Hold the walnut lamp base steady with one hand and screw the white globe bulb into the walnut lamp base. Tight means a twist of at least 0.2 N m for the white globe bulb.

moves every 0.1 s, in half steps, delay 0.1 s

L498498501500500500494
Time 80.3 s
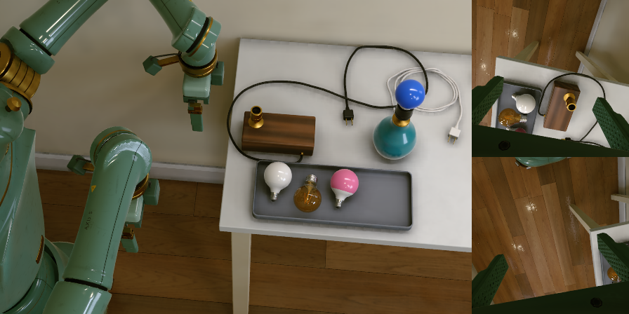C562 R458810386499600499510501600110e437770319 L483826455500600500511500599110e445789513

L512506503
R498498501 L533518509
L552530514
L569536517
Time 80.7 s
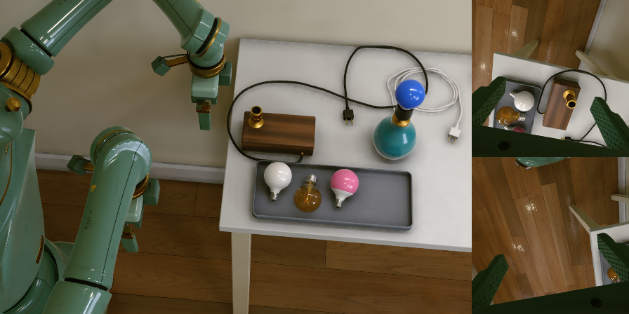C562 R458810386499600499510501600110e437770319 L488828456500600500511500599104e447791513

L577542520
R499500498 L582544522
L582546522
L582546522
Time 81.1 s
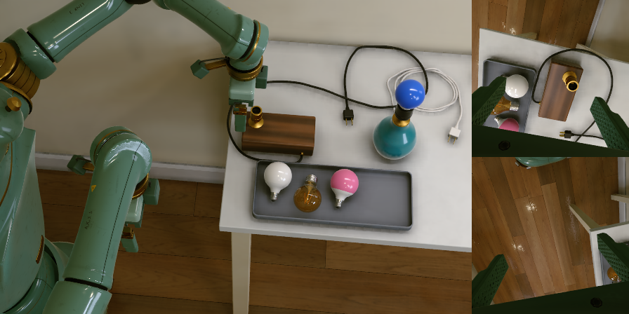C562 R458810386499600499510501599110e437770319 L506838460499600500511500599104e453798508

L582546520
L579548519
L565558517
L545568512
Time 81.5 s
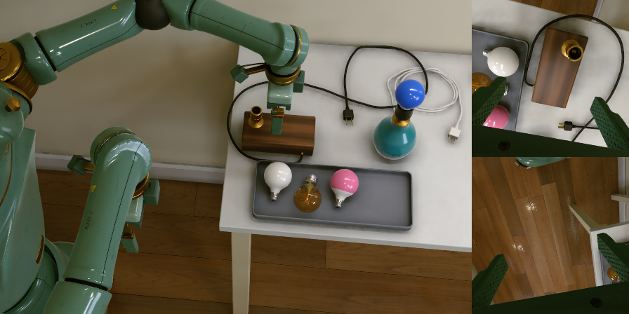C562 R458810386499600499510501599110e437770319 L524849465499600500511501599104e460805498

L526566508501500497500
L510552502
L502532499
L500512500
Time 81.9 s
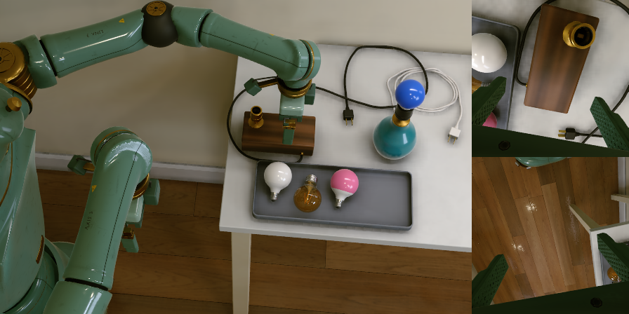C562 R458811386499600499510501600110e437770319 L529862466500600500511500599104e463813493

hold
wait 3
L497496499
hold
L498496501
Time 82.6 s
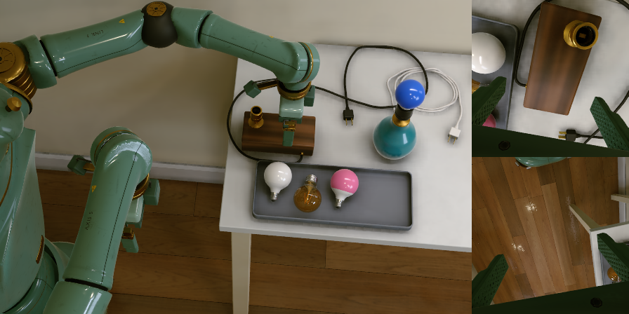C562 R458811386499600499510501599110e437770319 L529862466500600500511500599104e463814494

hold
hold
L498502501
L497520503
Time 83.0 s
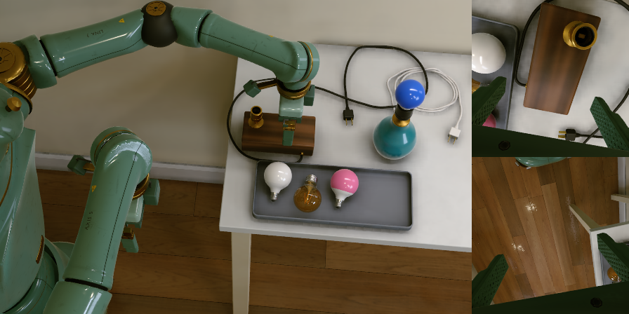C562 R458810386499600499510501599110e437770319 L529862466500600500511500599104e462814494

L495538504
L495546504
L497544503
L496542502
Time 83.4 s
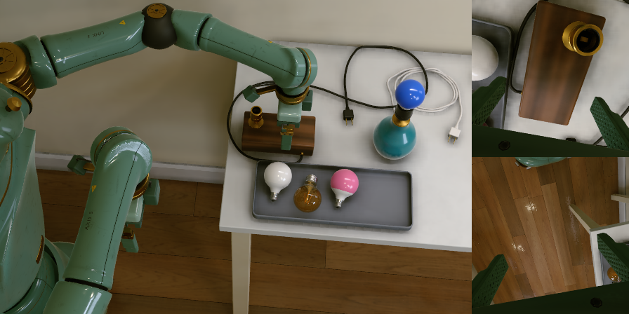C562 R458811386499600499510501600110e437770319 L529869467500600500511500599104e462818495

L498538501
L498536501
L498530501
L498518501
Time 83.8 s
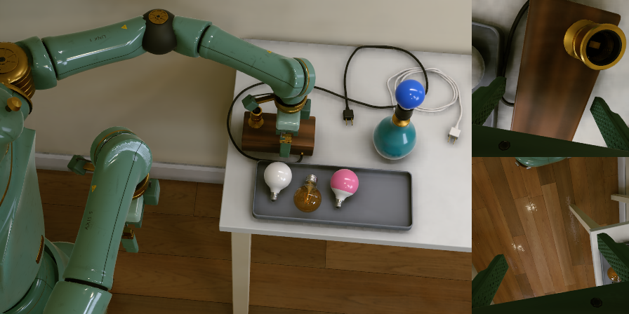C562 R458810386499600499510501600110e437770319 L528878467500600500511500599104e462822495

hold
hold
L499498498500500500494
hold
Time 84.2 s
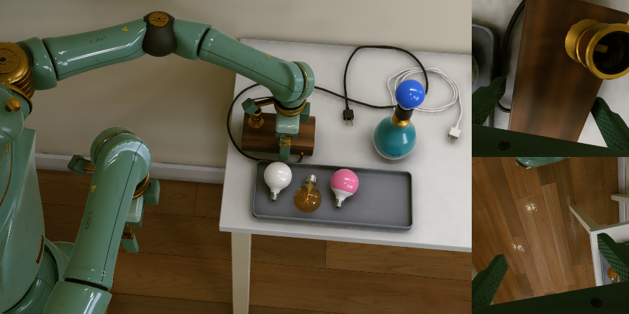C562 R458810386499600499510501599110e437770319 L528881467500600500511500599104e461824495

L498500501500500500494
hold
L498498501500500500494
hold
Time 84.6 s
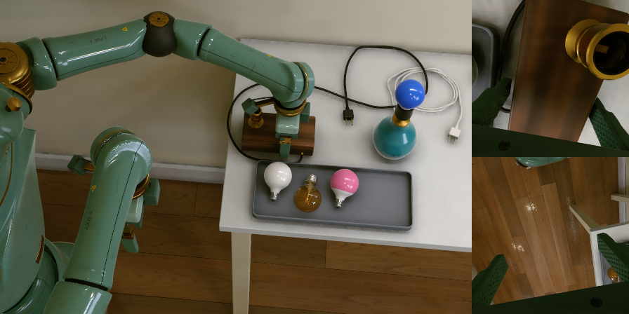C562 R458810386499600499510501599110e437770319 L528881467500600500511500599092e461824495

L499498498500500500494
hold
L499498498500500500494
hold
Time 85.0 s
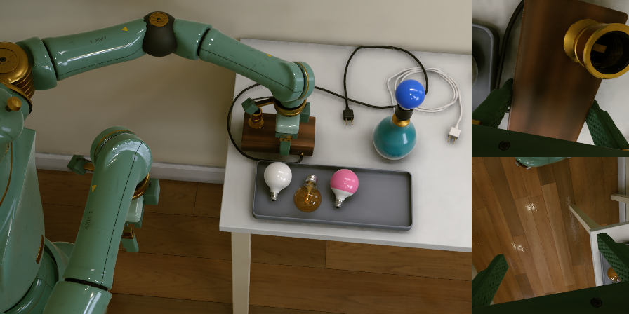C562 R458810386499600499510501600110e437770319 L528881467500600500511500599080e461824495

L498498501500498500500
L497496508500486500500
L497494517500472500500
L495492524500460500500
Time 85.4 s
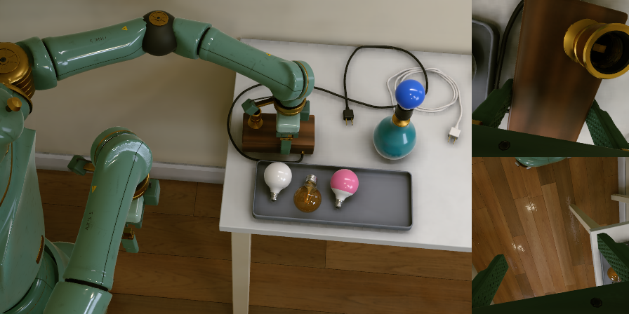C562 R458811386499600499510501599110e437770319 L528881468500600500503500600080e461824495

L495492528500452500500
L494492531502448499500
L492494530502448499500
L490494531500446500500
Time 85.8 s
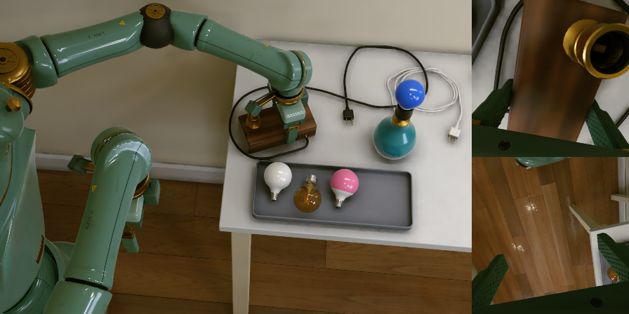C562 R458810386499600499510501600110e437770319 L527880475500600500466500594080e460822499

L491496528498448501500
L492496526500454500500
L492494521500464500500
L492496517500472500500
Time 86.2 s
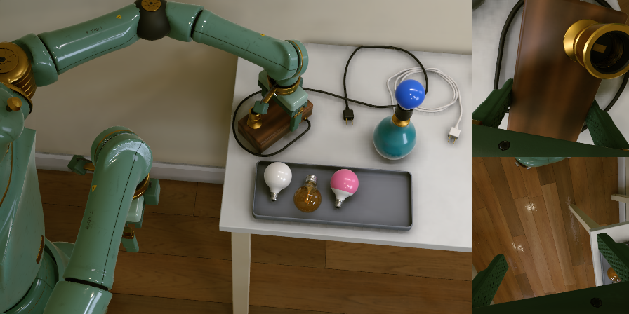C562 R458811386499600499510501600110e437770319 L526880481500600500434500575080e457821503

L494500511500480500500
L496500506500490500500
hold
hold
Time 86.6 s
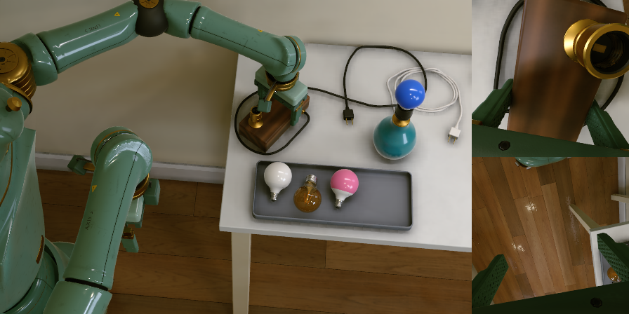C562 R458811386499600499510501599110e437770319 L525881483500600500425500566080e456821505

hold
hold
L498500501500498500518
hold
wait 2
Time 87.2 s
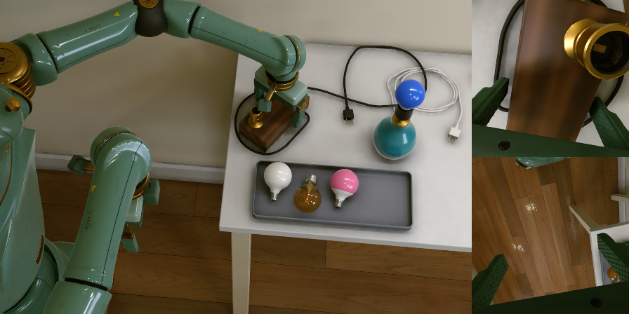C562 R458810386499600499510501600110e437770319 L525881483500600499424501565098e456821506

L500484500
L499458498501498502500
L498430496497496503500
L499410492495492504500
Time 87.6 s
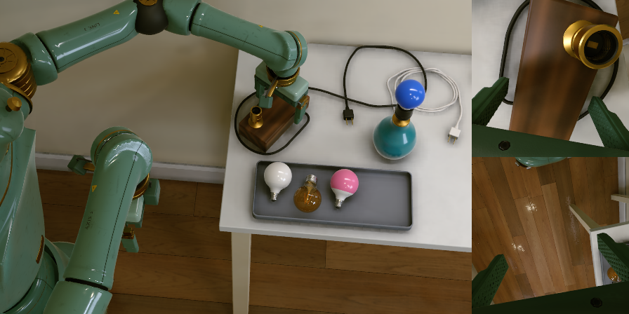C562 R458811386499600499510501599110e437770319 L525875483499600500423500564098e456819505

L500414480493486510500
L500436461489478514500
L501460445486474517500
L503478439486472517500
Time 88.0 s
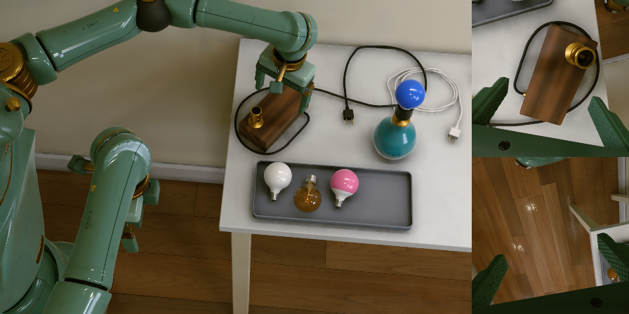C562 R458811386499600499510501599110e437770319 L525859477492599492416498554098e459811501

L502490437486472517500
L501498438485472516500
L502500437485472516500
L502500437486472517500e517516442
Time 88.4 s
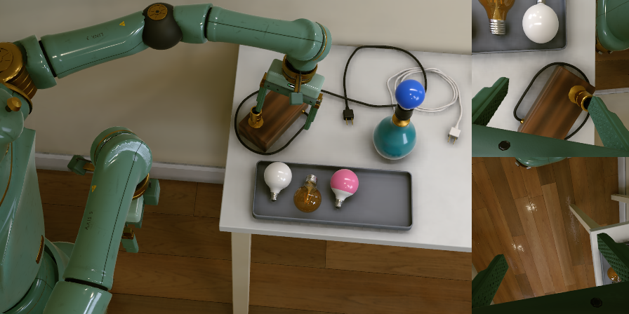C562 R458811386499600499510501600110e437770319 L526857463482596478407491535098e464810489

L502502437486474517500e512520440
L501508440487474515500e514518448
L498516452489478514500e504518465
L495528469492486510500e500526489
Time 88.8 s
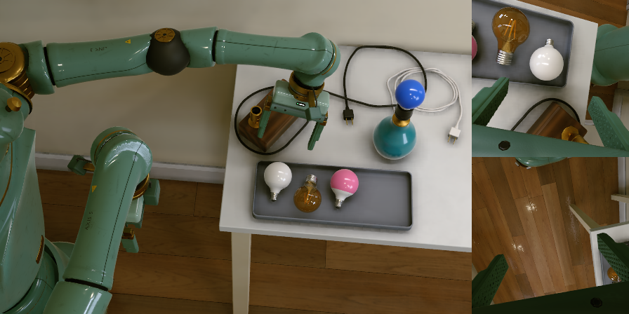C562 R458810386499600499510501599110e437770319 L526858449476590464403481517098e467813476

L497526484495492504500e498524505
L498512495e497512508
hold
hold
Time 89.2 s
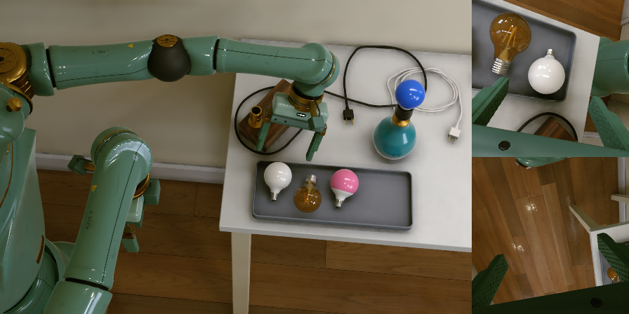C562 R458810386499600499510501600110e437770319 L526862446475588460403478512098e467817475

hold
L500516489500498500494
L497532479
L495540478
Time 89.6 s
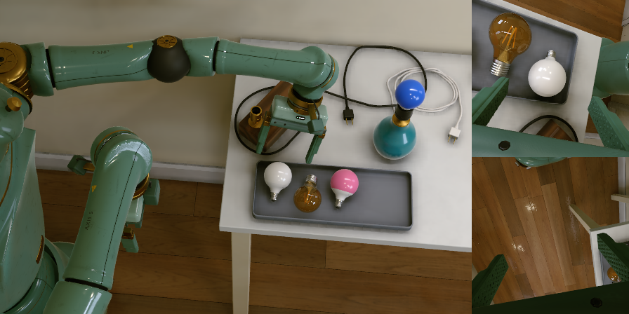C562 R458811386499600499510501599110e437770319 L526865445475588460403478512092e467818475

L494538481500500500494
L493534484
L492532482499500498494
L492530486
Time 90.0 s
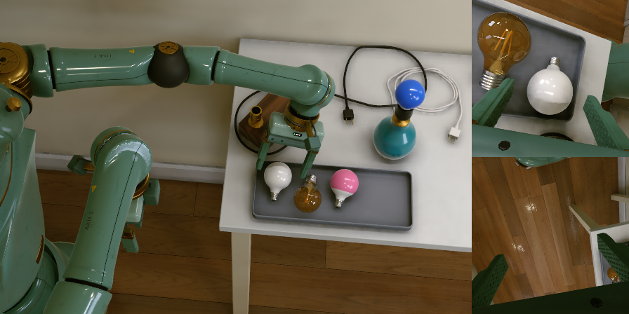C562 R458810386499600499510501600110e437770319 L524873440475588460403478512080e467824476

L491526489500500500494
L494514492
L498504496500500500495
hold
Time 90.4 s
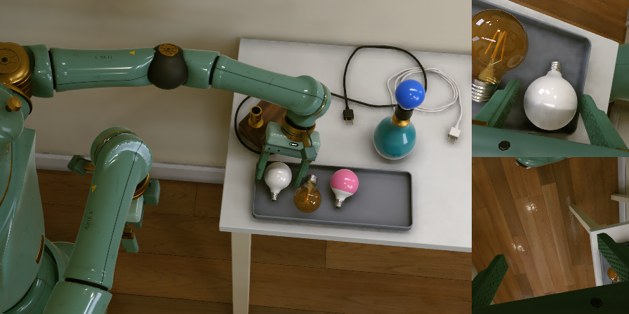C562 R458811386499600499510501600110e437770319 L523878438475588460403478512069e466827477

hold
R498498501500500500496 L497498499500500500497
hold
L498498501500500500497
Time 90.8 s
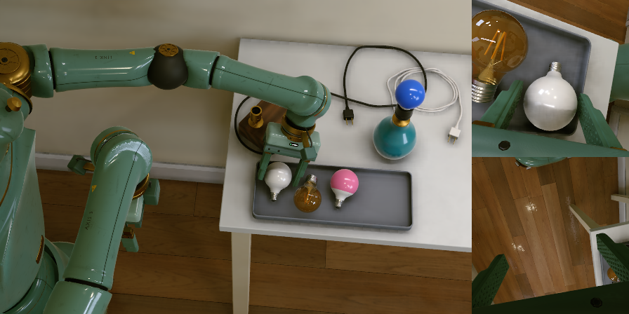C562 R458810386499600499510501599106e437770319 L523878438475588460403478512066e466827477

hold
L500498500500500500497
hold
L500498500500500500497
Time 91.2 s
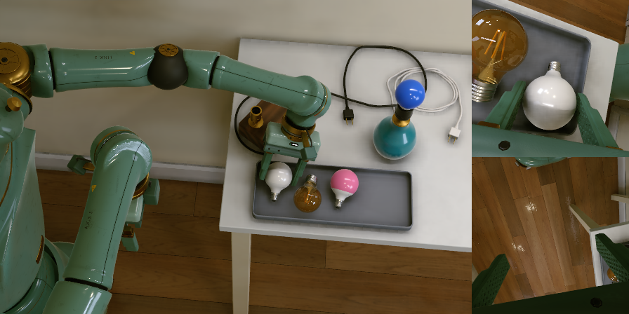C562 R458810386499600499510501599106e437770319 L523878438475588460403478512060e466827477

hold
L497498499499500498497
hold
R499502503502502499500 L498494501500500500497
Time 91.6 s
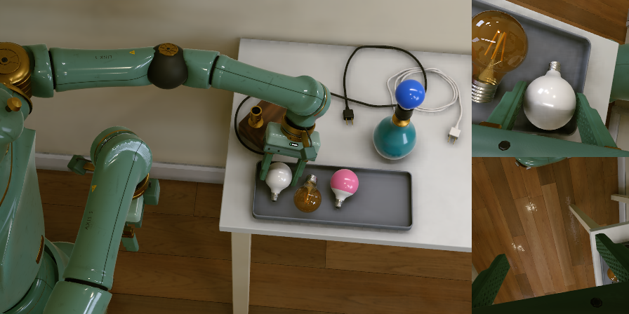C562 R458810386499600499510501600106e437770319 L523878438476588460403479512058e466827477

R507512515508512503500 L502474504505502498497
R513522529514522507500 L502448505511504495497
R520532544519532509500 L503426507515506493497
R527540554525540511500 L502410510520508491497
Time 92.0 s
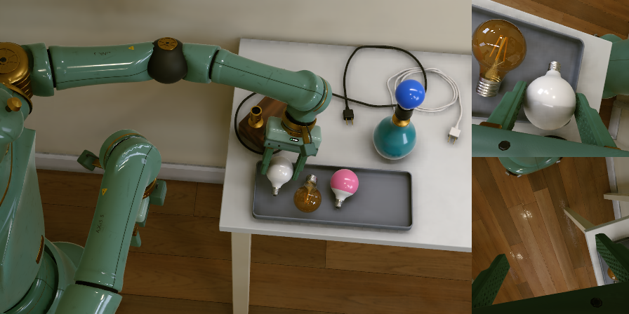C562 R460814391496600507522494597106e440773320 L523870439477591465403480513058e466824479

R529544559529544511500 L497408523529512487500
R530546561531546510500 L489416540540516482497
R532546562529546511500 L484434551546520479500
R534544561529546511500 L482448557547520479500e484446538
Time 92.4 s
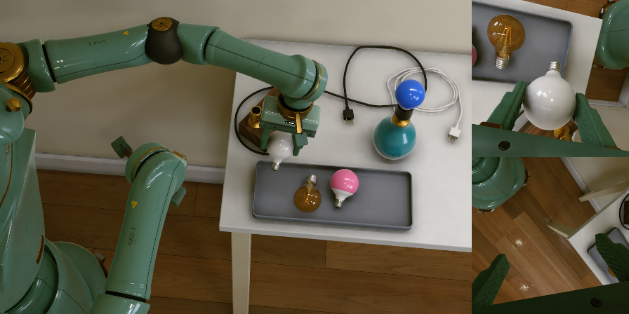C562 R467824404494595529554478581106e447787321 L522852445487599491402489519058e466812482

R533542558529544511500 L482460561548520476500e480438542
R528538553527540507500 L480468562549520478500e475436538
R522530543522532505500 L479472560547520479500e474444534
R516520530516522506500 L480476557546520479500e474450529
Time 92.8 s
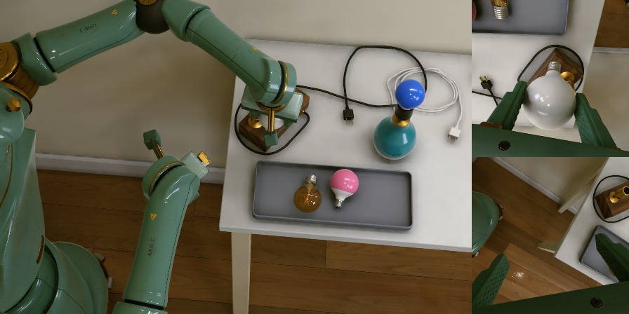C562 R474833416500587548578470555106e452802323 L518844459507596528405498531058e462799491

R509510516508512503500 L483482549541516484500e479462521
L486490542534512487500e484480518
L487504534526510488500e490496518
R498500501 L488518527518508492500
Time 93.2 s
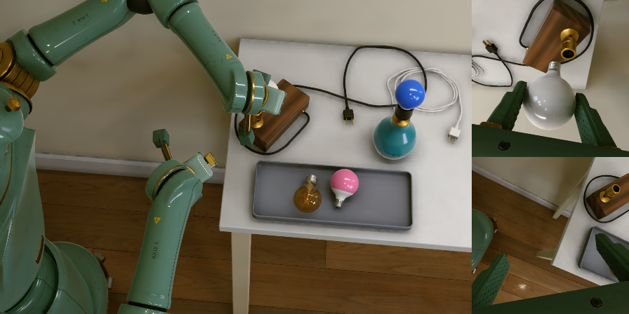C562 R476835419502585553583469547106e453807324 L515841469523582551409500541058e457791496

L492516517509504496500
hold
hold
L497498499501500502500
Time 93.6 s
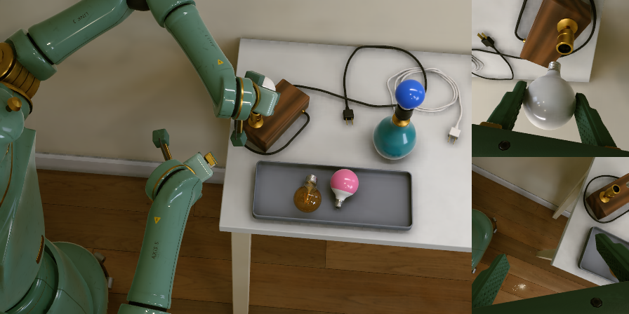C562 R476836419502585553583469547106e453807324 L514844472527578556410500544058e456792499

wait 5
R497498499
hold
hold
hold
L495508502
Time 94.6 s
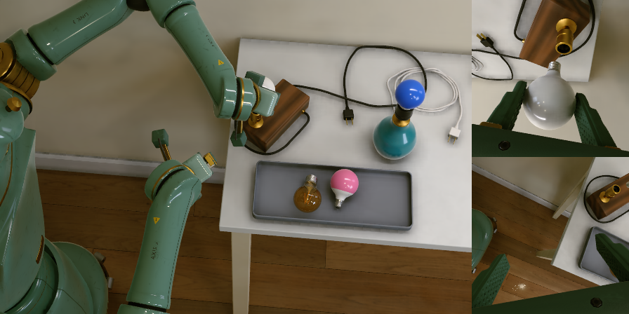C562 R476835419502585553583469547106e453807324 L514844472527579556410500544058e456792499

L488516503
L486516504
L488514503
L494514501
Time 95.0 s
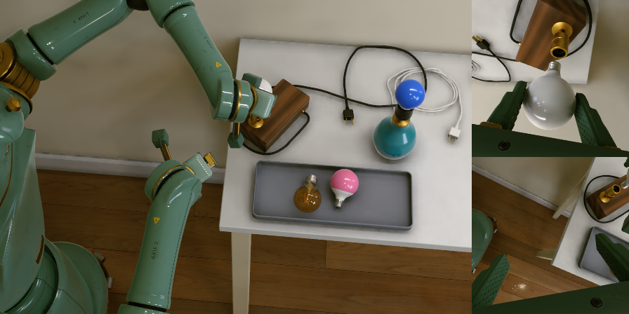C562 R476835419502585553583469547106e453807324 L512846473527578556410500544058e456793500

L497514499
L499514498
L498512501
L498510501
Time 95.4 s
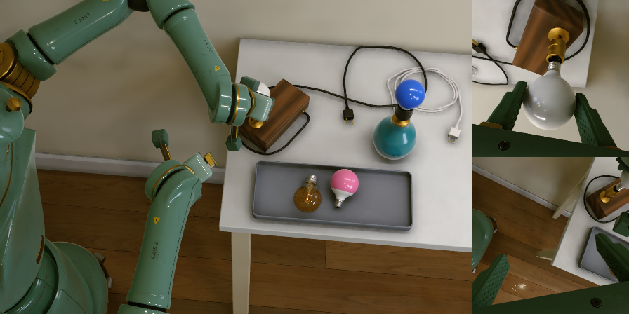C562 R476835419502585553583469547106e453807324 L511850473527578556410500544058e456794501

L498510501
L499508498
L497506499
L498502501
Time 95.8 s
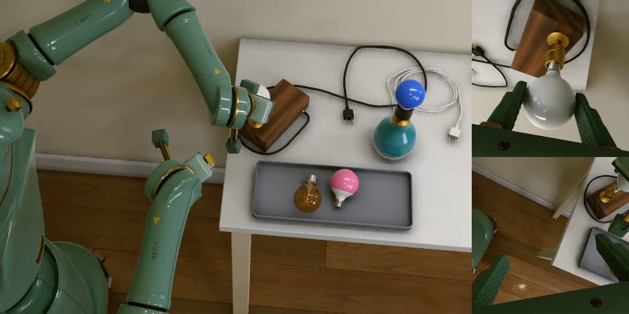C562 R476835419502585553583469547106e453807324 L511852473527578556410500544058e457796501

hold
hold
L498498501502500499512
hold
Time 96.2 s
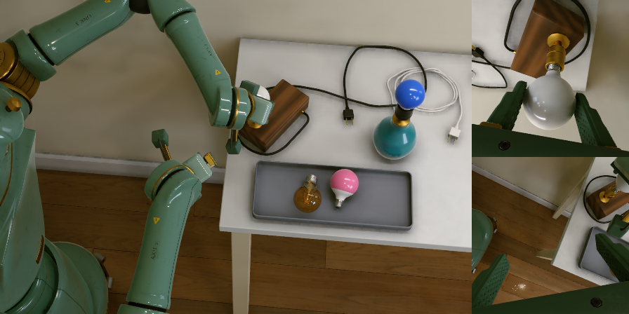C562 R476835419502585553583469547106e453807324 L511853473527578556410499544059e457796501

hold
hold
R501500502502502499500 L499500498496500502500
R508508512505508502500 L499500498485500507500
R513516523511516504500 L498500501474500512500
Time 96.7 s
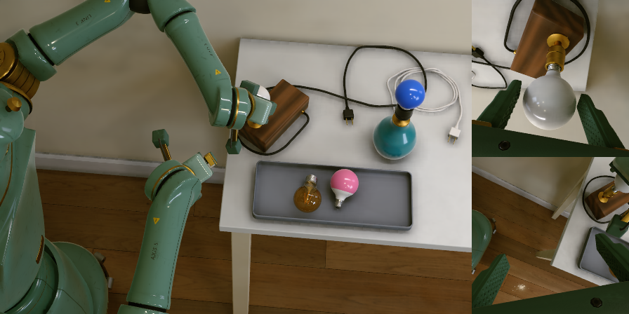C562 R476836420503584554583468545106e453807324 L511853473526580554410499544070e457796501

R519524533514524507500 L498502501469500514500
R525528537517528508500 L497502499469498514500
R529532540520530506500 L497502497469500514500
R527532540520530506500 L497500497469500514500
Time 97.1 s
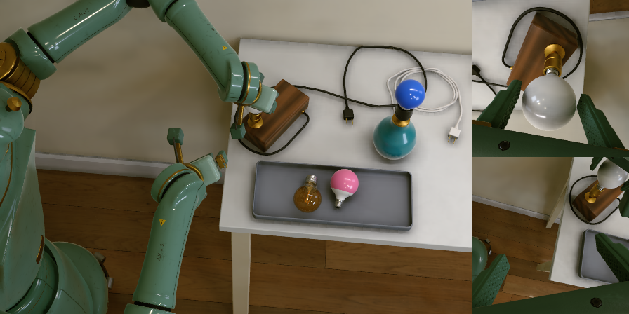C562 R481842427510578562592469525106e454814326 L511853473516592535410499544070e454799506

R528532542520532506500 L497500499467500515500
R530532541519532507500 L497502499467500515500
R530532541519532507500 L497502499469498514500
R529532540520532506500 L498500496471498513500
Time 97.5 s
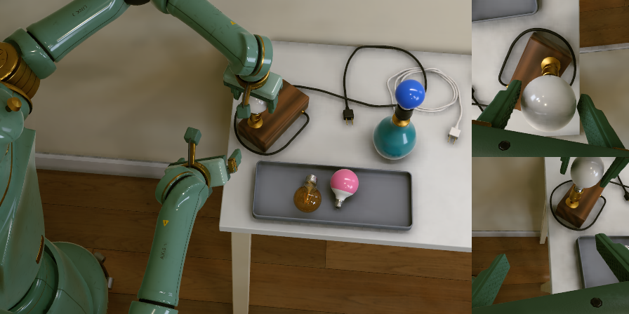C562 R488849436521570569596472498106e454825331 L510854472505599511410500544070e452802511

R529534540520532506500 L499498498481500506500
R529534540520532506500 L497500499
R528532538520532506500e484558538
R530532537520530506500
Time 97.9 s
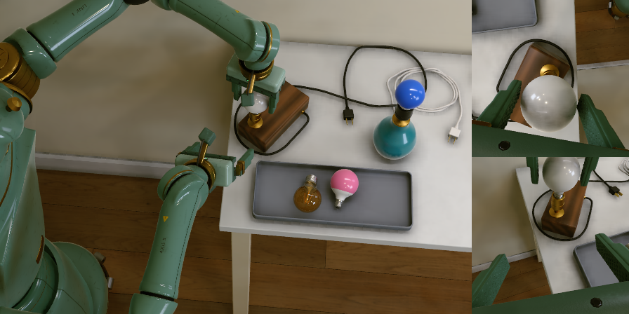C562 R495857445535560572594480472106e453836338 L510854472501600500410501544070e451804512

R531534539520532506500
R530534537519532507500
R529532535519530507500
R526528532518528505500e479534547
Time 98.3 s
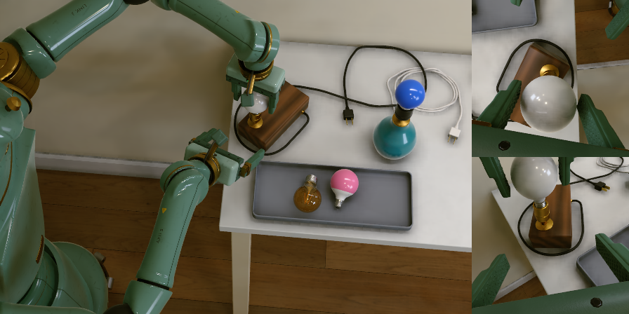C562 R502864454548552571585491449106e449847348 L510854472501600500410501544070e451803512

R519524529515524504500e500494529
R514516520511518504500e522450510
R508506507505510502500e521456502
R503500501502504499500e508484499
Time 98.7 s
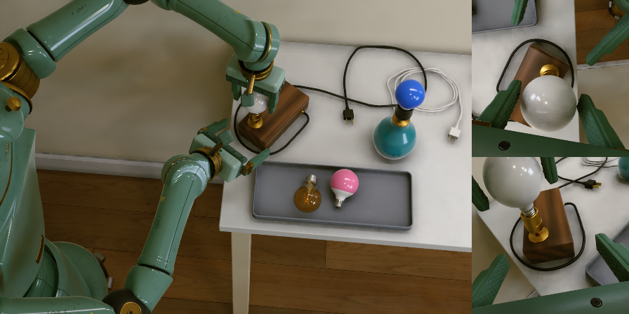C562 R506869459557547567576500435106e449846355 L510854472501600500410501544070e451803512

R501498497
hold
hold
hold
R502516514
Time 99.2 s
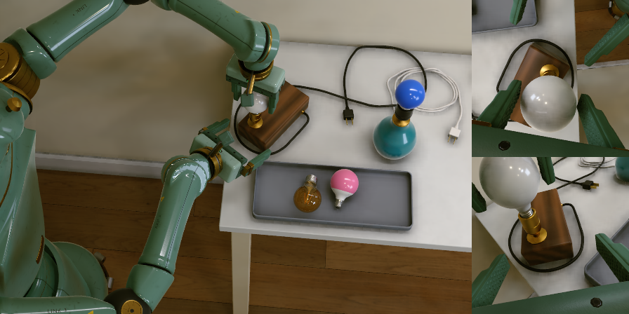C562 R506869459558547567576500435106e450844354 L510854472501600500410501544070e451804512

R507530530500498500500
R512530532
R517526528
R518522525
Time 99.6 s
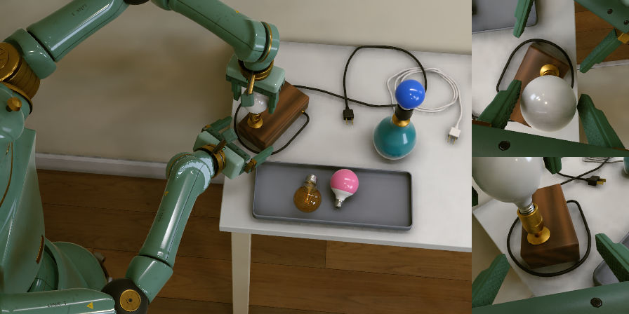C562 R508874464557547567576500435106e448845361 L510854472501600500410501544070e451804512

R514518522
R508510514
hold
hold
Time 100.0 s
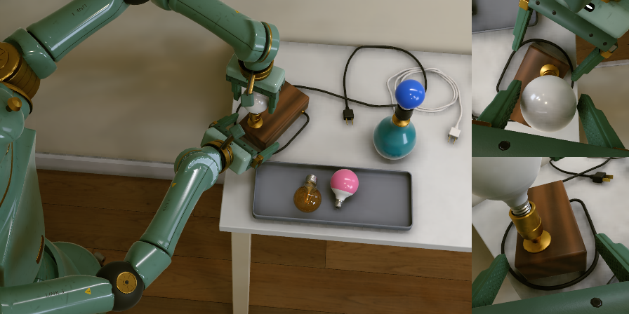C562 R511879469557547567576500435106e446845368 L510854472501600500410501544070e451804512

hold
R500498500500500500460
R500498500500500500460
R497498499500500500460
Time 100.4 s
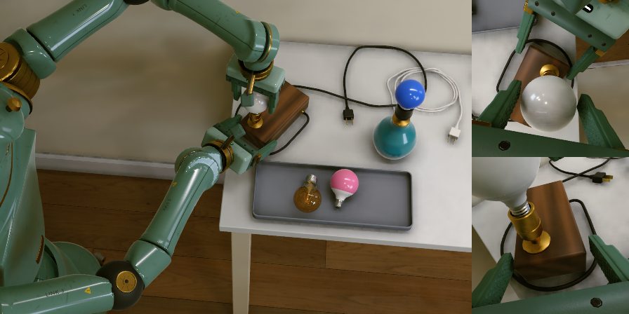C562 R512879469557547567576500435079e446845368 L510854472501600500410501544070e451804512

R497498499500500500490
R498498501500500500490
R498498501500500500490
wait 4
L499496498501500502497
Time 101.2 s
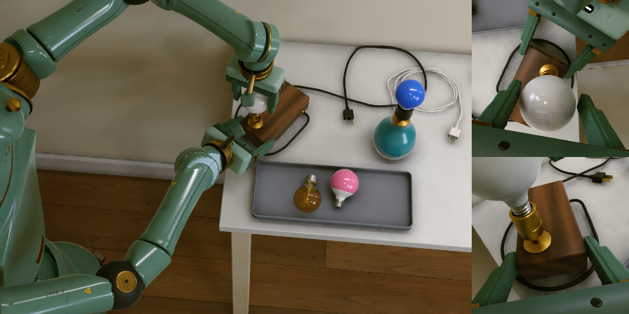C562 R512879469557547567576500435079e446845368 L510854472501600500410501544070e451804512

L500492496
L500494496500500500497
hold
L498500501500500500497
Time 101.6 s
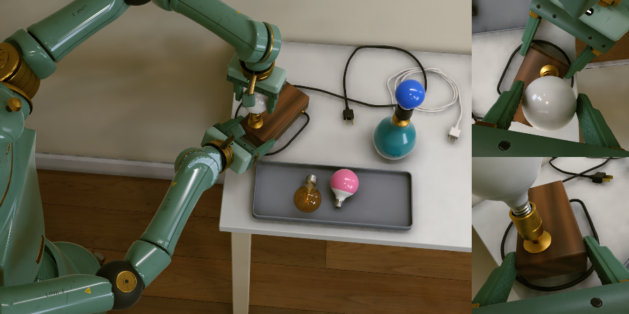C562 R512879469557547567576500435079e446845368 L511853471500600500410500544064e451803512

hold
L498498501500500500497
L498498501500508500500
L498498501500546500497
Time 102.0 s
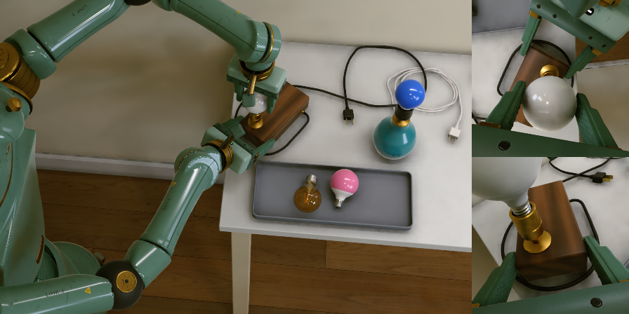C562 R511879469557547567576500435079e446845368 L511853471500600500410500544059e451803512

R499498498 L497498499500586500500
L499498498498604501497
L499500498498608501497
L499500498500608500497
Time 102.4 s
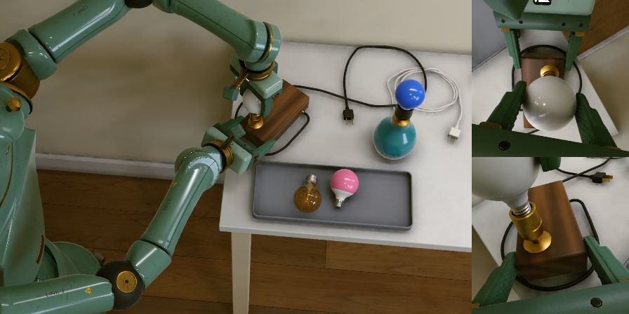C562 R512879468557547567576500435079e446845368 L510853471500600500447500585058e452806512

L499500498499608498497
L499500498498606501497
L498500496498606501500
L499500494498608501500
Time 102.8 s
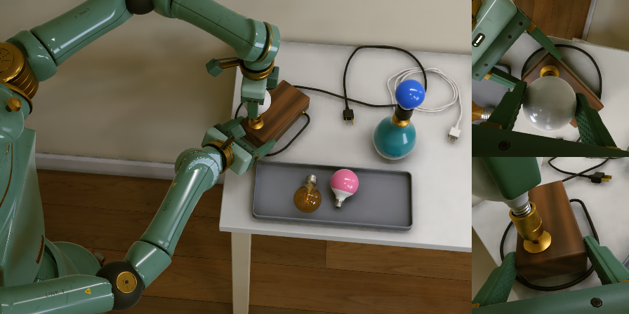C562 R512879468557547567576500435079e446845368 L510853472500600501526499596058e452811512

L498500495498608501500e506532493
L497500493496608502500
L497502493496608502500
L496502491496608502500
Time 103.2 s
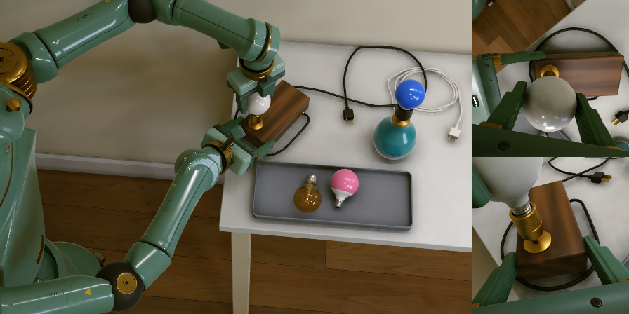C562 R512879468557547567576501435079e446846368 L511853472501600501589499545058e453817511

L496502491497608503500
L494502492497608503500
L494502492497608503500e504508494
L495502494499610503500e503500497
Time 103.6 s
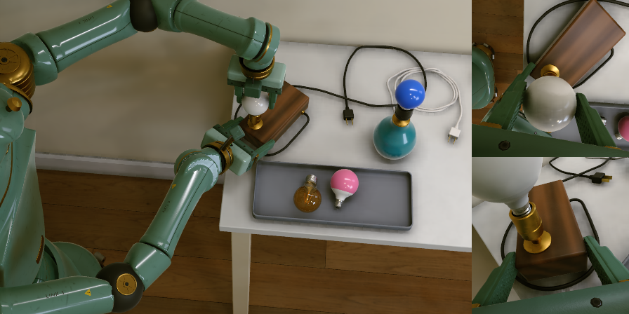C562 R511879468557546568576500435080e446846367 L511853472501600500594499466058e453822510

L495502494499606503500e501500497
L496502495499608503500e503500497
L494502496499608503497e500500500
L494502496498608501500e500504500
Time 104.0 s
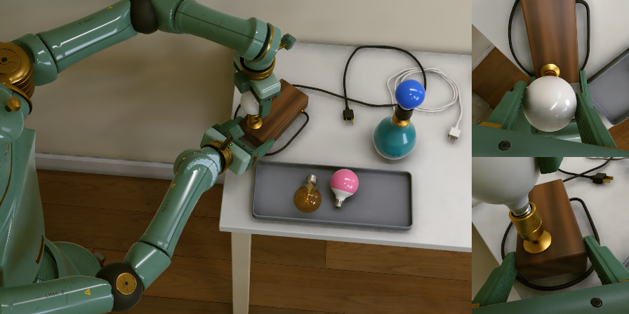C562 R511878468557546568577500436079e446846368 L511853472500600500537500407058e454822509

L496502495498610501497e498504501
L496502495498608501500e500502500
L495502498496606502500e499502503
L495502498496608502500e500506500
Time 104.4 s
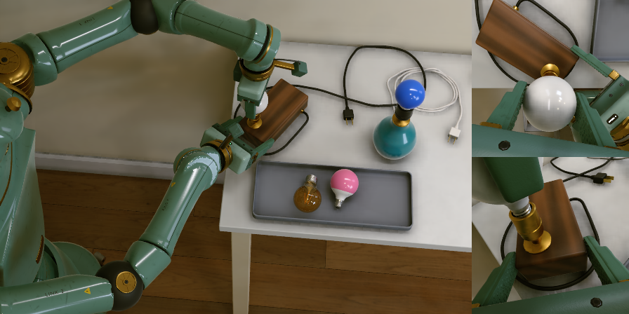C562 R511878469557547567577499436079e446845368 L511853471501600501457501410058e454823509

L495502498497610503500e499508498
L495502498499608503500
L495502498499600503500
L496502500499560503500
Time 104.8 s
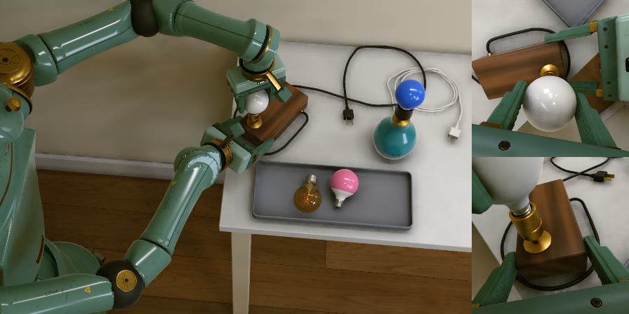C562 R511879469557548567577500436079e446845368 L511853471501600501404501472058e454825508

L498502501499520503500
hold
hold
L496502500501498502517
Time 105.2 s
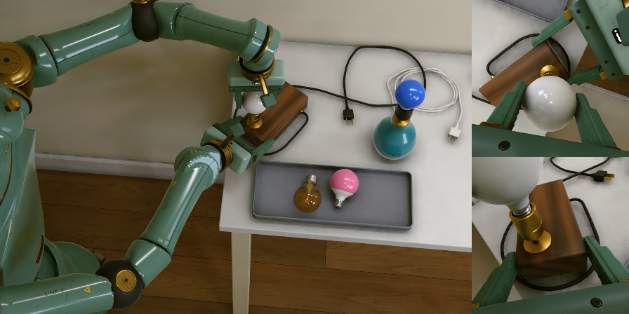C562 R511879469556548567576500436079e446845369 L511853471501600500400501499058e454827507

hold
L497500499
L499498498500500500500
L499498498500492500500
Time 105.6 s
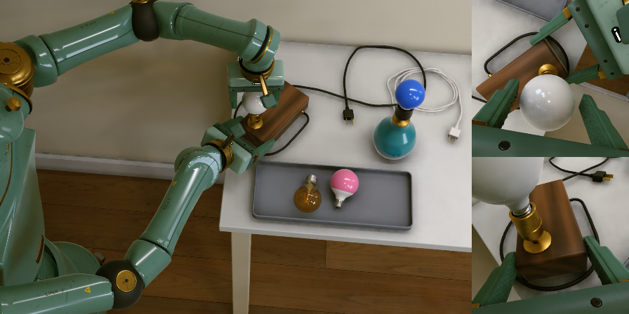C562 R511879469557548567576500435079e446845368 L510854471500600500400500498075e454827507

L500498500500454500500
L500498500500414500500
L498498501502396499500
L498498501502392499500
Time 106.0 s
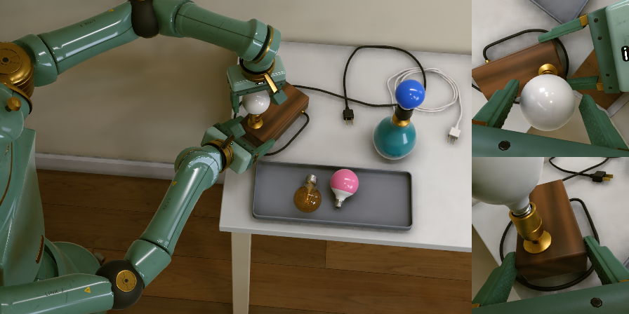C562 R511879468557548567576500435079e446845368 L511854471500600500407500464075e454824508

L499498498500392500500
L500498500500392500500
L500498500501394497500
L500496500501394497500
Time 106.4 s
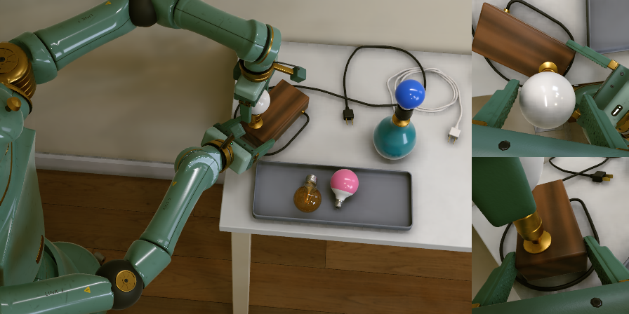C562 R511879468557548567576500435079e446845369 L511854471499600500464500407075e453818510

L499496498500394500500
L497498499500394500500
L498498501500394500500
L500498500500394500500
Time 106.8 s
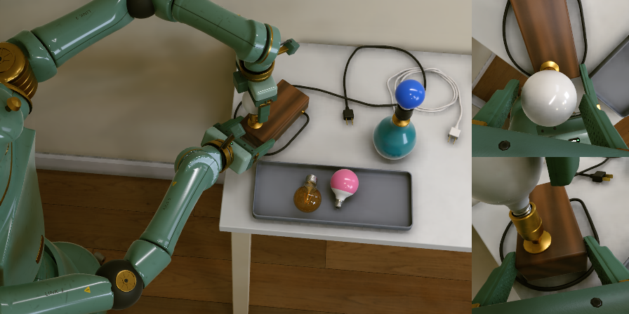C562 R511879468557548567576500435079e446845369 L511854471500600500544500410075e452813512

L499498498500394500500
L499498498500394500500
L500498500500392500500
L500498500500392500500
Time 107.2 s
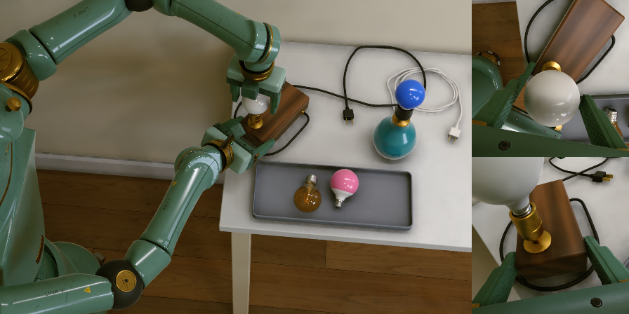C562 R511879468557548567576500435079e446845369 L511854471500600500596500472075e452808512

L498498501502394499500
L498498501502394499500
L499498498500394500500
L499498498500392500500
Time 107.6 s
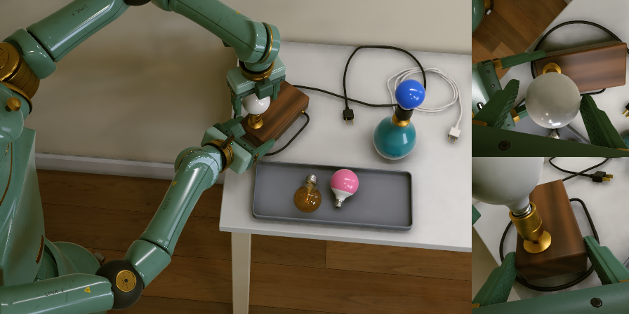C562 R511879468557548567576500435079e446845369 L511854471500600500586500552075e451803512

L500498500500392500500
L500498500500392500500
L498498501500392500500e496472495
L497498499499394498500
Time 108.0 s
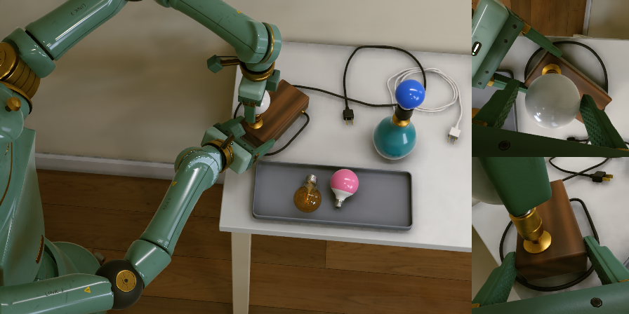C562 R511879468557548567576500435079e446845369 L511854471500600500519500598075e451799511

L499498498499394498500
L500498500500394500500
L500498500500394500500
L498498501500394500500e498488496
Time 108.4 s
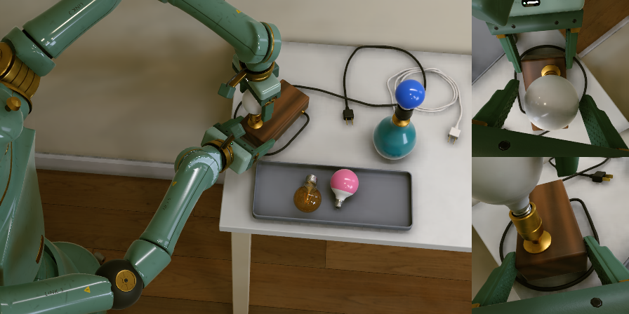C562 R511879469557548567576500435079e446845369 L511854471500600500440500580075e450793510

L498498501500394500500
L500498500500400500500
L499496498499438498500
hold
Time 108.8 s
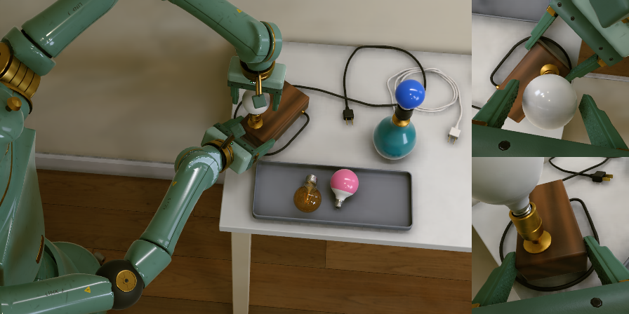C562 R511879469557548567576500435079e446845368 L511854471499600500401499512075e450789508

hold
hold
hold
hold
L499500498500500500497
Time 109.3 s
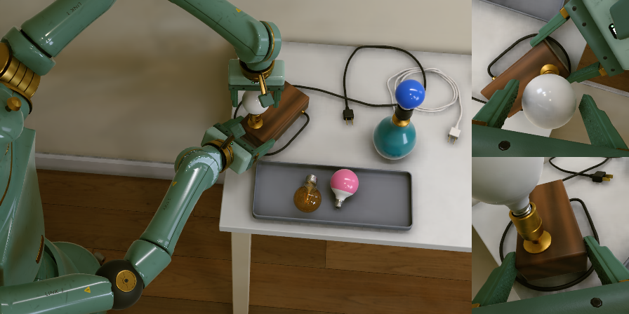C562 R511879468557548567576500435079e446845369 L511854471500600500400500504075e449789508

L498500496
L498500496502500499497
hold
L500498500500500500497
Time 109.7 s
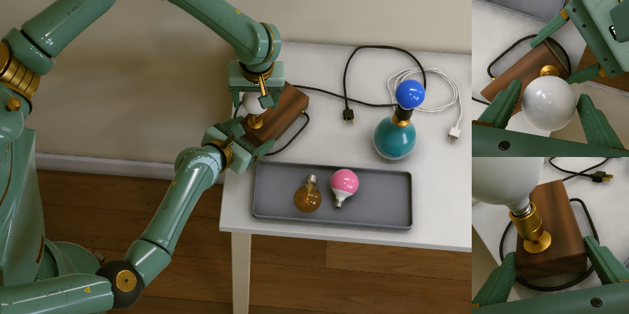C562 R511879468557548567576500435079e446845368 L511854471500600500400500504069e450789508

hold
L497498499500500500497
L497498499500508500500
L498500501500546500497
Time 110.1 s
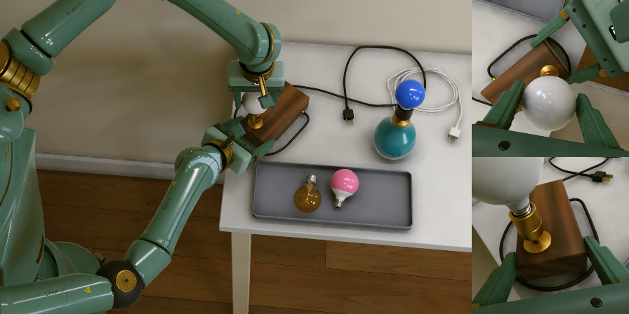C562 R511879468557548567576500435079e446845368 L511854471500600500400500504063e450789508

L500500500500586500500
L497500499501604502497
L500500500501608502500
L500500500500608500497
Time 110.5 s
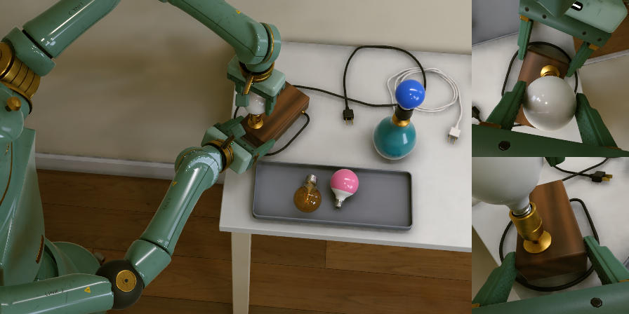C562 R512879468557548567576501435079e446845368 L510854471500600500423500564059e450793509

L500500500498606501500
L499502498498608501497
L501502497500608500497
L500502496500606500497
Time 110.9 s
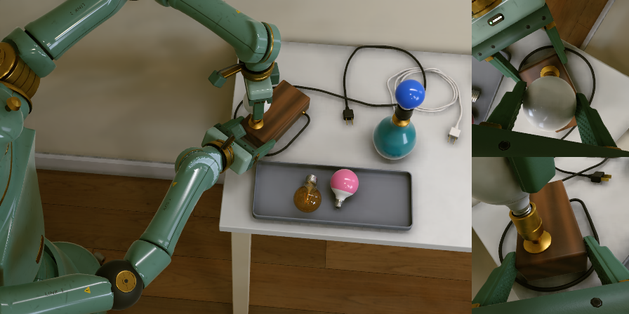C562 R512879468557548567576501435079e446845368 L510854471500600500496500600058e451799511

L500502496498608501500e504518500
L500502496498608501497
L499502494498608501500
L499502494498608501500
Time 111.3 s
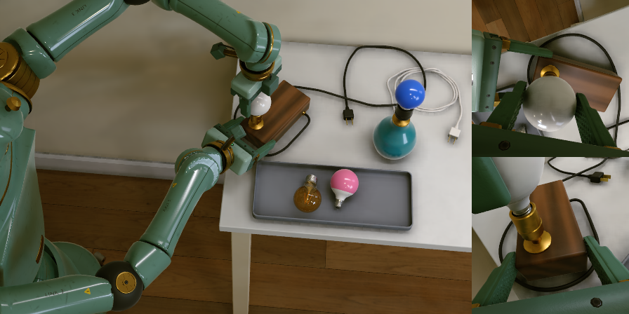C562 R512879468557547567576501435079e446845368 L511854472500600501571499571058e451803512

L497502493498608501500
L497504493496610502500
L496504491496608502500
L496504491497608503500
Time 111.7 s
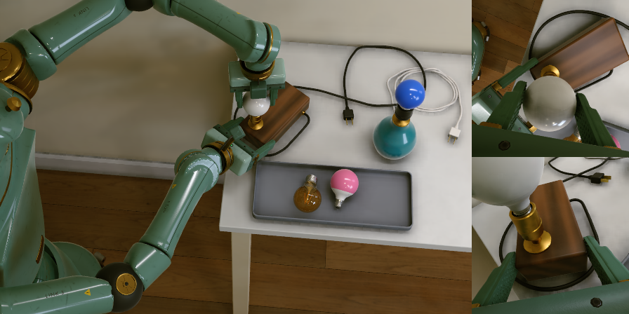C562 R512879468557546567576500435079e446846368 L511854472501600501600499495058e452808512

L494504492499608503500
L494504492499608503500
L495504494499608503497
L496504495497608503500
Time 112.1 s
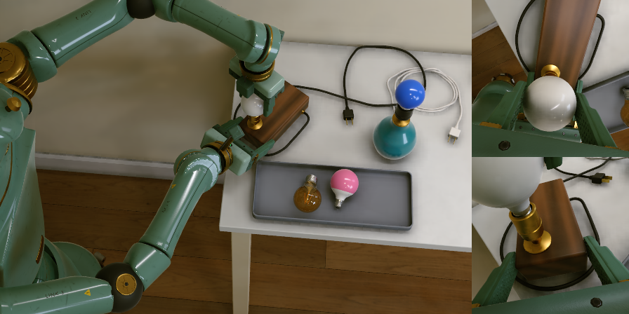C562 R511878468557546568576500435079e446846367 L511854471501600501564500423058e452813511

L496504495496608502497
L496504495496608502500
L494504496498608501500
L494504496496606502497
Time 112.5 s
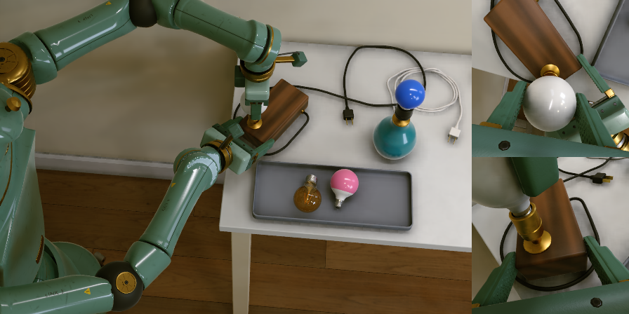C562 R511878468557547567576499436079e446845368 L511854471500600501486501401058e453818510

L494504496496608502500
L495504498497608503500
L495504498497608503500
L497504497497608503500
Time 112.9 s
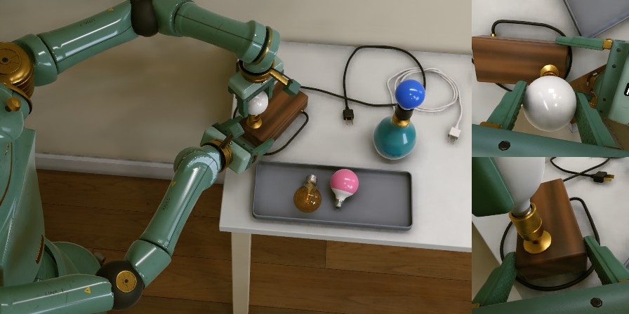C562 R511879469557548567577499436079e446845368 L511854471501600501417501444058e454824508

L496504500497598503500
L496504500499562503500
hold
hold
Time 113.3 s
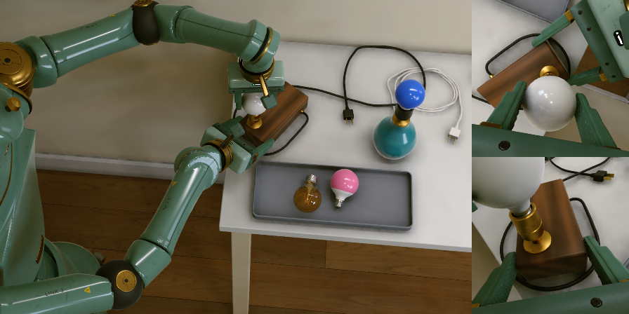C562 R511879469557548567576500436079e446845368 L511854471501600500400501498058e454828506

hold
L498504501499500503516
hold
hold
hold
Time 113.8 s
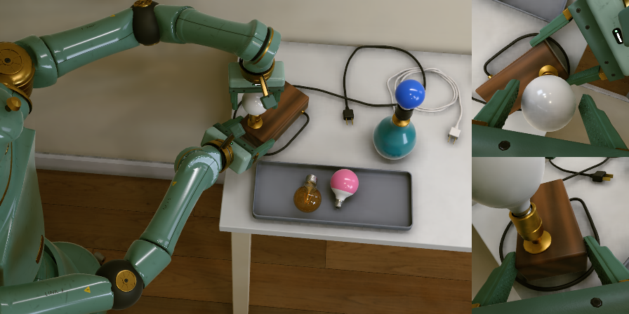C562 R511879468557548567576500435079e446845368 L511855471500600500400500499074e454829506

L497498499500474500500
L499498498502430499500
L500498500502402499500
L500498500500396500500
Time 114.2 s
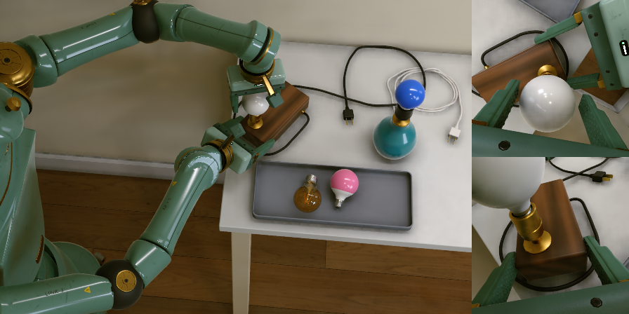C562 R511879468557548567576500435079e446845368 L511855471500600500404500473074e454827507

L500498500500392500500
L500498500502392499500
L499496498502392499500
L497496499501392497500
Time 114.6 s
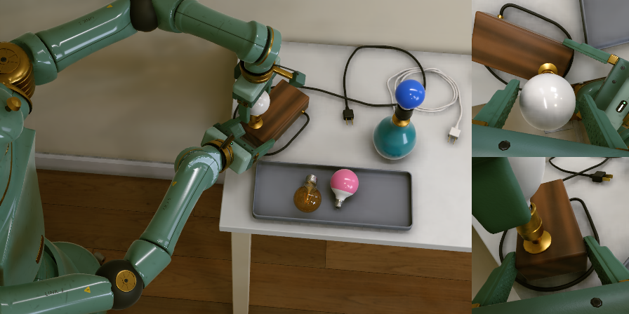C562 R511879468557548567576500435079e446845369 L511855471499600500454500411074e454820510

L498498501499394498500
L500498500500392500500
L500498500500394500500
L499498498500394500500
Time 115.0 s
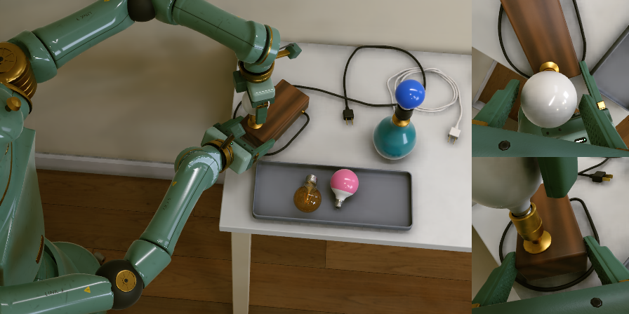C562 R511879468557548567576500435079e446845368 L511855471500600500535500406074e453815511

L497498499500392500500
L500498500500394500500
L500498500500394500500
L499498498500392500500
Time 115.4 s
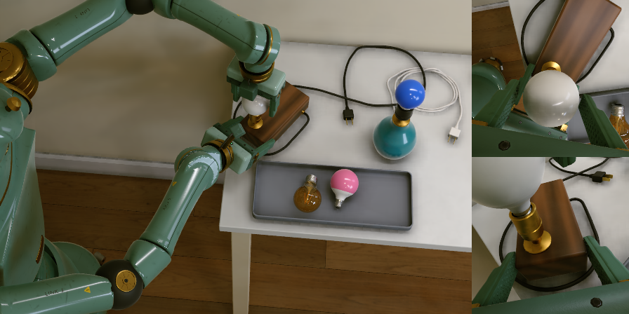C562 R511879468557548567576500435079e446845369 L511855471500600500592500462074e452810512

L497498499500392500500
L498498501500394500500
L500498500500394500500
L499498498500394500500
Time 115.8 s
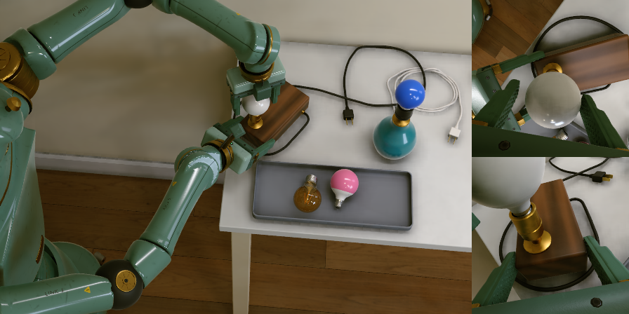C562 R511879468557548567576500435079e446845369 L511855471500600500590500543074e451806512

L499498498500392500500
L500498500500394500500
L500498500500394500500
L498498501500394500500
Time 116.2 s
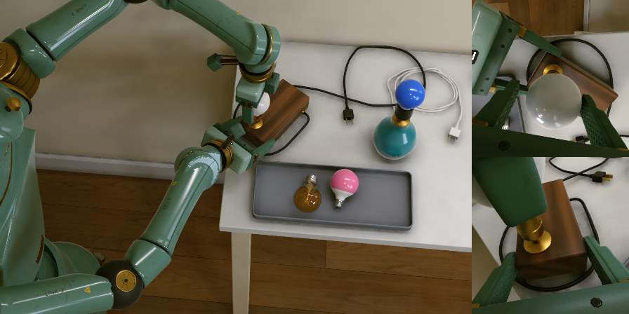C562 R511879468557548567576500435079e446845369 L511855471500600500529500596074e451801511

L498498501500392500500
L500498500500392500500
L499498498500392500500
L499498498500394500500e499472492
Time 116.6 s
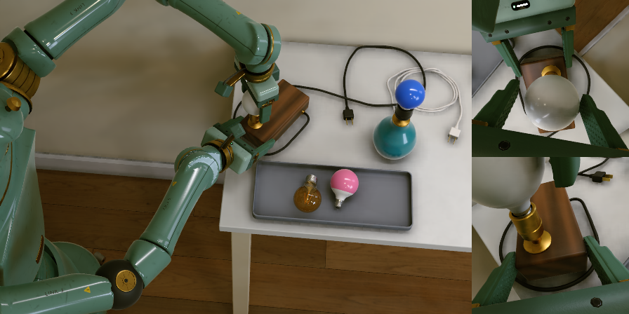C562 R511879468557548567576500435079e446845369 L511855471500600500449500586074e450796510

L498498501500394500500
L498498501500392500500
L500498500502418499500
L500498500501462497500
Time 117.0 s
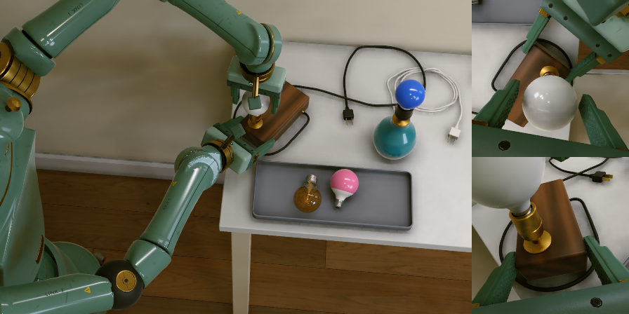C562 R511879468557548567576500435079e446845369 L510855471499600500402499520074e450790508

hold
hold
hold
L499498498500500500497
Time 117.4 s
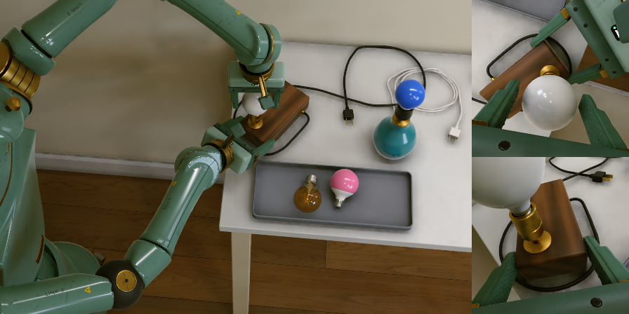C562 R511879468557548567576500435079e446845368 L511855471500600500400500503074e450789508

hold
L498498501500500500497
hold
L497498499500500500497
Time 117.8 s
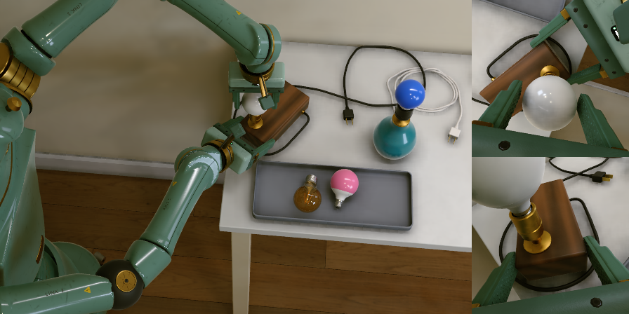C562 R511879468557548567576500435079e446845368 L511855471500600500400500503068e450789508

L499500498
L500500500500502500497
hold
L497498499500500500497
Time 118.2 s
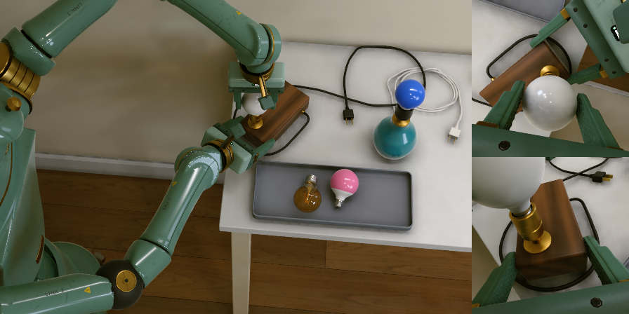C562 R511879468557548567576500435079e446845368 L511855471500600500400500504062e450789508

hold
L497498499500500500497
hold
L500498500500524500497
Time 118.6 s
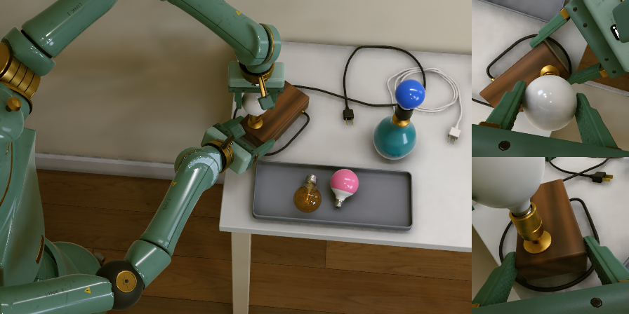C562 R511879468557548567576500435079e446845368 L511855471500600500400500504058e450789508

L499498498501566502497
L498498501501594502497
L497500499498604501497
L499500498498604501497
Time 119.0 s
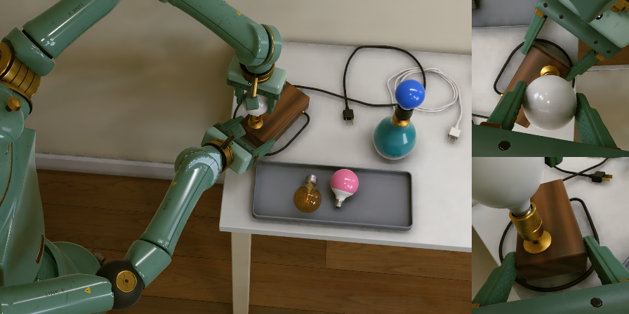C562 R512879468557548567576500435079e446845368 L511855471500600501411500545058e450793509

L499500498500604500500e503516503
L499500498500604500497
L499500498498604501500
L501500497498606501500
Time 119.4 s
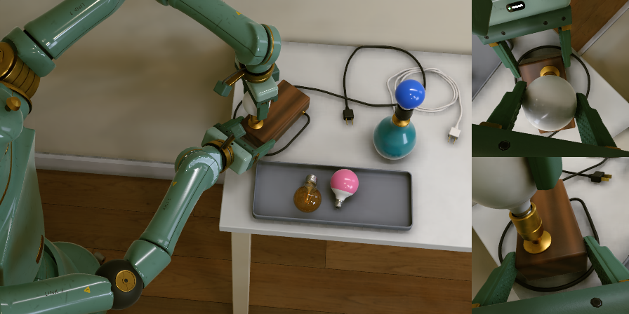C562 R512879468557548567576500435079e446845369 L510855471500600501471499596058e451797510

L500500496498604501500
L500500496497604499500
L499500494496604500500
L498500495496604502500
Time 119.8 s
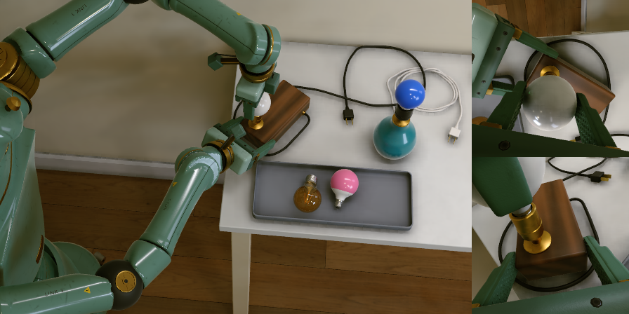C562 R512879468557548567576501435079e446845368 L511855471500600501549499587058e451802512

L498500495496604502500
L497502493497604503500
L497502493499604503500
L497502493499604503500
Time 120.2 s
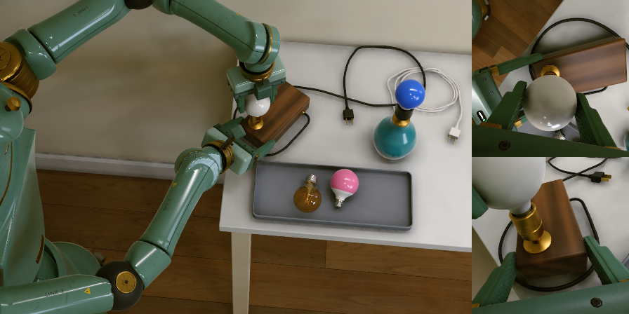C562 R512879468557547567576500435079e446845368 L511855472501600501597499525058e451808512

L495502494497604503500
L495502494497604503500
L495502494499606503500
L495502494499604503500
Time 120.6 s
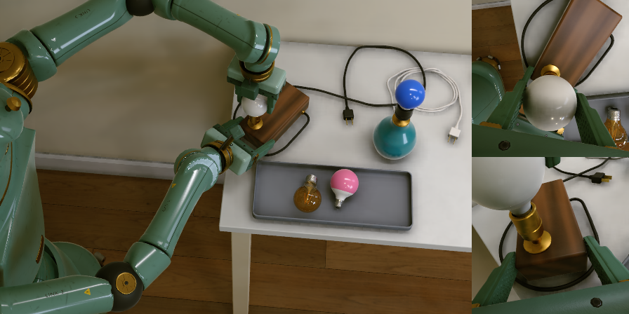C562 R511879468557547567576500435079e445845368 L511855472501600500585499448058e452813512

L495502494499604503500
L495502494498606501500
L496502495498604501497
L496502495496604502500
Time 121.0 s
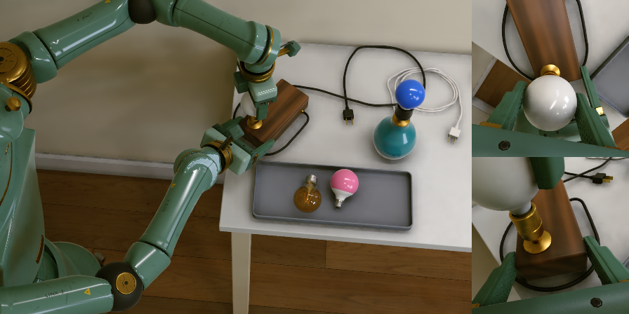C562 R511878468557546567576499435079e445845368 L511855471500600501522501402058e453817511

L496502495496604502500
L496502495496606502500
L494504496497606503500
L494504496497604503500
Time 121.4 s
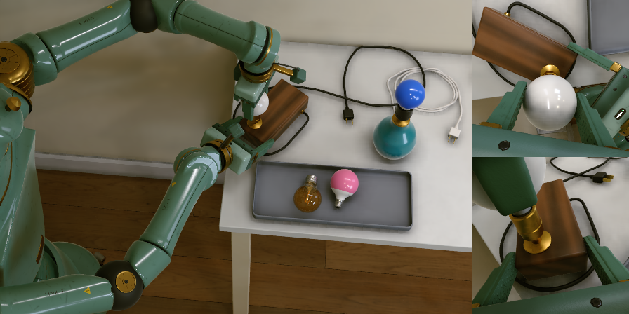C562 R511879468557547567576500435079e446845368 L511855471501600501444501417058e454823509

L496504495497604503500
L495504498497580503500
L495502498499538503500
L497502497
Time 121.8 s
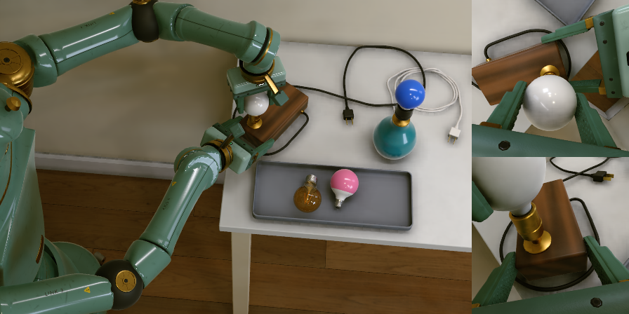C562 R511879469557548567576500435079e446845368 L511855471501600501403501475058e454828507

hold
hold
L497502497499500503516
hold
hold
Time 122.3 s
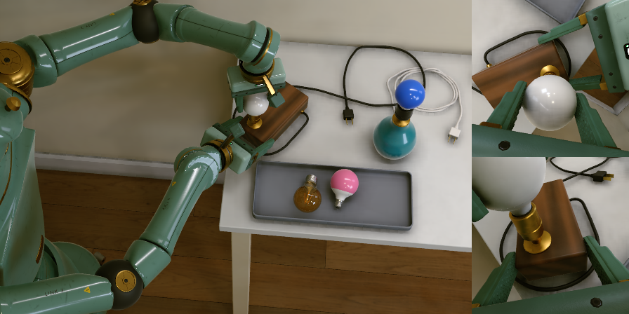C562 R511879469557548567576500435079e446845368 L511855471501600501402501479060e454828507

hold
L497500499500476500500
L500498500500434500500
L500498500500406500500
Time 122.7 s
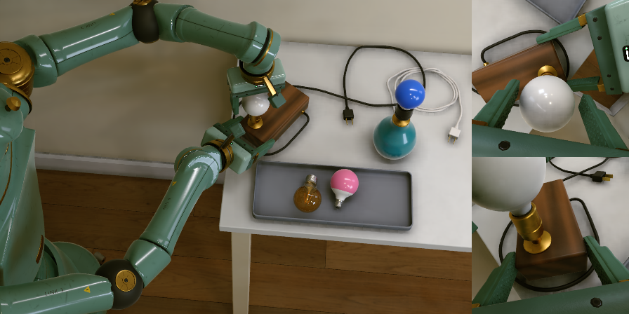C562 R511879468557548567576500435079e446845369 L511855471500600500404500472074e454827507

L500498500502398499500
L498498501502398499500
L497498499500396500500
L499498498499396498500
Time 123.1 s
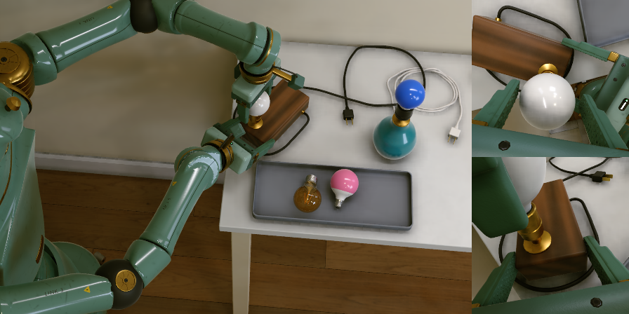C562 R511879468557548567576500435079e446845369 L511855471500600501449500414074e453821509

L500498500502398499500
L500498500500398500500
L500498500500400500500
L498498501502398499500
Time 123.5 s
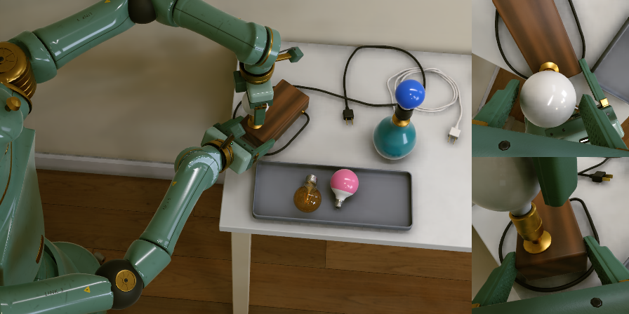C562 R511879468557548567576500435079e446845369 L511855471500600500527500404074e453816511

L500498500502398499500
L500498500500398500500
L499498498500396500500
L497498499500398500500
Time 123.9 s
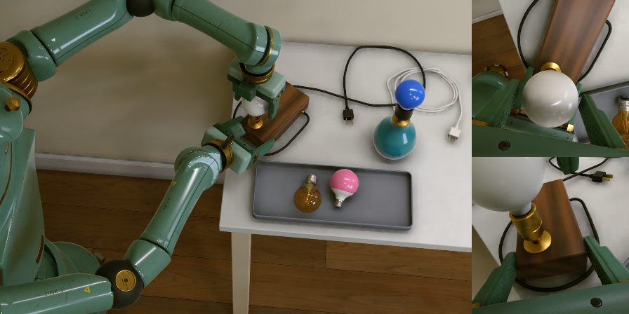C562 R511879468557548567576500435079e446845369 L511855471500600500587500451074e452811512

L497498499500400500500
L500498500500398500500
L500498500500398500500
L499498498502400499500
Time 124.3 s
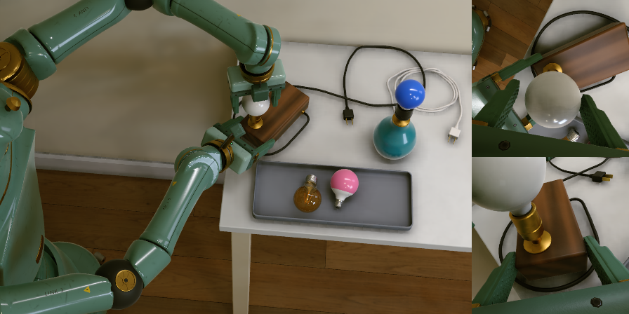C562 R511879468557548567576500435079e446845369 L511855471500600500596500528074e452807512

L499498498502398499500
L500498500500420500500
L498498501500464500500
hold
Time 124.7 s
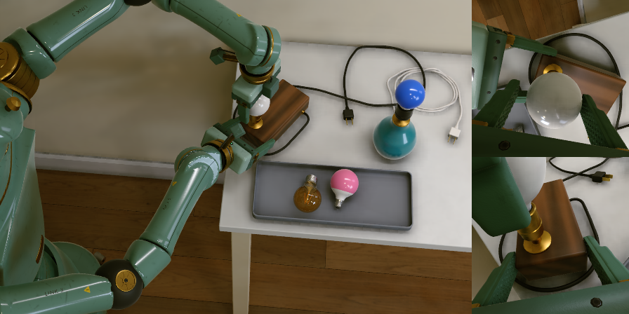C562 R511879468557548567576500435079e446845369 L511855471500600500554500584074e451803511

hold
hold
L498498505500500500495
L495498509
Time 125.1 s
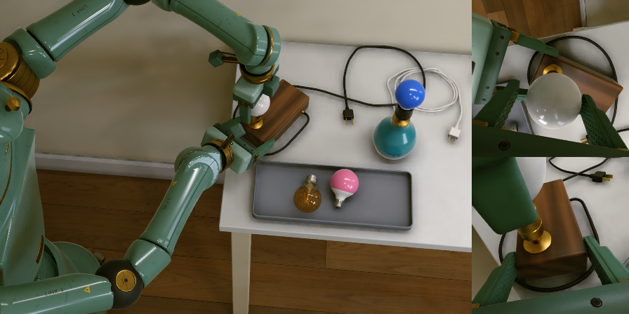C562 R511879468557548567576500435079e446845369 L511855471500600500551500586072e451803511

L496498506500500500495
hold
L499498498500500500495
hold
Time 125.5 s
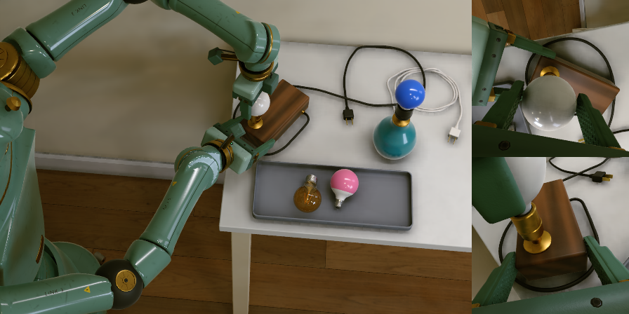C562 R511879468557548567576500435079e446845369 L510855472500600500550500586059e451803512

L500498500500502500495
L500498500500508500500
L497498499500536500500
L497498499499570498500
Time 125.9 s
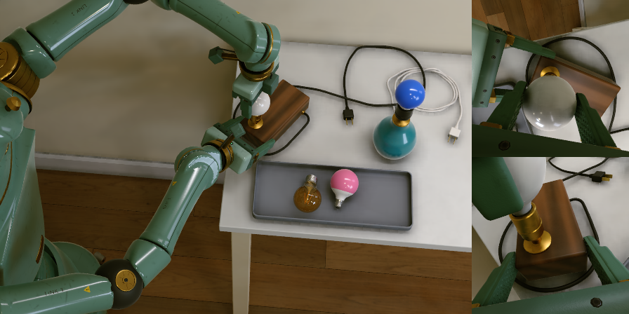C562 R511879468557548567576500435079e446845369 L510855472500600500556500583058e451803512

L497500499498584501495
L497500499498588501500
L497500499498588501500
L497500497499586503500
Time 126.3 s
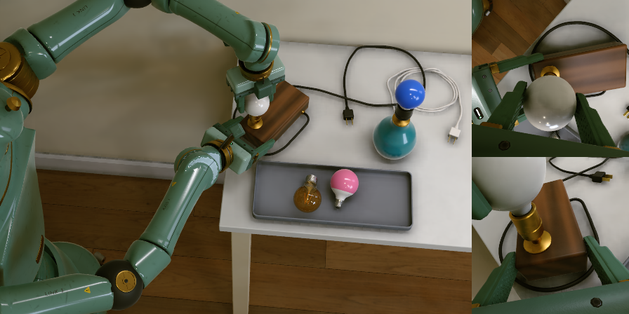C562 R511879468557548567576500435079e446845368 L511855472501600500594499533057e451807513

L497500497501580502500
L494500496499574503500
L494502496499570503500
L494502496498570501500
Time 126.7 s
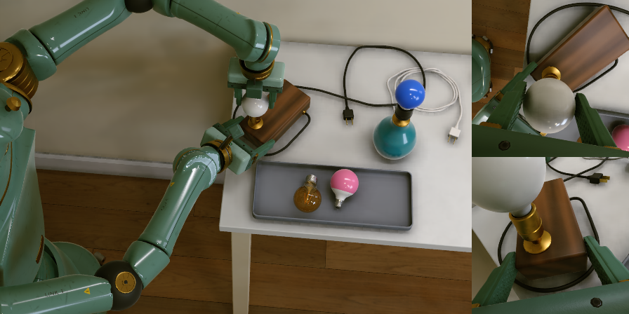C562 R511878468559546566575500434080e445846368 L511855472500600500598500479058e451810513

L494502496500570500500
L495502498501566502500
L495502498501544502500
hold
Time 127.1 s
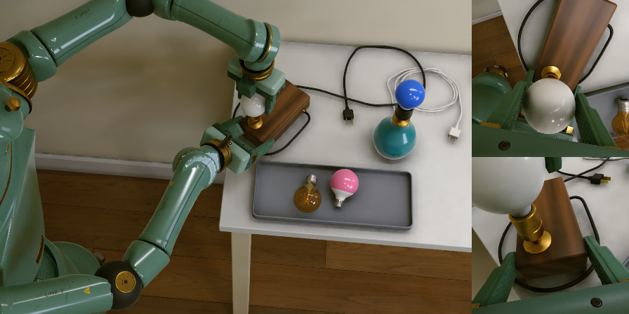C562 R511878468559547566575499434079e445846368 L511855472501600500579499439058e452813512

L493502499
hold
L493502499499506503540
L495502498499506503540
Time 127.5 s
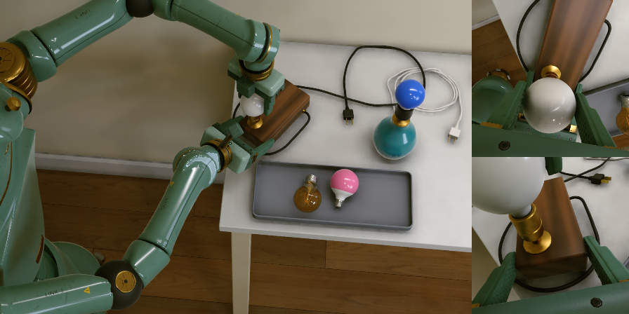C562 R511878469559547566575499434079e445845369 L511855472501600500578499437058e452813512

L497500499500504500526
hold
L501496502
L509478509
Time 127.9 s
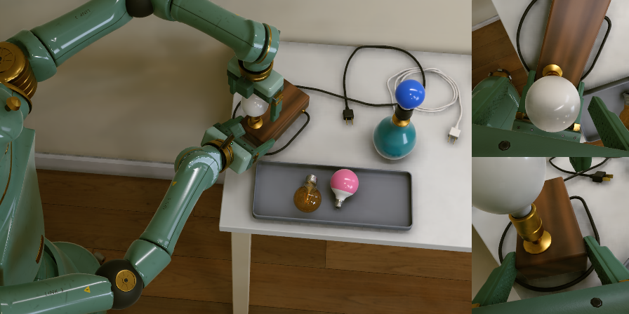C562 R511879469557548567576500435079e446845369 L510855472500600500576500435098e452814512

L522464521
L543480537
L561508552
L563538553
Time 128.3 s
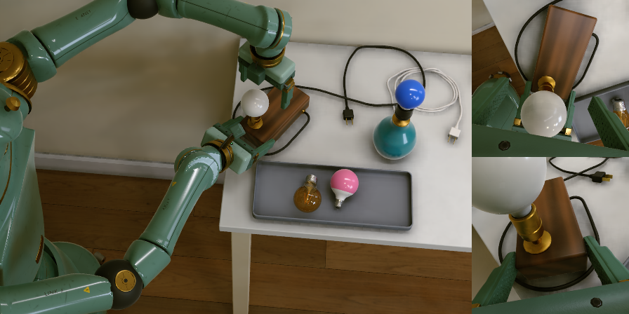C562 R511879468557548567576500435079e446845369 L518851478500600499576500435098e453812510

L554560546502500499500
L529570526
L509572509
L500562504e496524506
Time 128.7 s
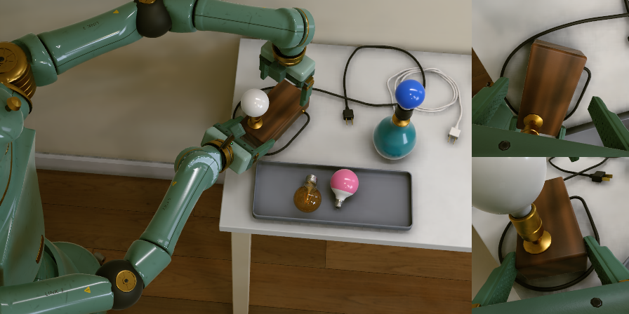C562 R511879468557548567576500435079e446845368 L528864486499600499576500435098e458818503

L498550501
L500544500
L500544500
L498542501
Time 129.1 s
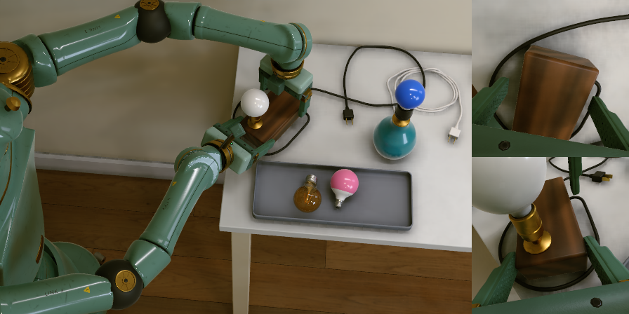C562 R511879468557548567576500435079e446845368 L528876486500600500576500435098e457823503

L497536499
L499518498
hold
hold
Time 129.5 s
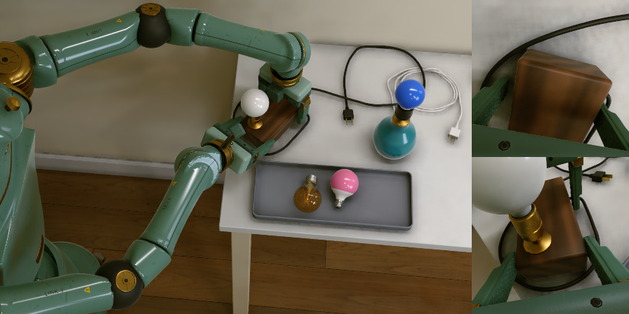C562 R511879468557548567576500435079e446845368 L528882486500600500576500435098e457827503

R501500502502500499526 L498500501500500500494
hold
L500498500500500500494
hold
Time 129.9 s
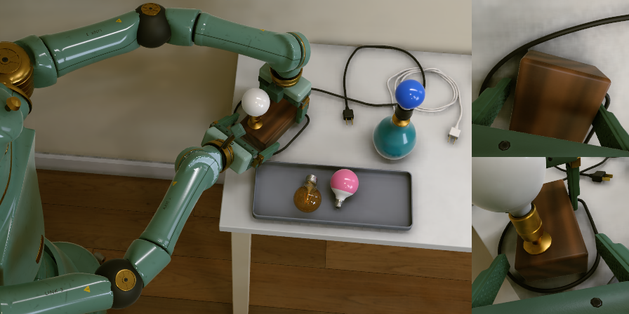C562 R512879469557548567576500435105e445845369 L528882486500600500576500435086e457827503

L499498498500500500494
hold
L497500499500500500494
R499498498
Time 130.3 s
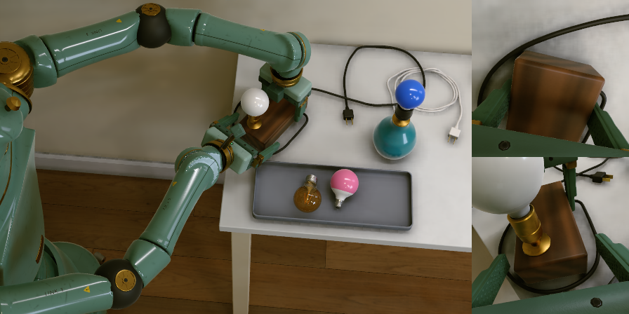C562 R512879469557547567576500435105e445845369 L528882486500600500576500435080e457827502

R497496497
R488484488
R478470475 L499498498500502500500
R467460460498504501500e533466437 L502496490500512500500
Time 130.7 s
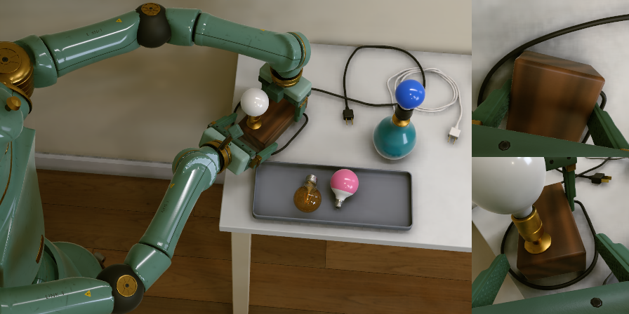C562 R510876467557547567576500435105e446845366 L528882486500600500576500435080e457827503

R456456452495510504500e552390439 L507494481500526500500
R451464441493518510500e546344455 L510492474500540500500
R453478429489526514500e524372470 L508492470500546500500
R452482427487530515500e510416478 L509494465498550501500
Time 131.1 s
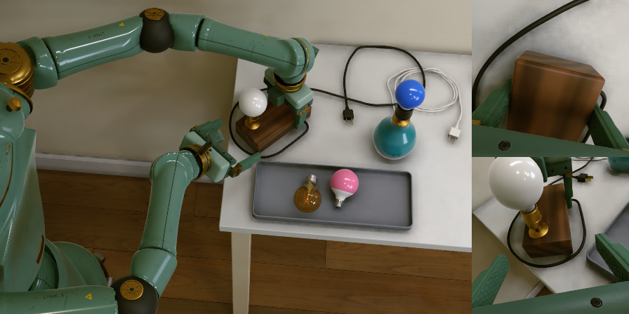C562 R500868455562552559569501427105e455826354 L529882482500600500558500419080e459827500

R452484434487530515500e502438486 L510496463498552501500
R462488445488526512500e499450494 L509496461500554500500
R468490459492520510500 L504496461500554500500
R480494476494512507500 L504496465498546501500
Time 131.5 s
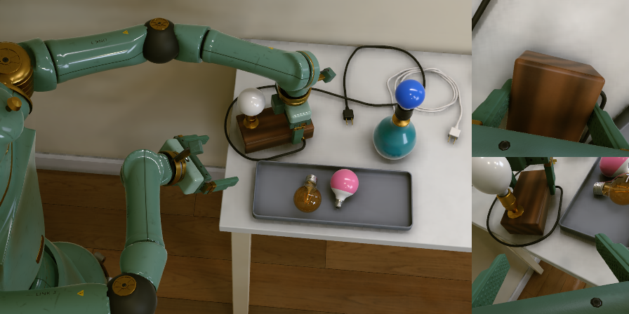C562 R491865442567562541552501415105e456811350 L532882474500600501520500402080e461828493

L505496472498538501500
L501500478500530500500
L499502483500522500500
L500502489500514500500
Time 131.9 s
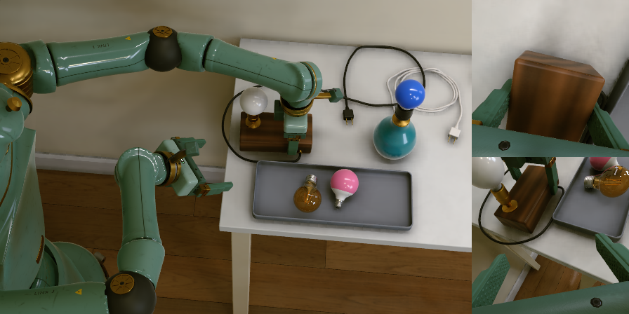C562 R490865440567564538549500413105e456808350 L532882468500600500493500400080e463828489

hold
hold
L498502501500500500513
hold
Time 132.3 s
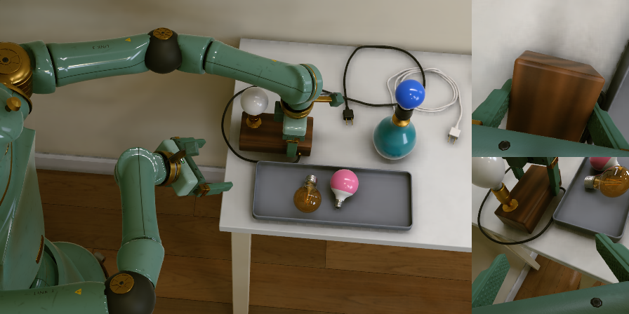C562 R490865440567564538549500413105e455808350 L532882467500600500488500401080e463829488

hold
hold
L498496501
L500478500
L500456500
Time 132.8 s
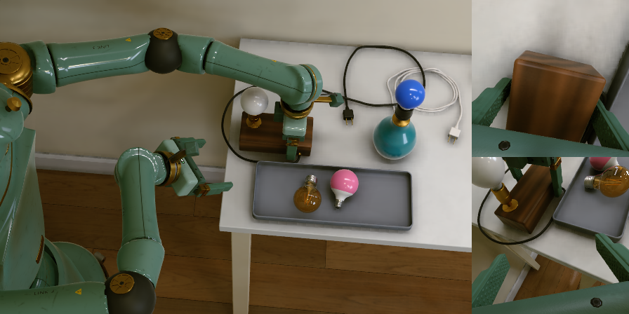C562 R490865440567564538549500413105e455808350 L532882467500600500488500401093e463829488

L499432498499500498500
L500414500500500496500
L502404499500500491500
L502402499499500487500e496452521
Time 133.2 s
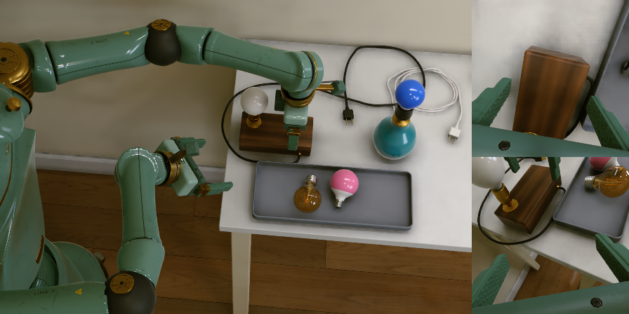C562 R490865440567564538549500413105e455808350 L533868467502600500488500401093e463823490

L492406493498500486500e490454531
L476410487498500486500
L457424478498500486500
L438444469498500486500
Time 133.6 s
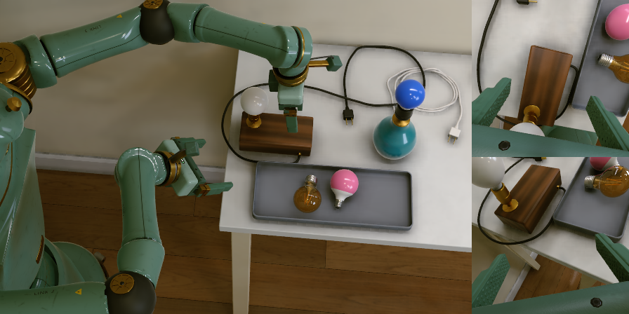C562 R490865440566564538549500413105e456809350 L530848465513599499488501401093e461813497

L427460465499500487500
L426468463498500490500
L440476470498500495500
L457484478498500496500
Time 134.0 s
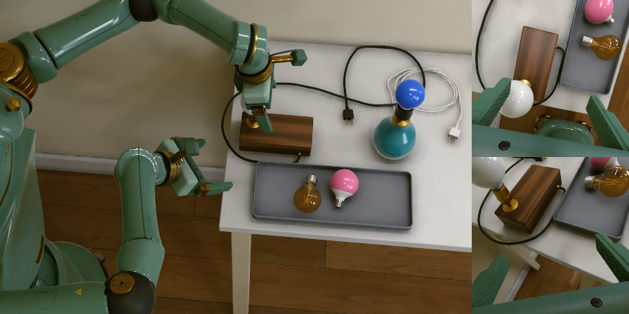C562 R490865440567564538549500413105e456809350 L515838458524597498489501401093e455809508

L474492486
hold
hold
L499498498500500500500
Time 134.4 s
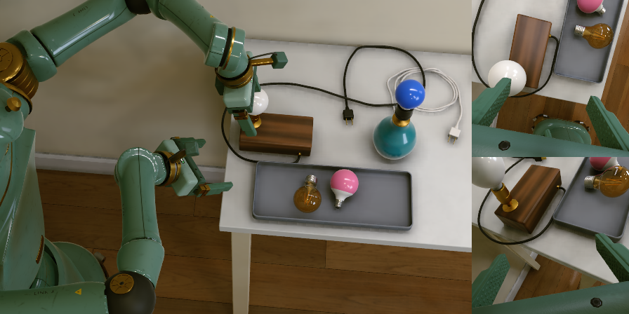C562 R490865440567564538549500413105e456808350 L509836455526597497489500401093e453808510

L497498499
L490494498
L471484498
L449472494
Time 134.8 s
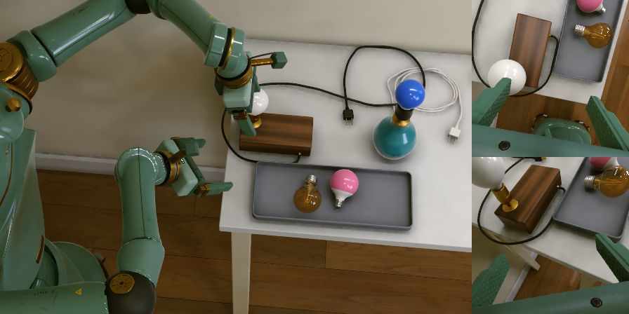C562 R490865440567564538549500413105e456808350 L509835455526597498489500401093e453808510

L433462493
L429460493
L441468491
L460480494
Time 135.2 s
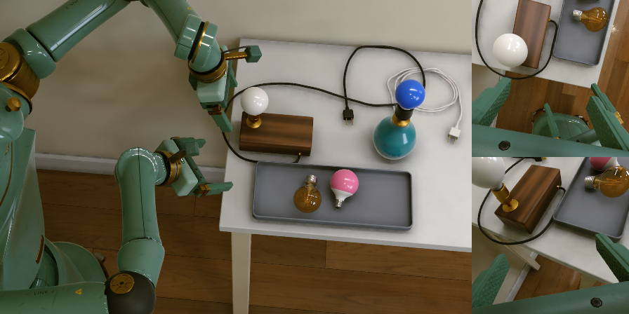C562 R490865440567564538549500413105e456808350 L495828454526596498489501401093e449801515

L481490497
hold
hold
hold
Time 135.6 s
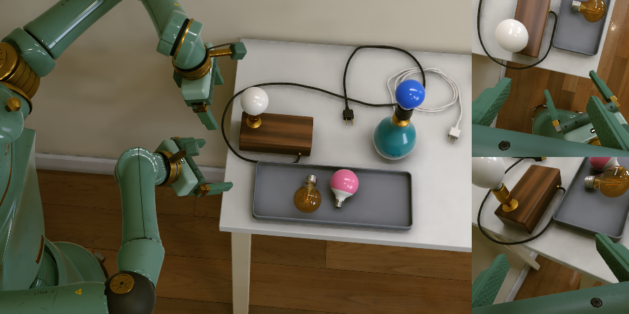C562 R490865440567564538549500413105e456809350 L490826453526597498489501401093e447799515

hold
L498498501
hold
hold
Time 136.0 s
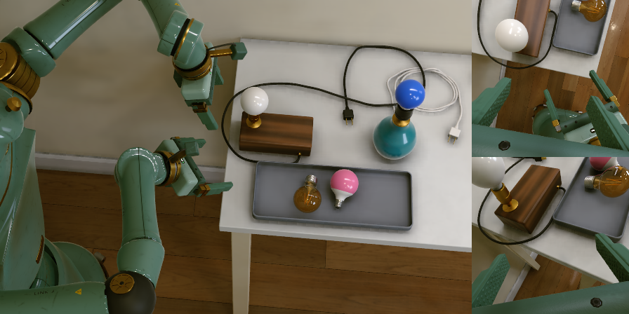C562 R490865440567564538549500413105e456808350 L490826453526597498489501401093e447799515

hold
hold
hold
hold
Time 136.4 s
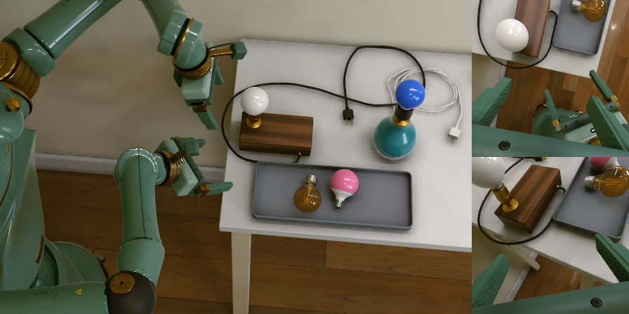C562 R490865440567564538549500413105e456808350 L490826454526597498489501401093e447799515

done
